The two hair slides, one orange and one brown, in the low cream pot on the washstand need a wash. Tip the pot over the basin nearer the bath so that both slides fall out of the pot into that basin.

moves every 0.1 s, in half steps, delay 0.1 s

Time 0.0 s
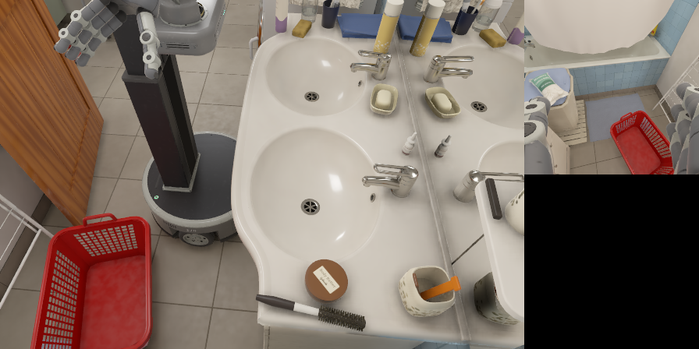C553 R421606404471550418406500533152t500408676i530590678m500590678r470590678e468532547

hold
R516504494500498500500
R541512481497494501500t500501500i500499500m500499500r500499500
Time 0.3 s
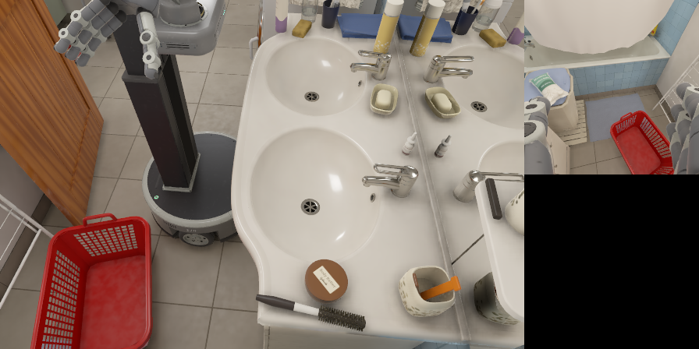C553 R422606403472550418406500533152t500408676i530590678m500590678r470590678e469532547

R565518468496490502500t500502501
R581522462494486501500t500505502i500497501m500497501r500497501
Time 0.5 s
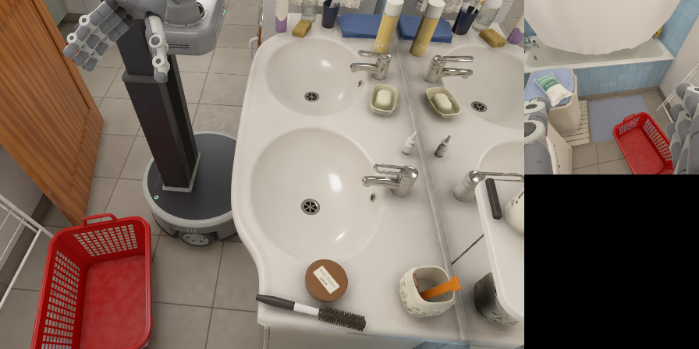C553 R429608400474548416404500529152t500408676i530589678m500589678r470589678e469532544

R590524460494484501500t500502500i500499500m500499500r500499500
R594526458494484501500t500505502i500497501m500497501r500497501
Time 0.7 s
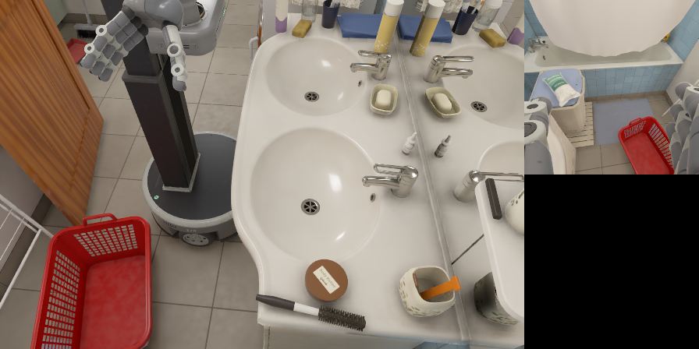C553 R439611396479547414403500524152t500411677i530588679m500588679r470588679e469531540

R596524457494484501500t500499500i500499500m500499500r500499500
R596526457493482500500t500505502i500497501m500497501r500497501
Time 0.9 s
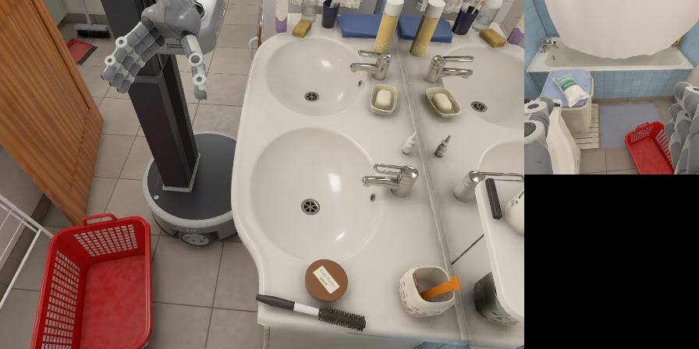C553 R450614391483545412402500519151t500412678i530587679m500587679r470587679e471530535

R590524460493482500500t500500499i500501500m500501500r500501500
R580520464496482500500t500506502i500498501m500498501r500498501
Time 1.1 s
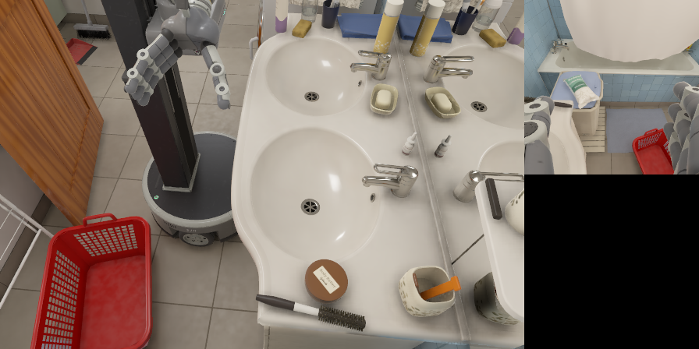C553 R460617386489542410401500512149t500414678i530586679m500586679r470586679e470529528

R577518466496484500500t500497498i500501499m500501499r500501499
R571518467496484500500t500502500i500498500m500498500r500498500e499498447
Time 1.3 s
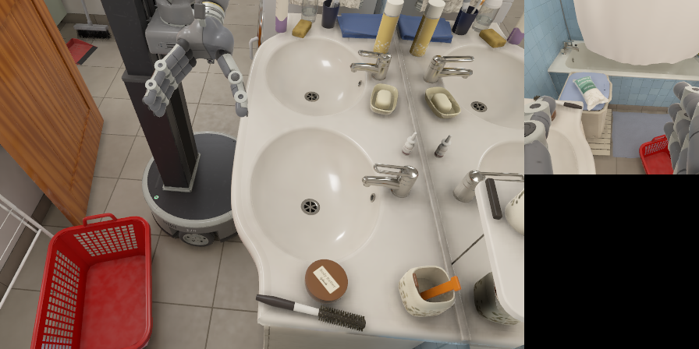C553 R469619383494541409400500507147t500415678i530586679m500586679r470586679e469528522

R571518467496484500500t500510503i500495502m500495502r500495502e522508455
R575518465496484500500t500498499i500501499m500501499r500501499e542518460
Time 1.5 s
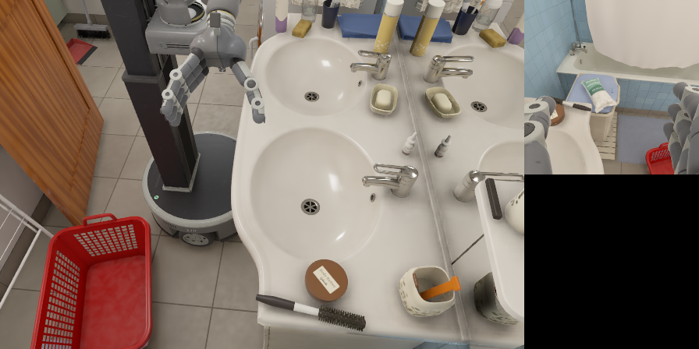C553 R477621379499539408400500501145t500416678i530585679m500585679r470585679e472529517

R583522463496482500500t500503500i500499500m500499500r500499500e545522455
R591524459494480498500t500494497i500504498m500504498r500504498e539522447
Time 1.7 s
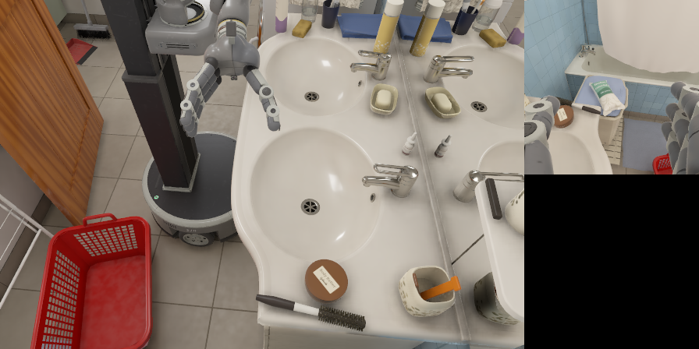C553 R486623375504538407400500495144t500417678i530585679m500585679r470585679e478532513

R592526457494478498500t500504501i500498501m500498501r500498501e536524444
R592526457496478500500t500497498i500501499m500501499r500501499e533526445
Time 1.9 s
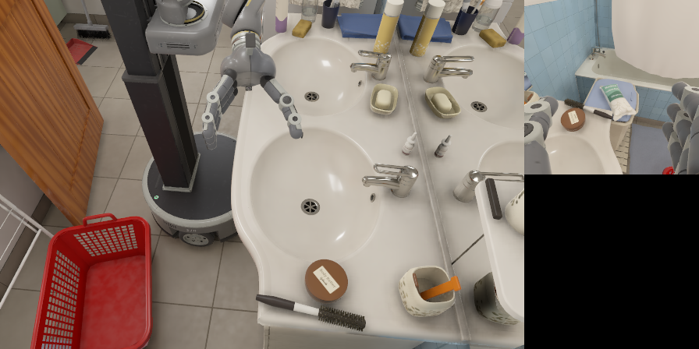C553 R496626370511535407401500488146t500416678i530585679m500585679r470585679e483535507

R594524458496478500500t500504501i500497501m500497501r500497501e533530445
R594524458494476498500t500497498i500502499m500502499r500502499e530532446
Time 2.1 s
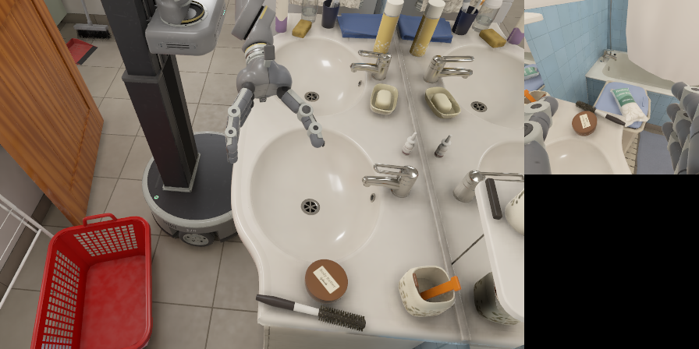C553 R507629365519534408402500480144t500417678i530584679m500584679r470584679e487538501

R592526457494476498500t500505501i500498501m500498501r500498501e530534443
R590524456495476497500t500498499i500502499m500502499r500502499e525536442
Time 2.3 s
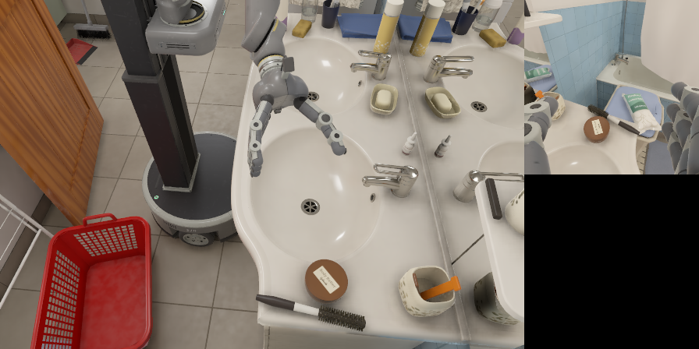C553 R517632360527531409404500472144t500417677i530585679m500585679r470585679e491543495

R592524457495474497500t500506502i500497501m500497501r500497501e523538441
R592526457494474498500t500497499i500502499m500502499r500502499e520542439
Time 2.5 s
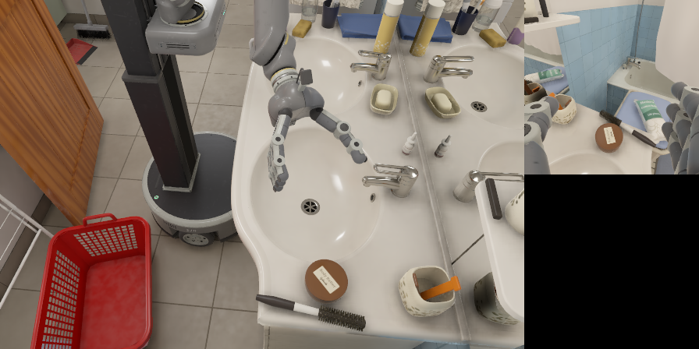C553 R528634355535529411407500463143t500418678i530584679m500584679r470584679e494547489

R592526457494474498500t500505501i500498501m500498501r500498501e517544437
R590526456495472497500t500497498i500500499m500500499r500500499e515548436
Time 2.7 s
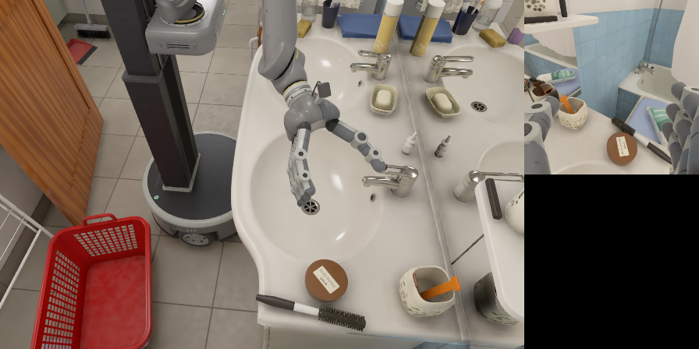C553 R539637351544527414411500455142t500419678i530584679m500584679r470584679e497552482

R590524456495472497500t500501500i500499500m500499500r500499500e512552434
R590526456495472497500t500509502i500495501m500495501r500495501e507556433
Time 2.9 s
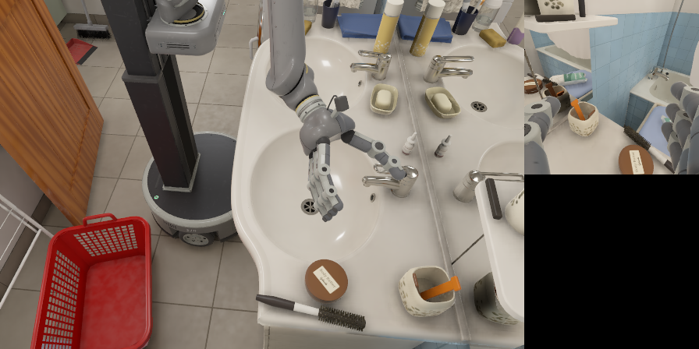C553 R549640346552525419416500446141t500419677i530583679m500583679r470583679e498558475

R589524455495472497500t500497499i500501499m500501499r500501499e504560431
R581522459497472498500t500504500i500498500m500498500r500498500e501558436
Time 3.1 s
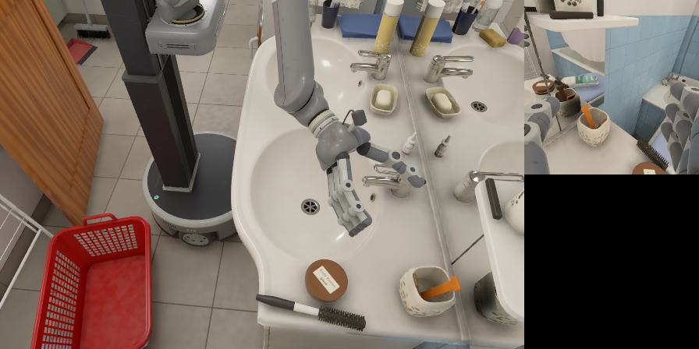C553 R559643341561523424422500438135t500423678i530581679m500581679r470581679e499564468

R564518467497476498500t500494498i500501499m500501499r500501499
R542512479497484498500t500502500i500499500m500499500r500499500
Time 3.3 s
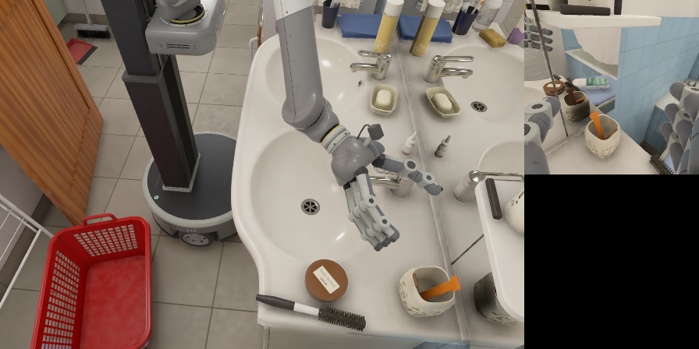C553 R567645337568521430428500431136t500421678i530581679m500581679r470581679e499570462

R517506492t500510501i500494501m500494501r500494501
Rt500500499i500501500m500501500r500501500
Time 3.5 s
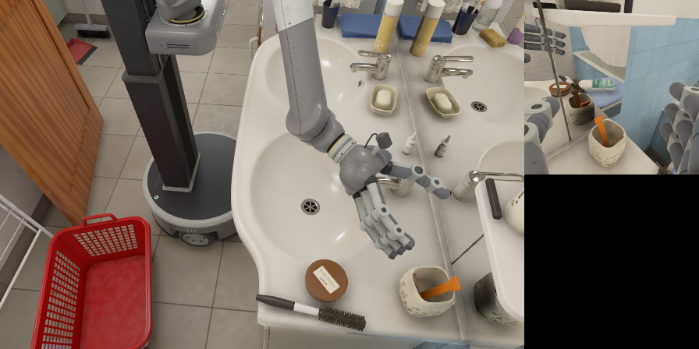C553 R570646336570520431430500429134t500422678i530580679m500580679r470580679e499572460

Rt500494498i500501499m500501499r500501499
Rt500491498
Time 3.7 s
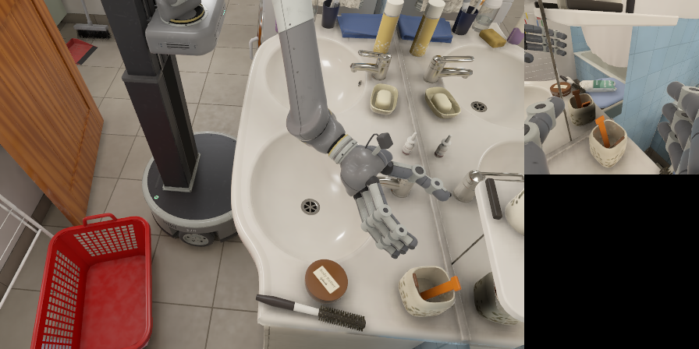C553 R569645337570520431430500429134t500423677i530580679m500580679r470580679e499572460

R501502498
R500512500e500514500
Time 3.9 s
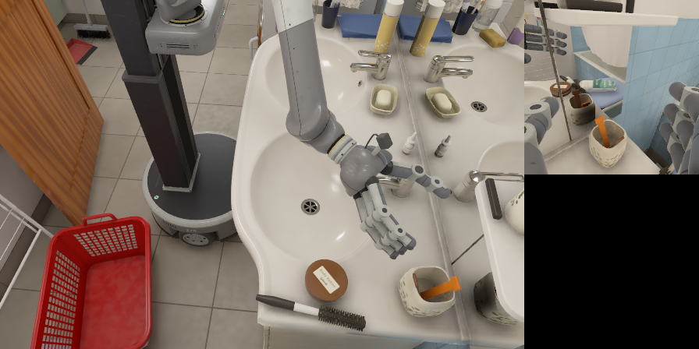C553 R569646336570520431430500429140t500418676i530581678m500581678r470581678e499573460

R500526500e499528502
R500540500e500540500
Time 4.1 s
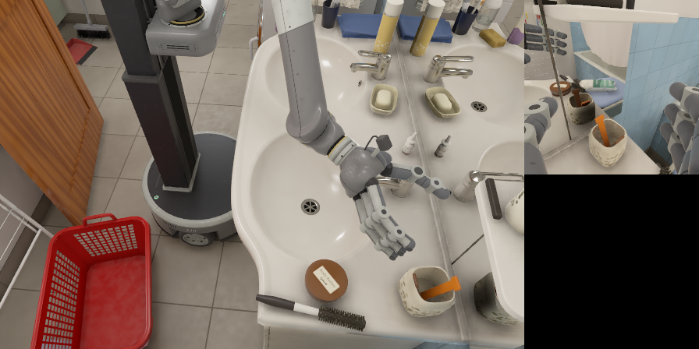C553 R569649336570521431430500429140t500417676i530581678m500581678r470581678e499576460

R500548500e501546498
R500552500e502548497
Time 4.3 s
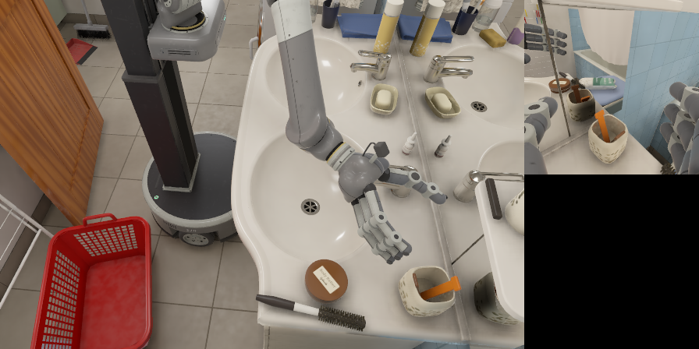C553 R569654336570520431430500429140t500417676i530581678m500581678r470581678e499581460

R500546500e501544498
R500538500e500538500
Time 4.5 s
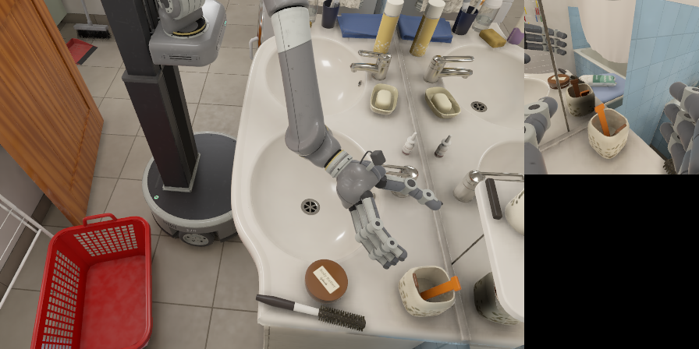C553 R570660336570520431430500429140t500417676i530581678m500581678r470581678e499586460

R499536502e500536500
R499536502e500536500
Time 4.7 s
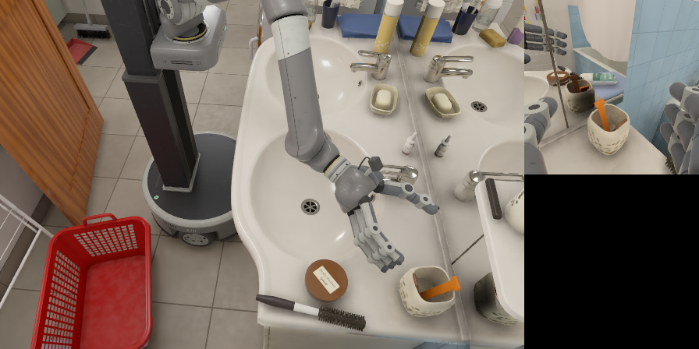C553 R569664336570520431430500429140t500417676i530581678m500581678r470581678e499590460

R500538500e500538500
R500536500e500538500
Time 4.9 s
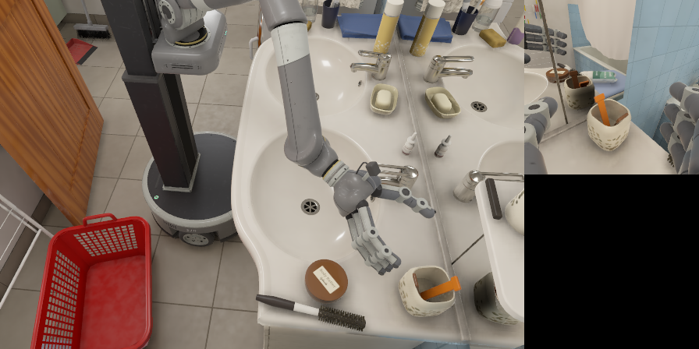C553 R569668336570520431430500429140t500417676i530581678m500581678r470581678e499594460

R500536500e500538500
R500532500e499536502
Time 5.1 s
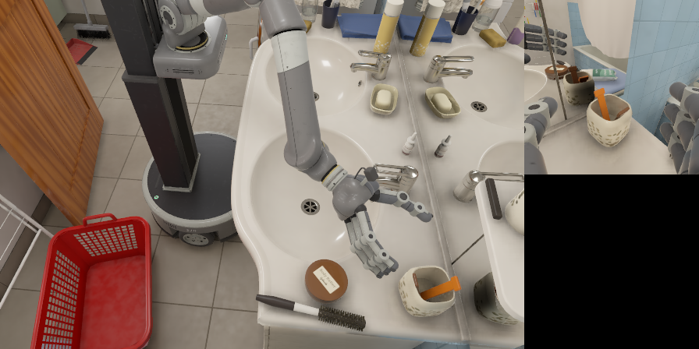C553 R569672336570520431430500429140t500417676i530581678m500581678r470581678e499598460

R500522500e498528503
R500508500e498512503
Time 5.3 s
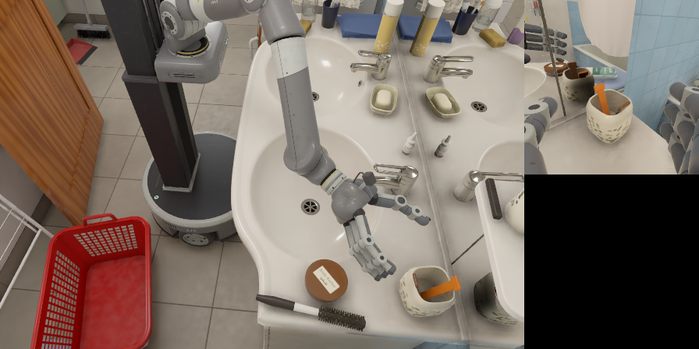C553 R569675336570520431430500429140t500417676i530581678m500581678r470581678e499602460

Re499502502
hold
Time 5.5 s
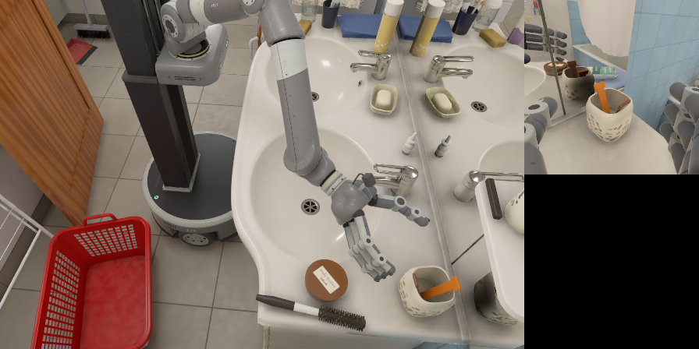C553 R569675336570520431430500429140t500417676i530581678m500581678r470581678e499602460

hold
hold
R510518488504498505500t500501500i500499500m500499500r500499500
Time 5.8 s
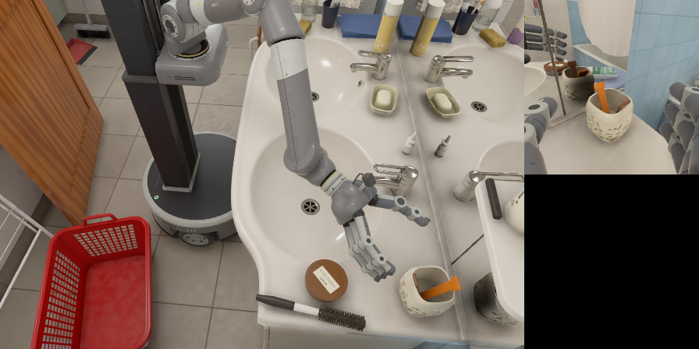C553 R569675336570520431430500429140t500417676i530581678m500581678r470581678e499602460

R523538475510496511500t500503500i500497500m500497500r500497500
R534556462513496513500t500507501i500497501m500497501r500497501
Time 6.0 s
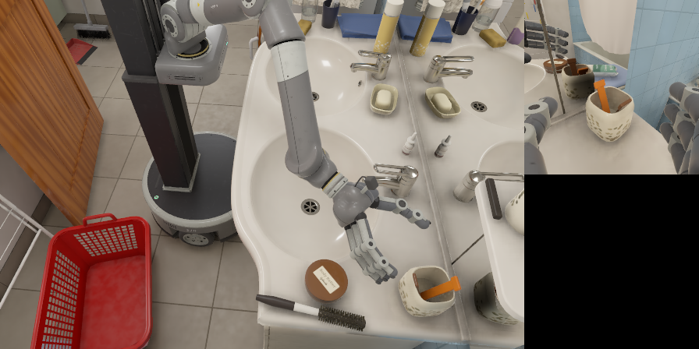C553 R572679334570526433431500428138t500418676i530580678m500580678r470580678e499606457

R539560458513496513500t500503500i500497500m500497500r500497500
R541560458513496513500t500502501
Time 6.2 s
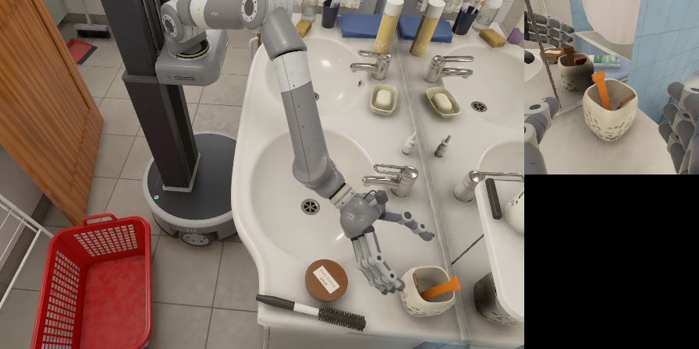C553 R577686329570532436432500426133t500422676i530578679m500578679r470578679e498613452

R540554459510496511500t500510502i500494501m500494501r500494501e482574450
R537544464507498507500t500502500i500496500m500496500r500496500e479574451
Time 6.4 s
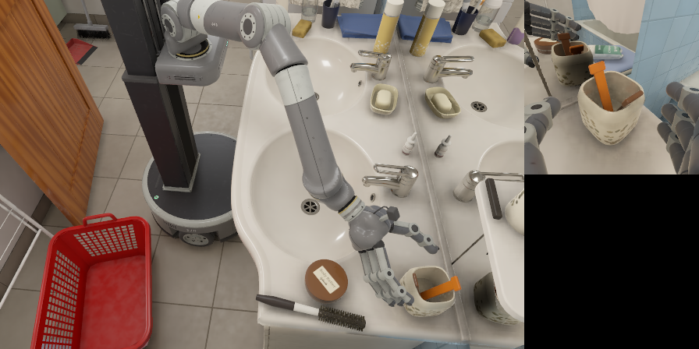C553 R581692324569538438434500425130t500423677i530576678m500576678r470576678e496621447

R532534468504500505500t500501499i500496500m500496500r500496500e478570460
R525524476t500499498i500497499m500497499r500497499e481562466
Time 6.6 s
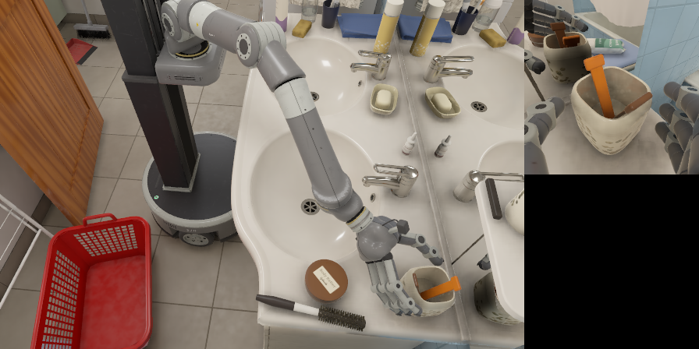C553 R585697321568540439434500425124t500425677i530573679m500573679r470573679e494629442

R516516482500500500500e480548475
R509506489t500501500e484528485
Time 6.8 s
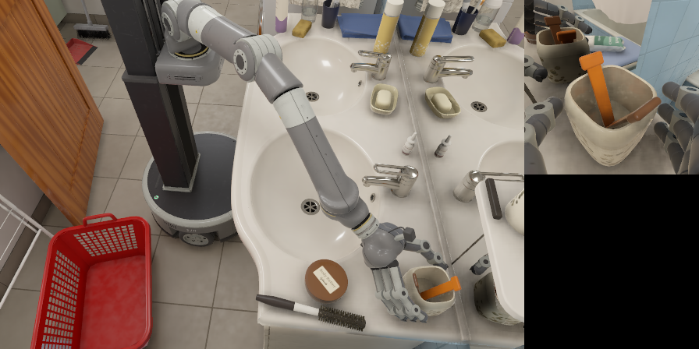C553 R587699319568541439434500425123t500425676i530571678m500571678r470571678e492634440

Rt500508502i500496501m500496501r500496501e494510494
Rt500501500i500501500m500501500r500501500
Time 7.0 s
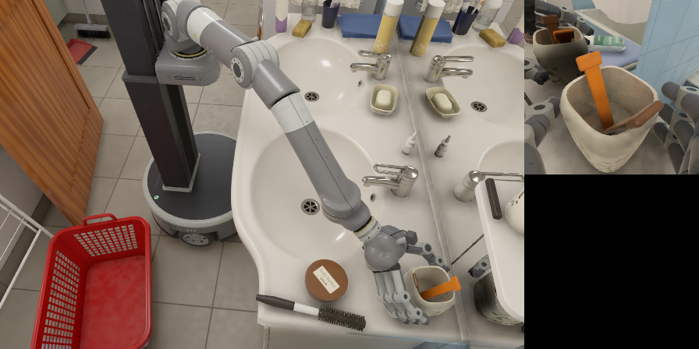C553 R587699318568540439434500425121t500426676i530571678m500571678r470571678e491636439

Ri500501500m500501500r500501500
Rt500498499
hold
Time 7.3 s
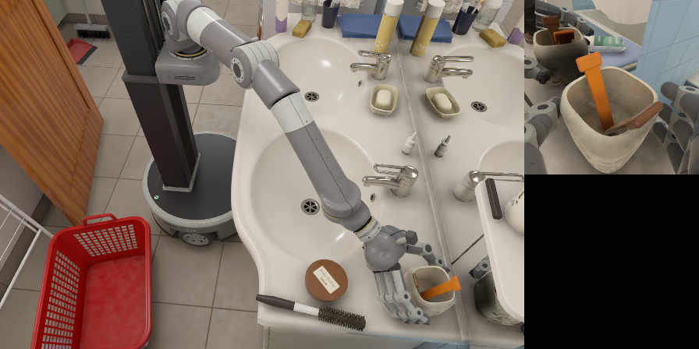C553 R587699318568540439434500425121t500427676i530571678m500571678r470571678e491636439

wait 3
Rt500509500i500492500m500492500r500492500
Rt500513500i500488500m500488500r500488500
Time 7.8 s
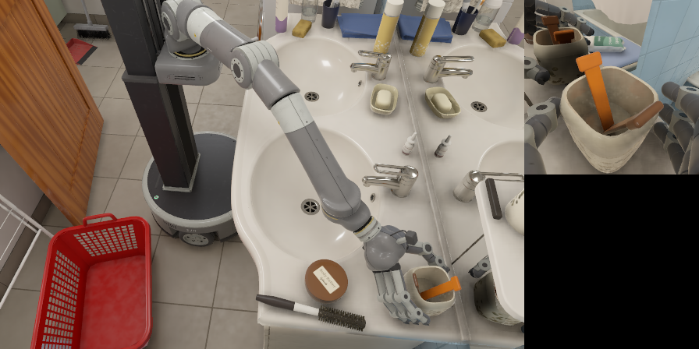C553 R587699318568540439434500425118t500428676i530570678m500570678r470570678e491636439

Ri500488500m500488500r500488500
Rt500502500i500488500m500488500r500488500
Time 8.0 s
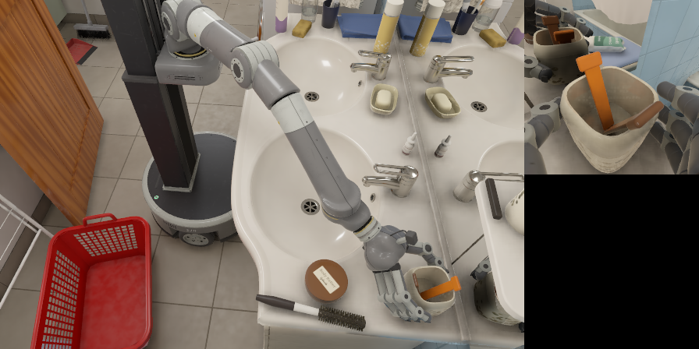C553 R587699318568540439434500425102t500436676i530561678m500561678r470562678e491636439

Rt500492500i500488500m500488500r500501500
Ri500488500m500501500r500501500
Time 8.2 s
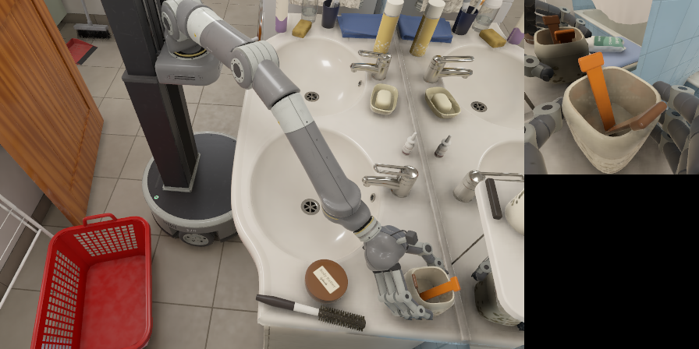C553 R587699318568540439434500425100t500433676i530555678m500556678r470560678e491636439

Rt500505500i500499500m500501500r500499500
Rt500520500i500497500m500494500r500490500
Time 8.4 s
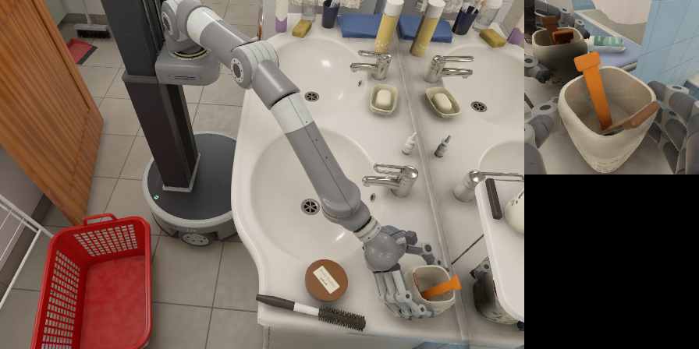C553 R587699318568540439434500425104t500429676i530551678m500557678r470561678e491636439

Rt500533499i500491499m500486499r500483500
Rt500531498i500485498m500483499r500483499
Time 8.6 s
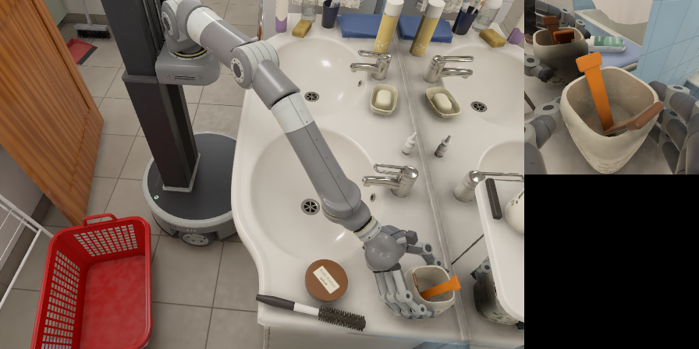C553 R588699318568540439434500425097t500436676i530552678m500556678r470558678e491636439

Rt500534497i500479498m500478498r500478499
R499500502r500478498
hold
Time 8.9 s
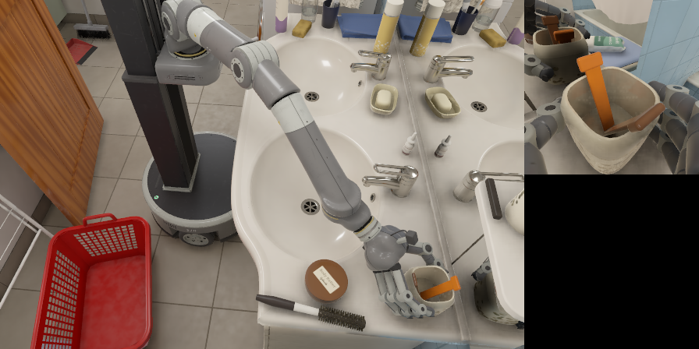C553 R587699318568541439434500425096t500436676i530551678m500555678r470557678e491635439

Rt500534497
hold
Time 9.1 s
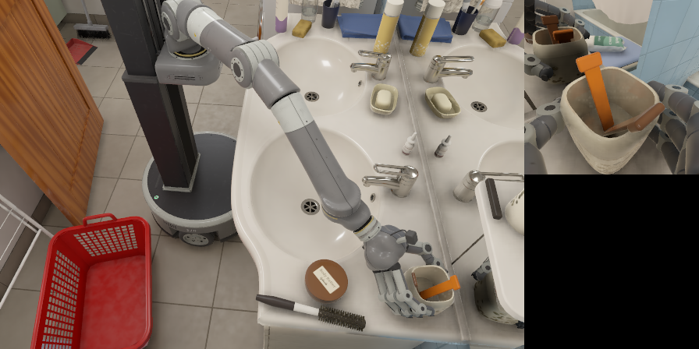C553 R587699319568541439434500425096t500435676i530550678m500555678r470557678e491635439

R496490502
R489472510
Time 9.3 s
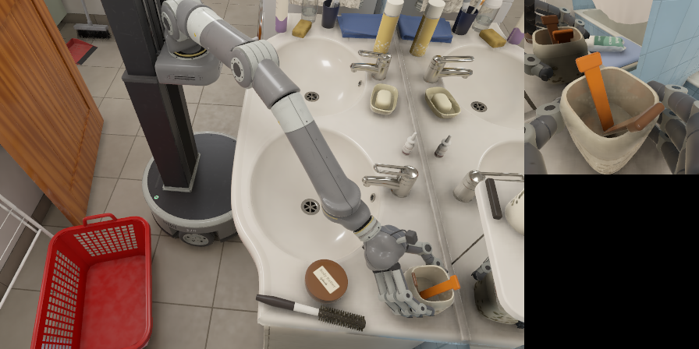C553 R587699319568541439434500425096t500435676i530550678m500555678r470557678e491634439

R478456519
R468454532499500497500
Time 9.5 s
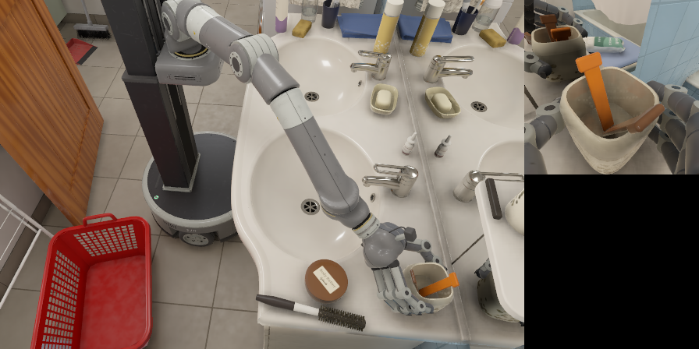C553 R585694320568540439434500425096t500435676i530549678m500555678r470557678e490627440

R461462539
R451468547497500498500
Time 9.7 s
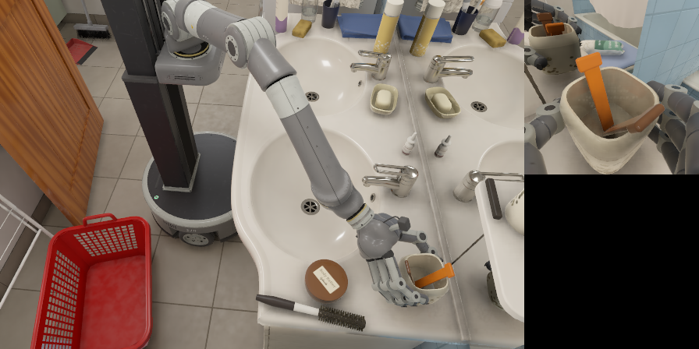C553 R580690325569539439433500425096t500435676i530549678m500555678r470557678e488617442

R438472560495500497500
R427480565496500495500e487416542
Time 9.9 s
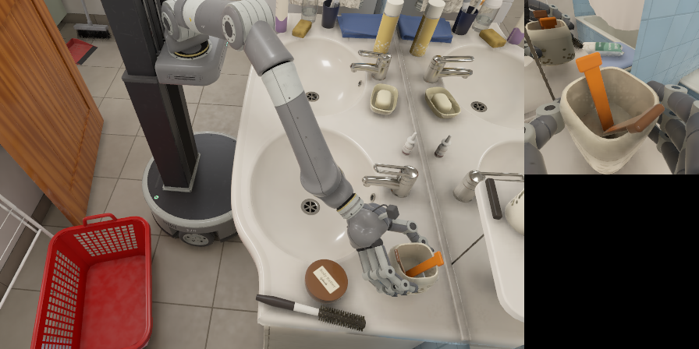C553 R574687331569537438433500426096t500435676i530549678m500555678r470557678e487606447

R425486566498500496500e483428537
R430494569494498498500e481438533
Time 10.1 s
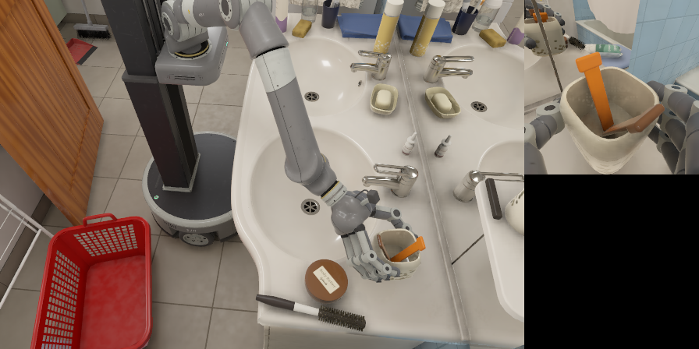C553 R565685338569535437433500426096t500435676i530549678m500555678r470557678e485598451

R432496573490496501500e484446532
R437502576488496504500
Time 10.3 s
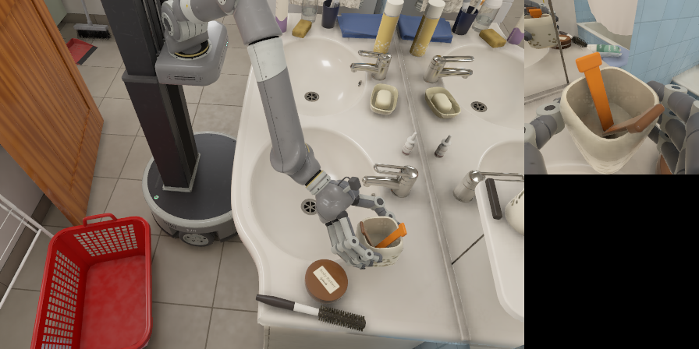C553 R557685346570533436434497425096t500435676i530549678m500555678r470557678e484592455

R442506579484494506500
R449508584480492509500
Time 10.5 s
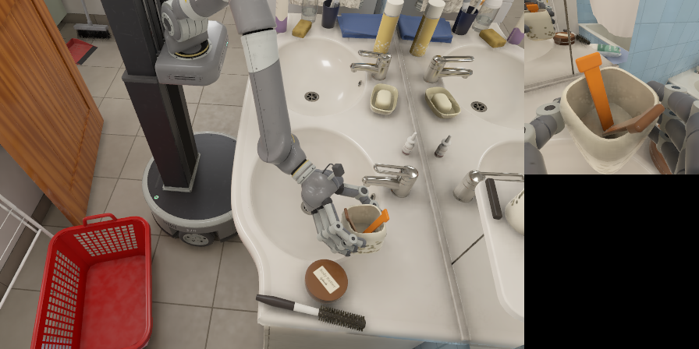C553 R551686355570530436435491425096t500435676i530549678m500555678r470557678e483587458

R450512585476492511500
R455514588474492514500
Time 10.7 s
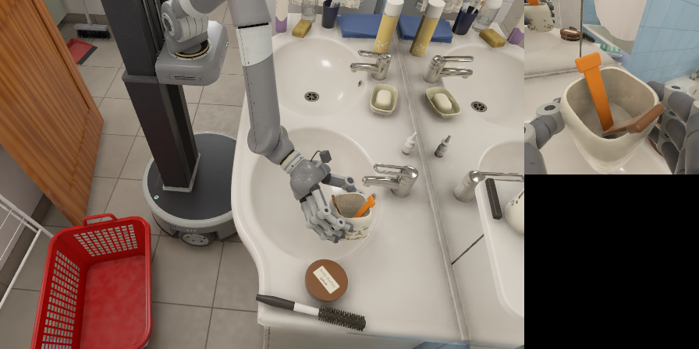C553 R545687364571528435438481424096t500435676i530549678m500555678r470557678e482585461

R460516588473492516500e513488525
R464516586470492517500
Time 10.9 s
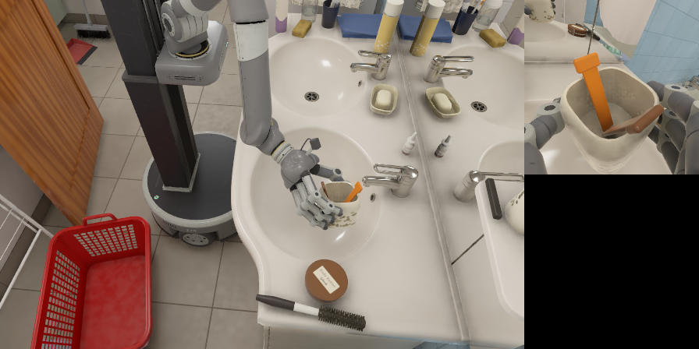C553 R540688374571525434441469425096t500435676i530549678m500555678r470557678e483583464

R469516582470492517500
R471516579472492518500
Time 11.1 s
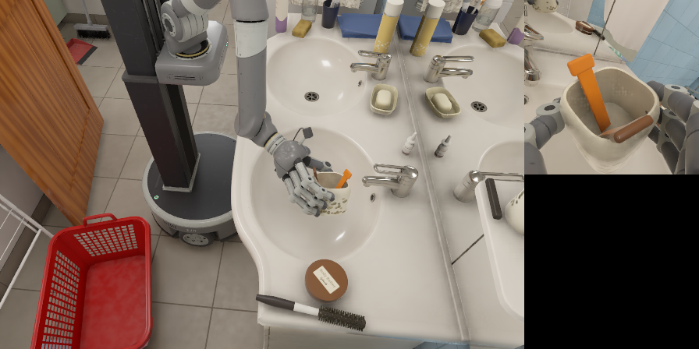C553 R536690383571523433446457428096t500435676i530549678m500555678r470557678e485583466

R475518576472492518500
R479518570473492516500
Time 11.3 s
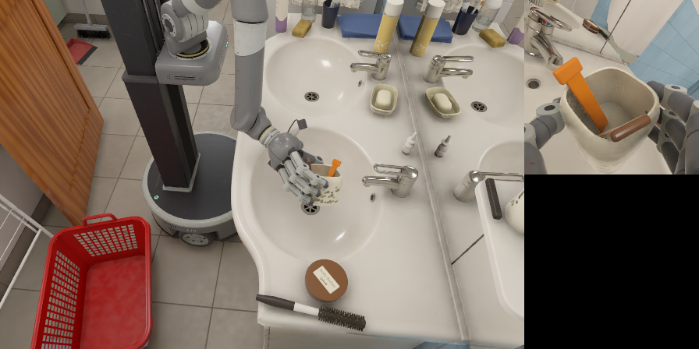C553 R533692391571521433451446432096t500435676i530549678m500555678r470557678e486583467

R485514560477494514500
R491510540485496509500
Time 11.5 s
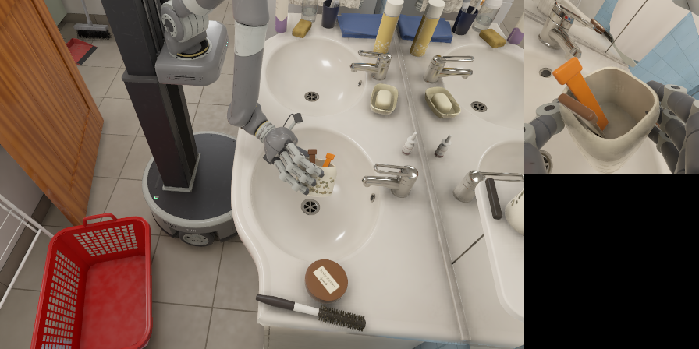C553 R531694398571519432456437436096t500435676i530549678m500554678r470557678e488584467

R496504517
hold
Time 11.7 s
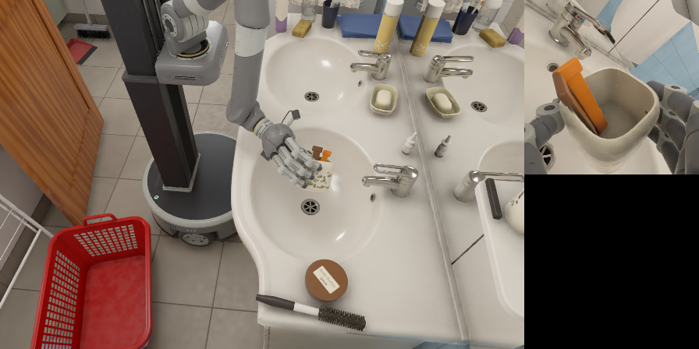C553 R531694400571518432457434438096t500435676i530549678m500554678r470556678e489585466

hold
R500500500498498503500
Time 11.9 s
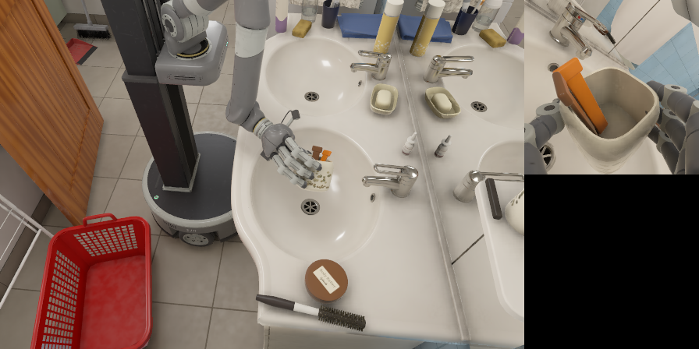C553 R531694400572518432457435438096t500435676i530549678m500554678r470556678e489585466

R500500500485496516500e516504515
R500498500470492528500
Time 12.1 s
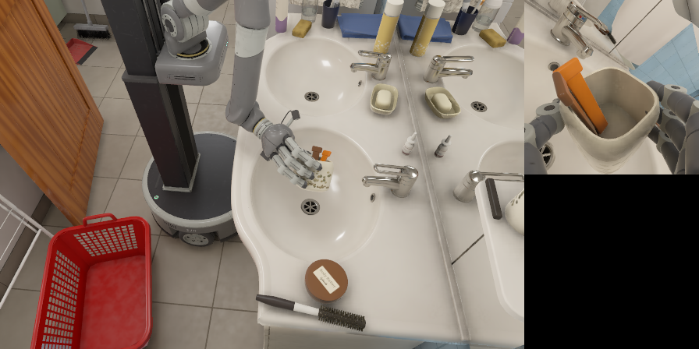C553 R531694400572518433462429441096t500435676i530549678m500554678r470556678e490586468

R501498503460490536500
R500500500456490543500
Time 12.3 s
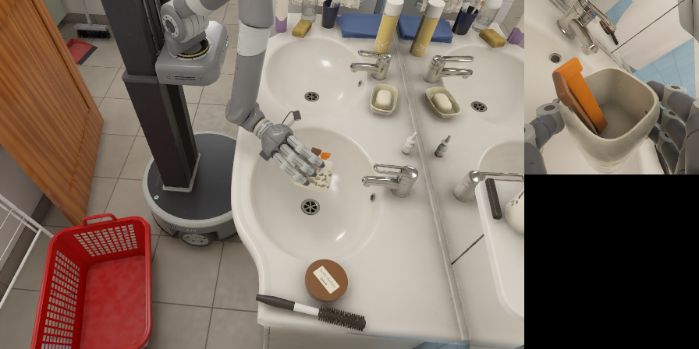C553 R531694400572518433475417451096t500435676i530549678m500554678r470556678e493586470

R502500501455488545500t500535497i500484498r500480499
R502498501453488544500
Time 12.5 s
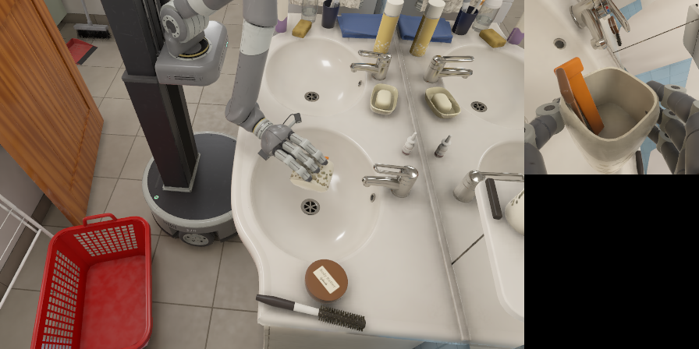C553 R531694400572518433492406466096t500435676i530549678m500554678r470556678e497588473

R498498499453490544500e541520533
R500498500453490544500
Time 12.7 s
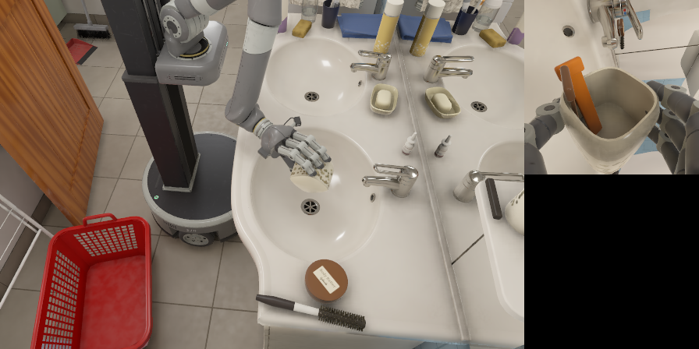C553 R531694400572518433510402484096t500435676i530549678m500554678r470556678e501590477

R501498503453488544500
R499500502454488542500
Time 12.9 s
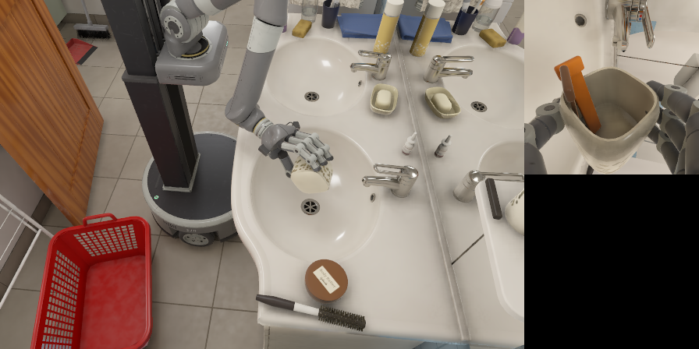C553 R531694400572518433527404503096t500435676i530549678m500554678r470556678e505592480

R500500500457490541500
R500498500458492540500e536528540
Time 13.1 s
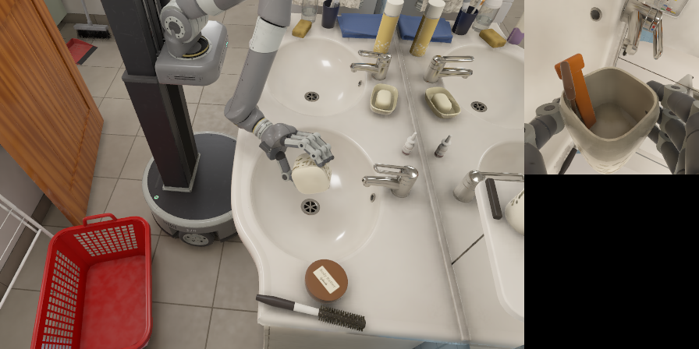C553 R531694400572518433541411520096t500435676i530549678m500554678r470556678e509594484

R500498500461492534500
R500500500467492529500
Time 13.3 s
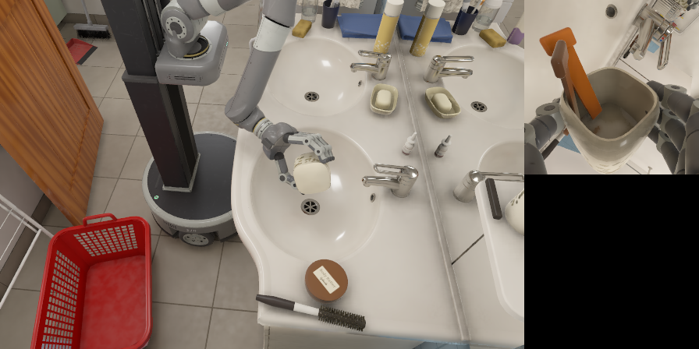C553 R531694400572518433552422535096t500435676i530549678m500554678r470556678e513598488

R498500499475494524500
R500498500481496519500
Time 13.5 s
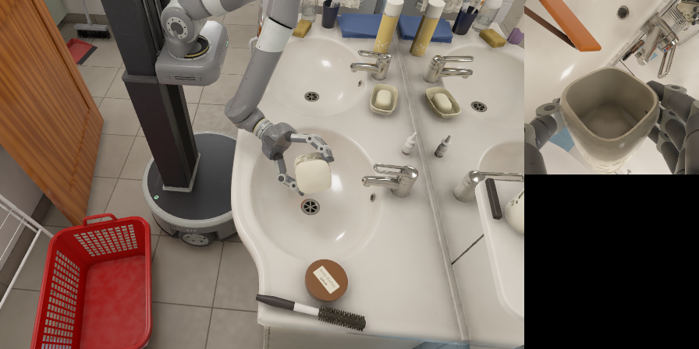C553 R531694400572518433558432544096t500435676i530549678m500554678r470556678e515600490

R499498502489498510500
hold
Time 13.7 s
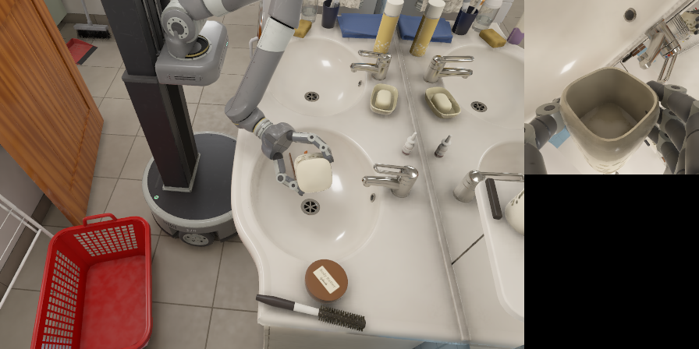C553 R531694400572518433561437548096t500435676i530549678m500554678r470556678e516601492

hold
hold
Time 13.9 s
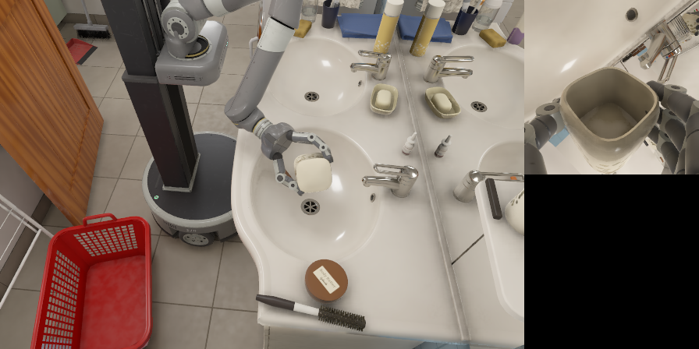C553 R531694400572518433561437548096t500435676i530549678m500554678r470556678e516601491

hold
hold
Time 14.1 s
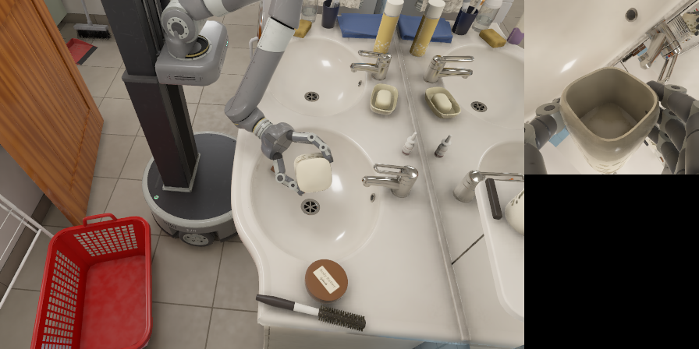C553 R531694400572518433561437548096t500435676i530549678m500554678r470556678e516601491

hold
R500500500518506483500
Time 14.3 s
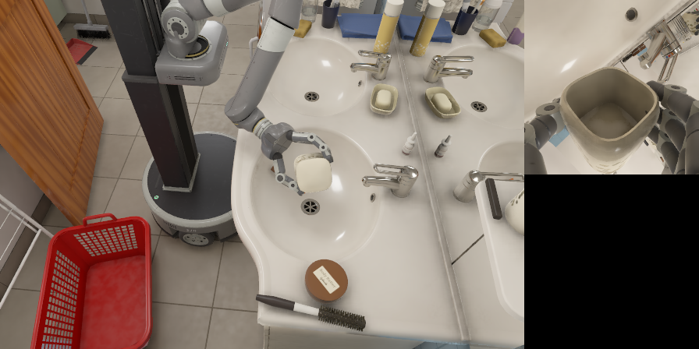C553 R531694400572518433561436548096t500435676i530549678m500554678r470556678e516601491

R500500500539510461500
R498498499554514449500
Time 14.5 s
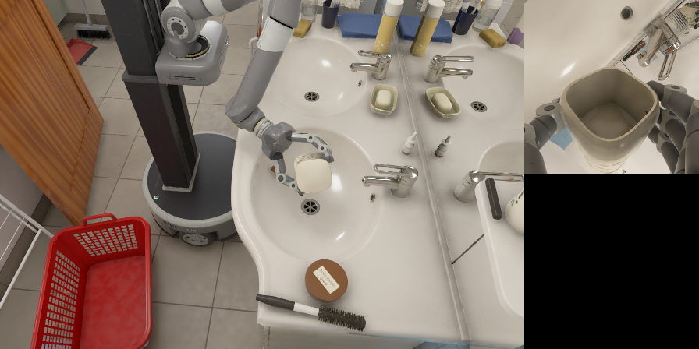C553 R531694400571517432552422535096t500435676i530549678m500554678r470556678e513598487

R500498500561514442500e453462455
R501498503565514440500
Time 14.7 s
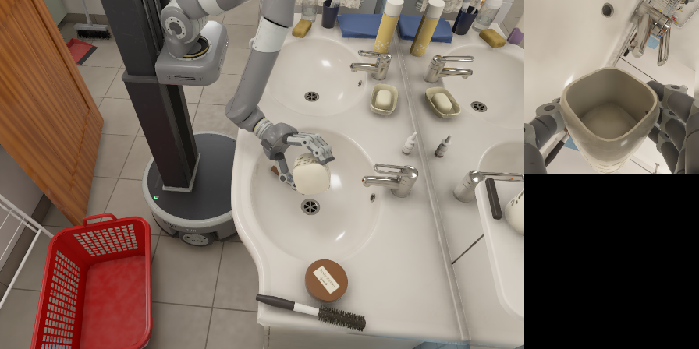C553 R531694400571517432534407512096t500435676i530549678m500554678r470556678e507593482

R500500500565514440500
R498498499565516440500
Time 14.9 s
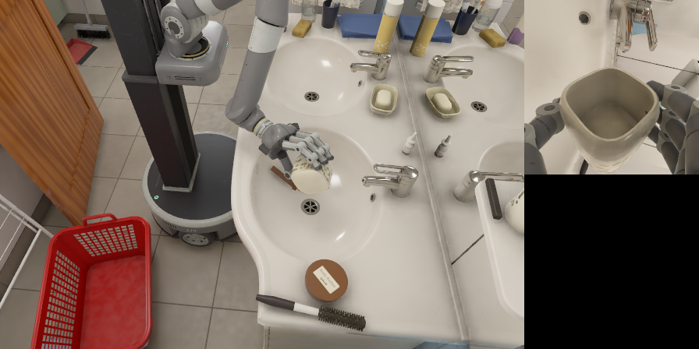C553 R531694400571518432511402486096t500435676i530549678m500554678r470556678e501590477

R500498500562514440500
R502498501554512449500
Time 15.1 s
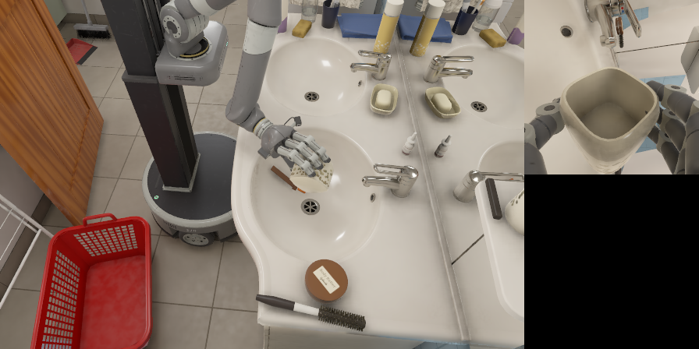C553 R531694400571517432487408462096t500435676i530549678m500554678r470556678e496587472

R501498498546510458500e471488479
R503494488534508469500
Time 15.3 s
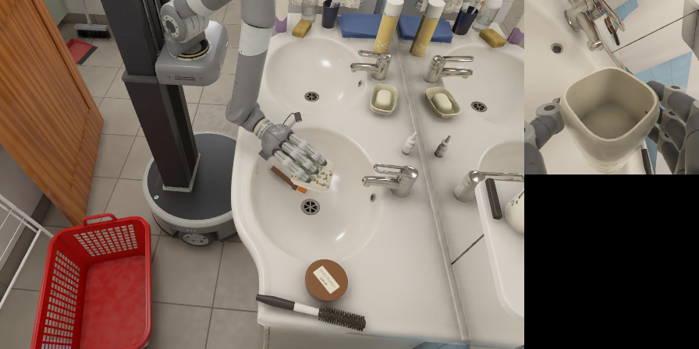C553 R531694400571518432470420448096t500435676i530549678m500554678r470556678e492586469

R506490475526504478500
R508488465524504482500
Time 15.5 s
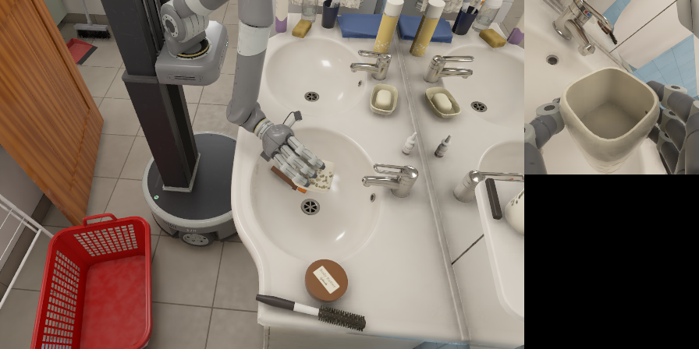C553 R532693397572518433462429440096t500435676i530549678m500554678r470556678e490585468

R510486462526506481500
R513484458526506481500
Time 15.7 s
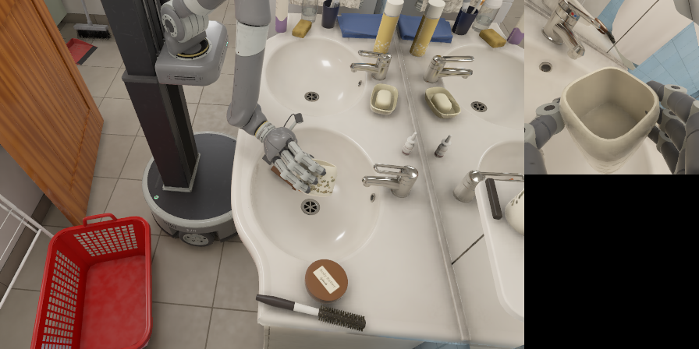C553 R533692393572520433456439435096t500435676i530549678m500554678r470556678e487583467

R513484454526506481500
R514484449527508480500
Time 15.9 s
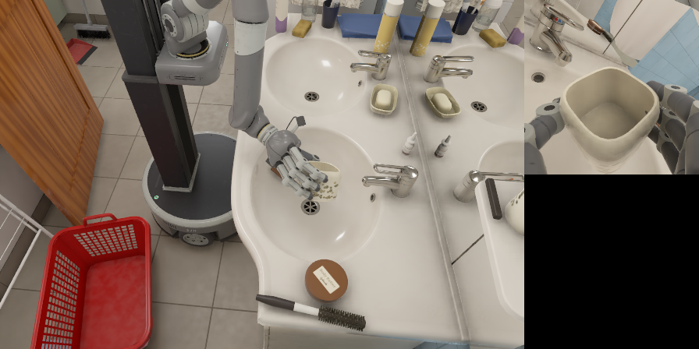C553 R535690388572521433450450430096t500435676i530549678m500554678r470556678e485582466

R515484448527508480500
R516484441528506482500
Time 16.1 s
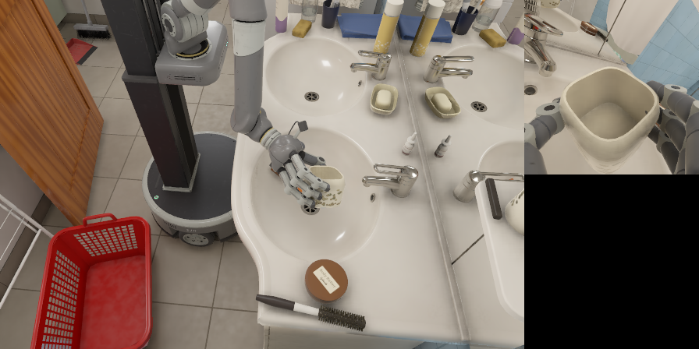C553 R536689382571523434444462427096t500435676i530549678m500554678r470556678e483582465

R521482435528506482500
R525482424527508484500e491506487
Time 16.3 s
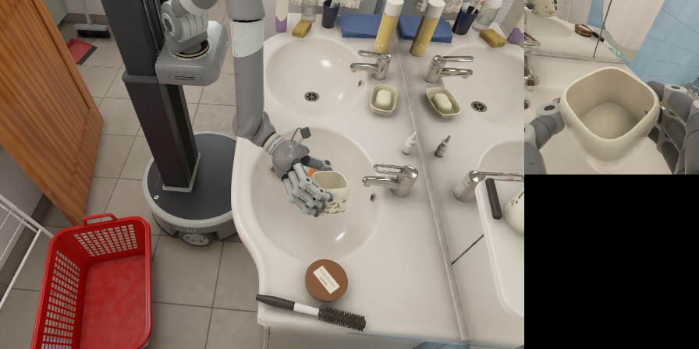C553 R539687374572525435440474424096t500435676i530549678m500554678r470556678e480582463

R531486418528508487500e498512484
R544488417524506489500
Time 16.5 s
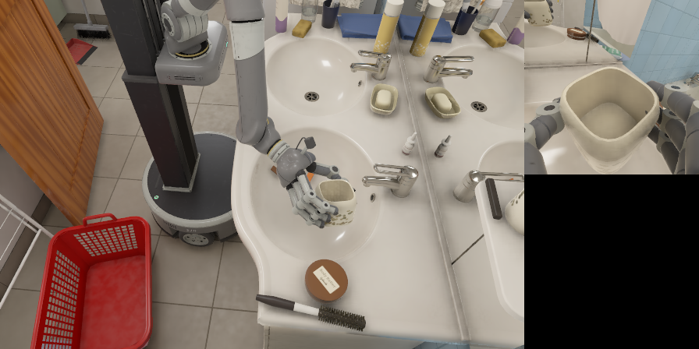C553 R543686365571528435437486424096t500435676i530549678m500554678r470556678e480583461

R551490416520506491500
R560496422517504496500
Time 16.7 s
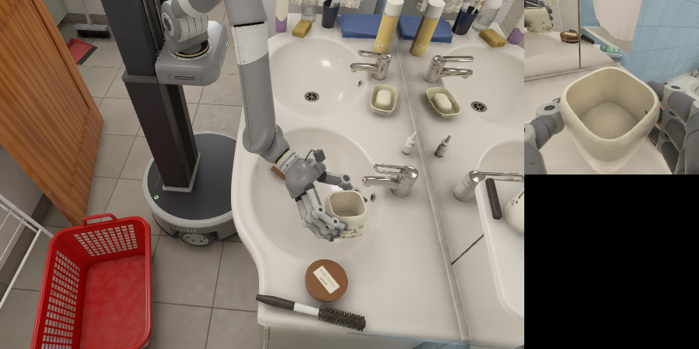C553 R548685355571530436435495425096t500435676i530549678m500554678r470557678e481586458

R564498427512504500500
R569500430508502503500
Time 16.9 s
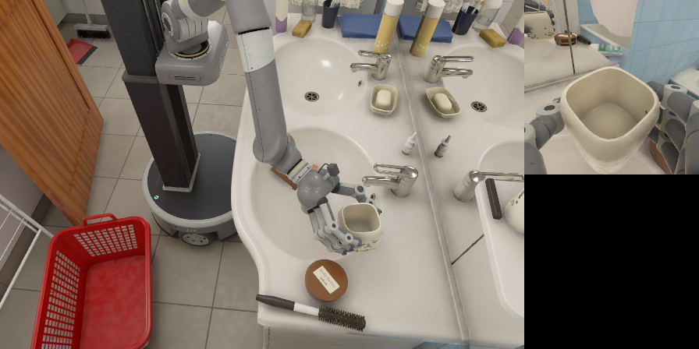C553 R555685347570533437434499425096t500435676i530549678m500554678r470557678e482591455

R572502432505500503500e526556474
R574504433504500505500
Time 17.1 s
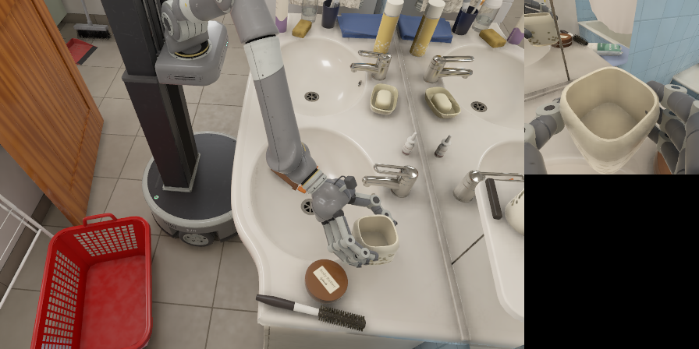C553 R563685339570536438434500425096t500435676i530549678m500554678r470557678e485597451

R576508437504500505500
R570514443504500505500
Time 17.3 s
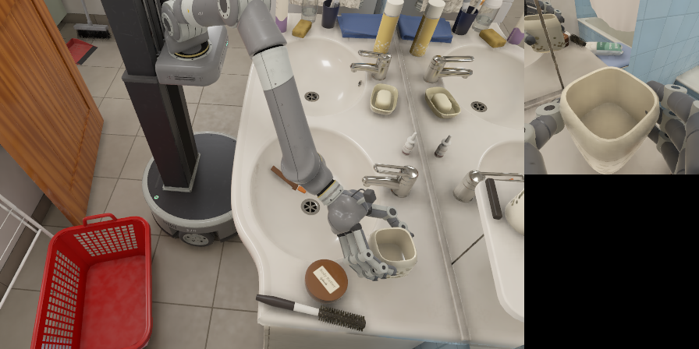C553 R572686332569538439434500425096t500435676i530549678m500554678r470557678e486605447

R562522447502500504500
R553524455501500503500
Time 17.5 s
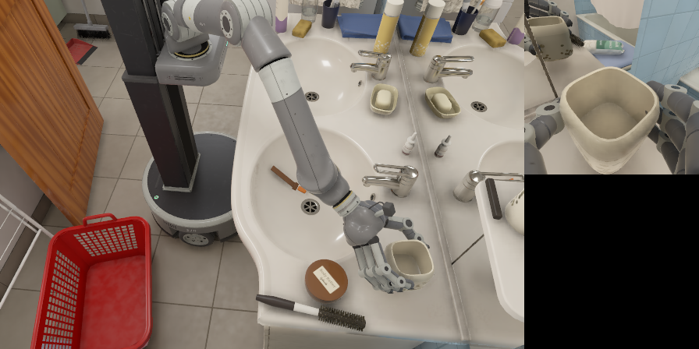C553 R579689326569540440434500425096t500435676i530549678m500554678r470557678e487614443

R543528466501500503500
R532530473
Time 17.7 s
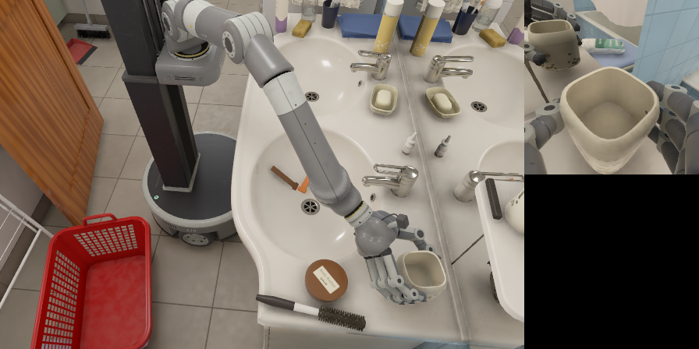C553 R583692322568541440434500425096t500435676i530549678m500554678r470557678e488623440

R526532481
R520532491500498500500e496556483
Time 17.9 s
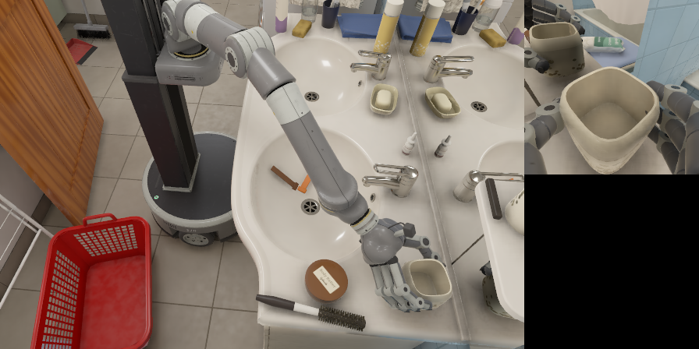C553 R586696319568542440434500425096t500435676i530549678m500554678r470557678e489631439

R512524496e481540481
R500508496e483518486
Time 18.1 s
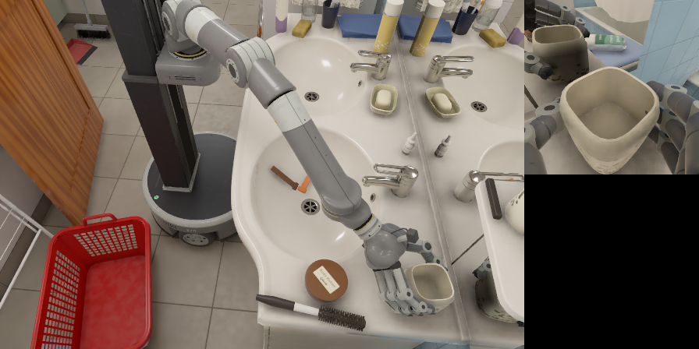C553 R587699319568542440434499425096t500435676i530549678m500554678r470557678e487635436

R500502500
R501502503500500500500
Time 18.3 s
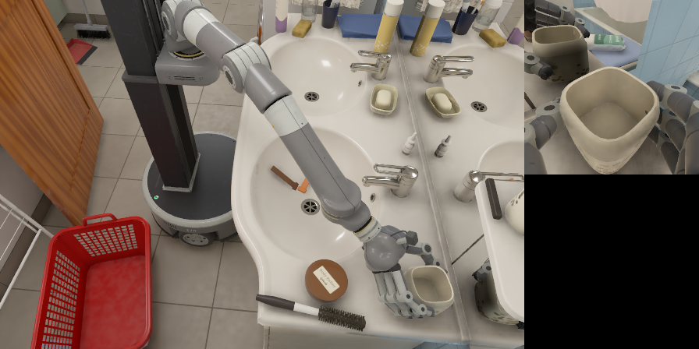C553 R587699318568542440434499425096t500435676i530549678m500554678r470557678e486636436

hold
hold
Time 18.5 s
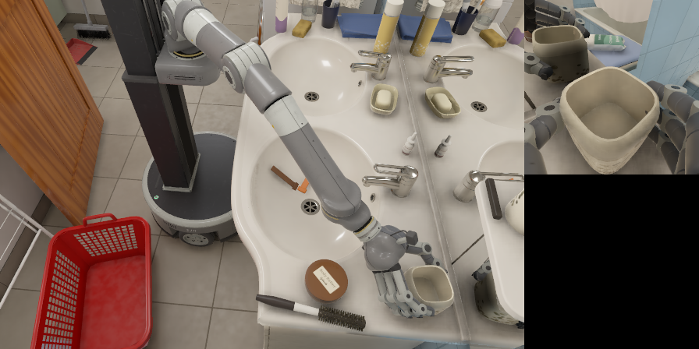C553 R587699318568542440434499425096t500435676i530549678m500554678r470557678e486636436

R502502501t500529498i500487498m500484499r500484499
Rt500511500i500495499m500494500r500494500
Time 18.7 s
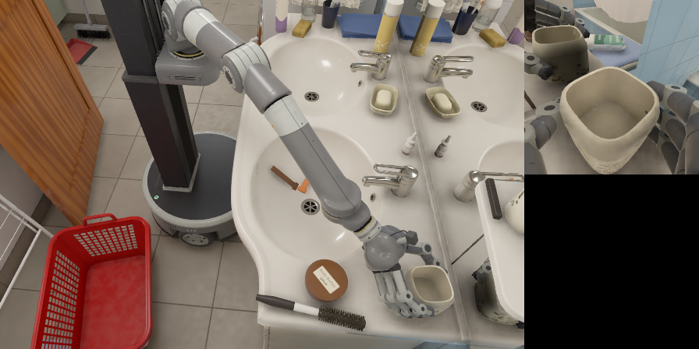C553 R587699318568542440434499425096t500435676i530549678m500554678r470557678e487636436

Rt500499500i500501500m500501500r500501500
Rt500498500i500502500m500502500r500502500
Rt500497500i500503500m500503500r500503500
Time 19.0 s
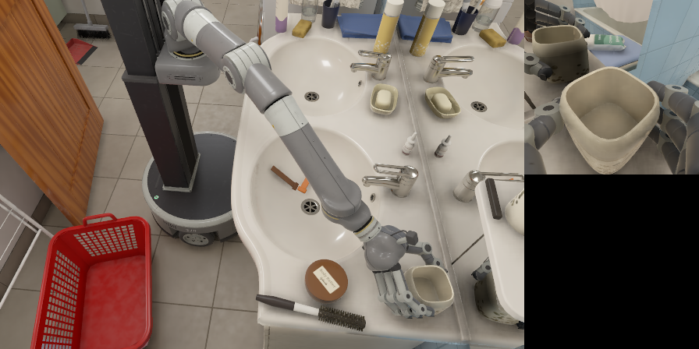C553 R587699318568542440434499425100t500433676i530551678m500557678r470559678e487636436

Rt500496500i500504500m500504500r500504500
Rt500491500i500518500m500512500r500510500
Rt500495500i500520499m500510500r500508500
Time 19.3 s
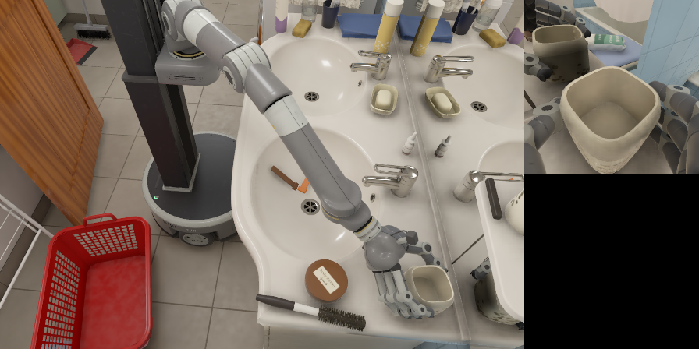C553 R587699319568542440434499425105t500431676i530554678m500559678r470561678e487636436

Rt500499500i500513499m500507500r500505500
Rt500503500i500503500
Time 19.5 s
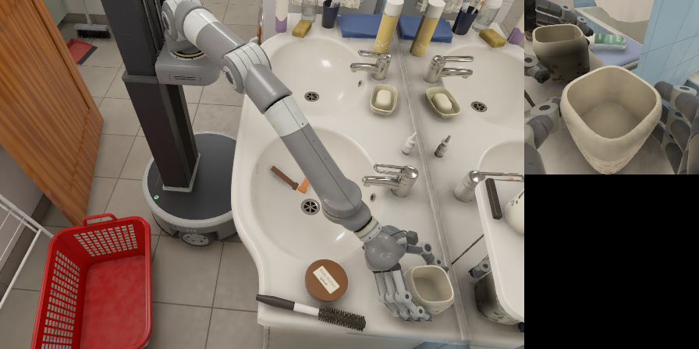C553 R587699319568542440434499425117t500427676i530568678m500567678r470567678e487636436

Ri500498500
hold
R497498501t500498500i500501500m500503500r500503500
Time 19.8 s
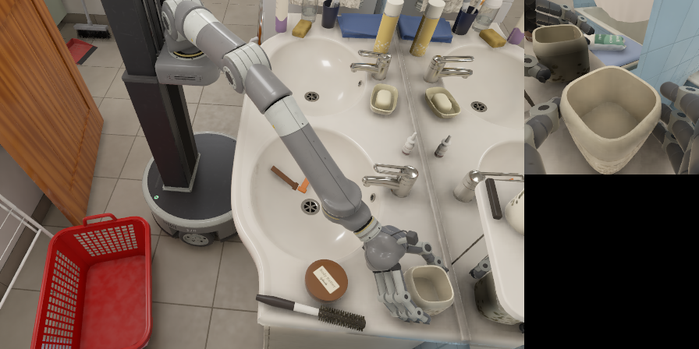C553 R587699319568542440434499425114t500430676i530568678m500568678r470568678e487636436

R488492507t500489500i500510500m500511500r500511500
R479482518t500487500i500512500m500516500r500513500
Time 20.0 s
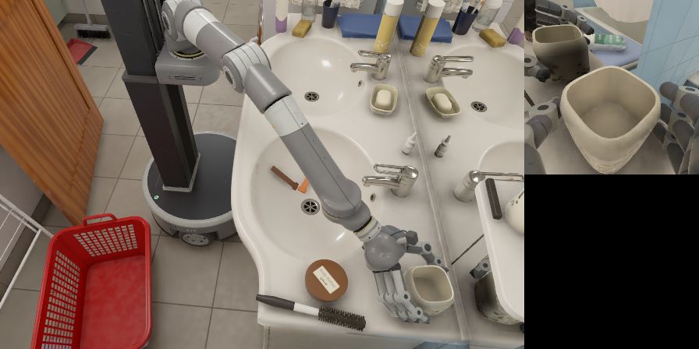C553 R586699319568542440434499425120t500427676i530571678m500571678r470571678e485634435

R474474526i500512500r500512500
R469474533t500493500i500508500r500507500
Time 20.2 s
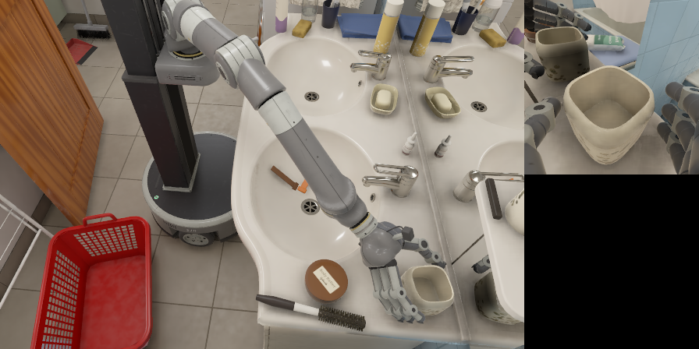C553 R583696321568541440434500425140t500418676i530580678m500582678r470580678e481627435

R468474534t500496500i500504500
R460462541
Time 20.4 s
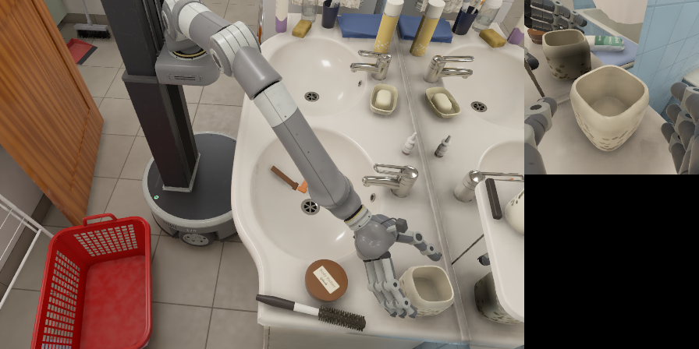C553 R580693325568541440434499425145t500416676i530584678m500584678r470583678e480618437

R444450550
R437444554
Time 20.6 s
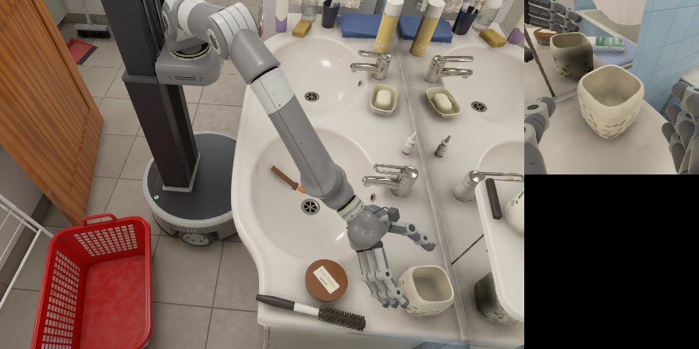C553 R574687330568541439434499425146t500415676i530584678m500584678r470584678e478607441

R442446553
R453456544e475430539
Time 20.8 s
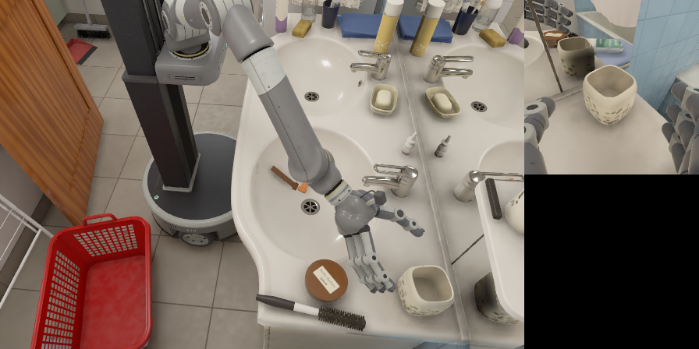C553 R567681336568541439434499425146t500414676i530584678m500584678r470584678e475597445

R464466534
R479480522
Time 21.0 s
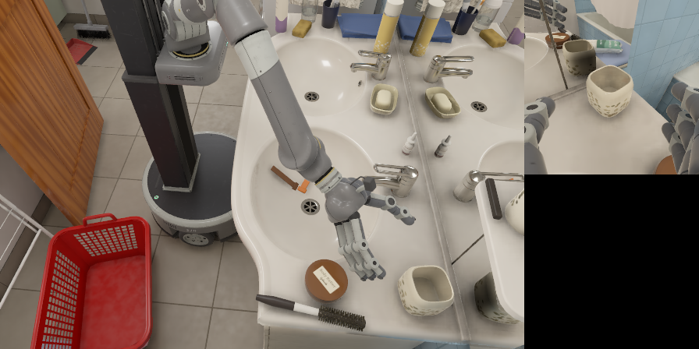C553 R563677340568541439434499425146t500414676i530584678m500584678r470584678e473591449

hold
R500500500
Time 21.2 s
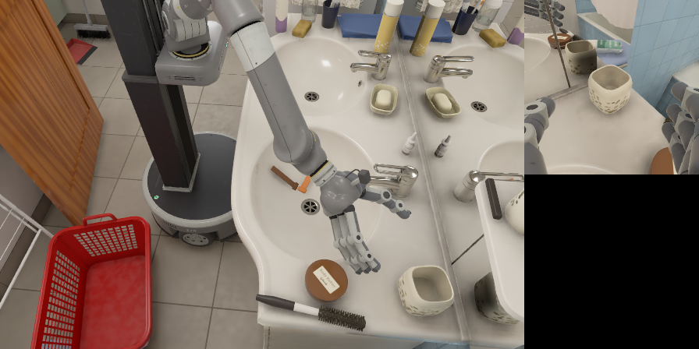C553 R562676341568541440434499425146t500414676i530584678m500584678r470584678e472589450

hold
hold
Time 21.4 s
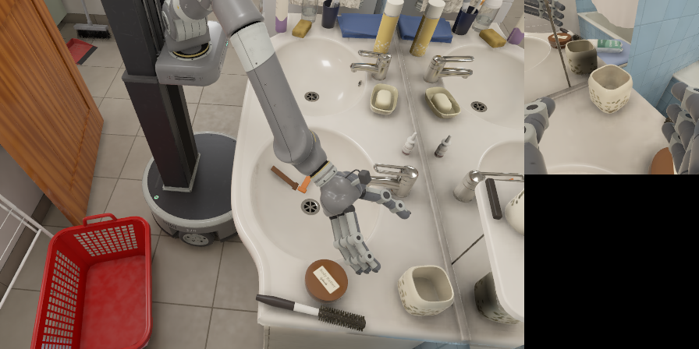C553 R562677341568542440434499425146t500414676i530584678m500584678r470584678e472589450

hold
hold
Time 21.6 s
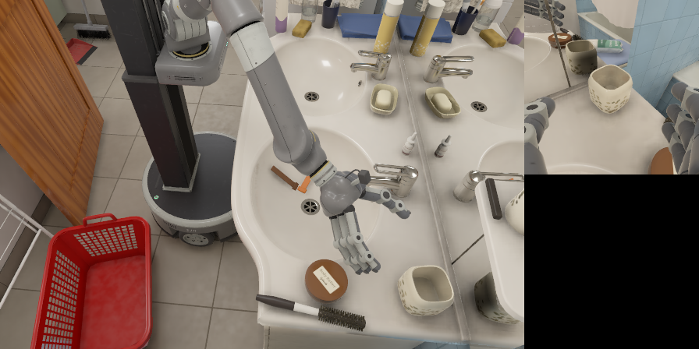C553 R562676341568542440434499425146t500414676i530584678m500584678r470584678e472589450

R500498500
hold
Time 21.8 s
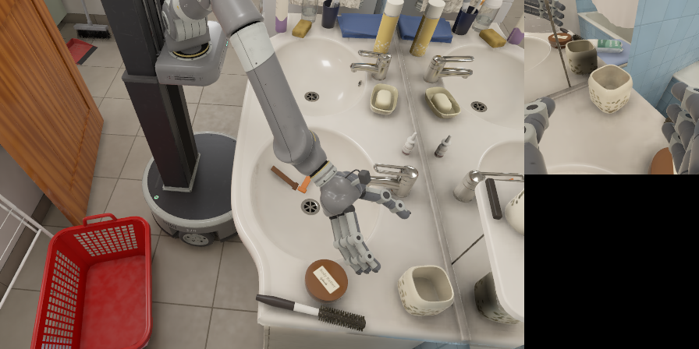C553 R562676341568542440434499425146t500414676i530584678m500584678r470584678e472589450

hold
hold
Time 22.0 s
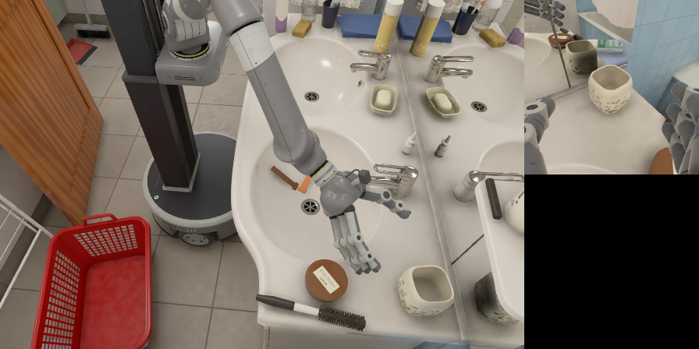C553 R562676341568542440434499425146t500414676i530584678m500584678r470584678e472589450

hold
hold
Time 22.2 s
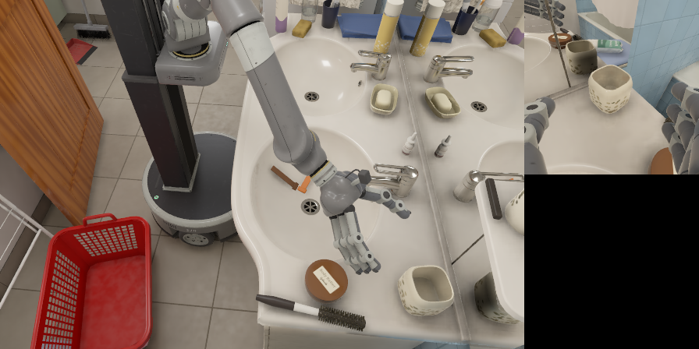C553 R562676341568542440434499425146t500414676i530584678m500584678r470584678e472589450

done
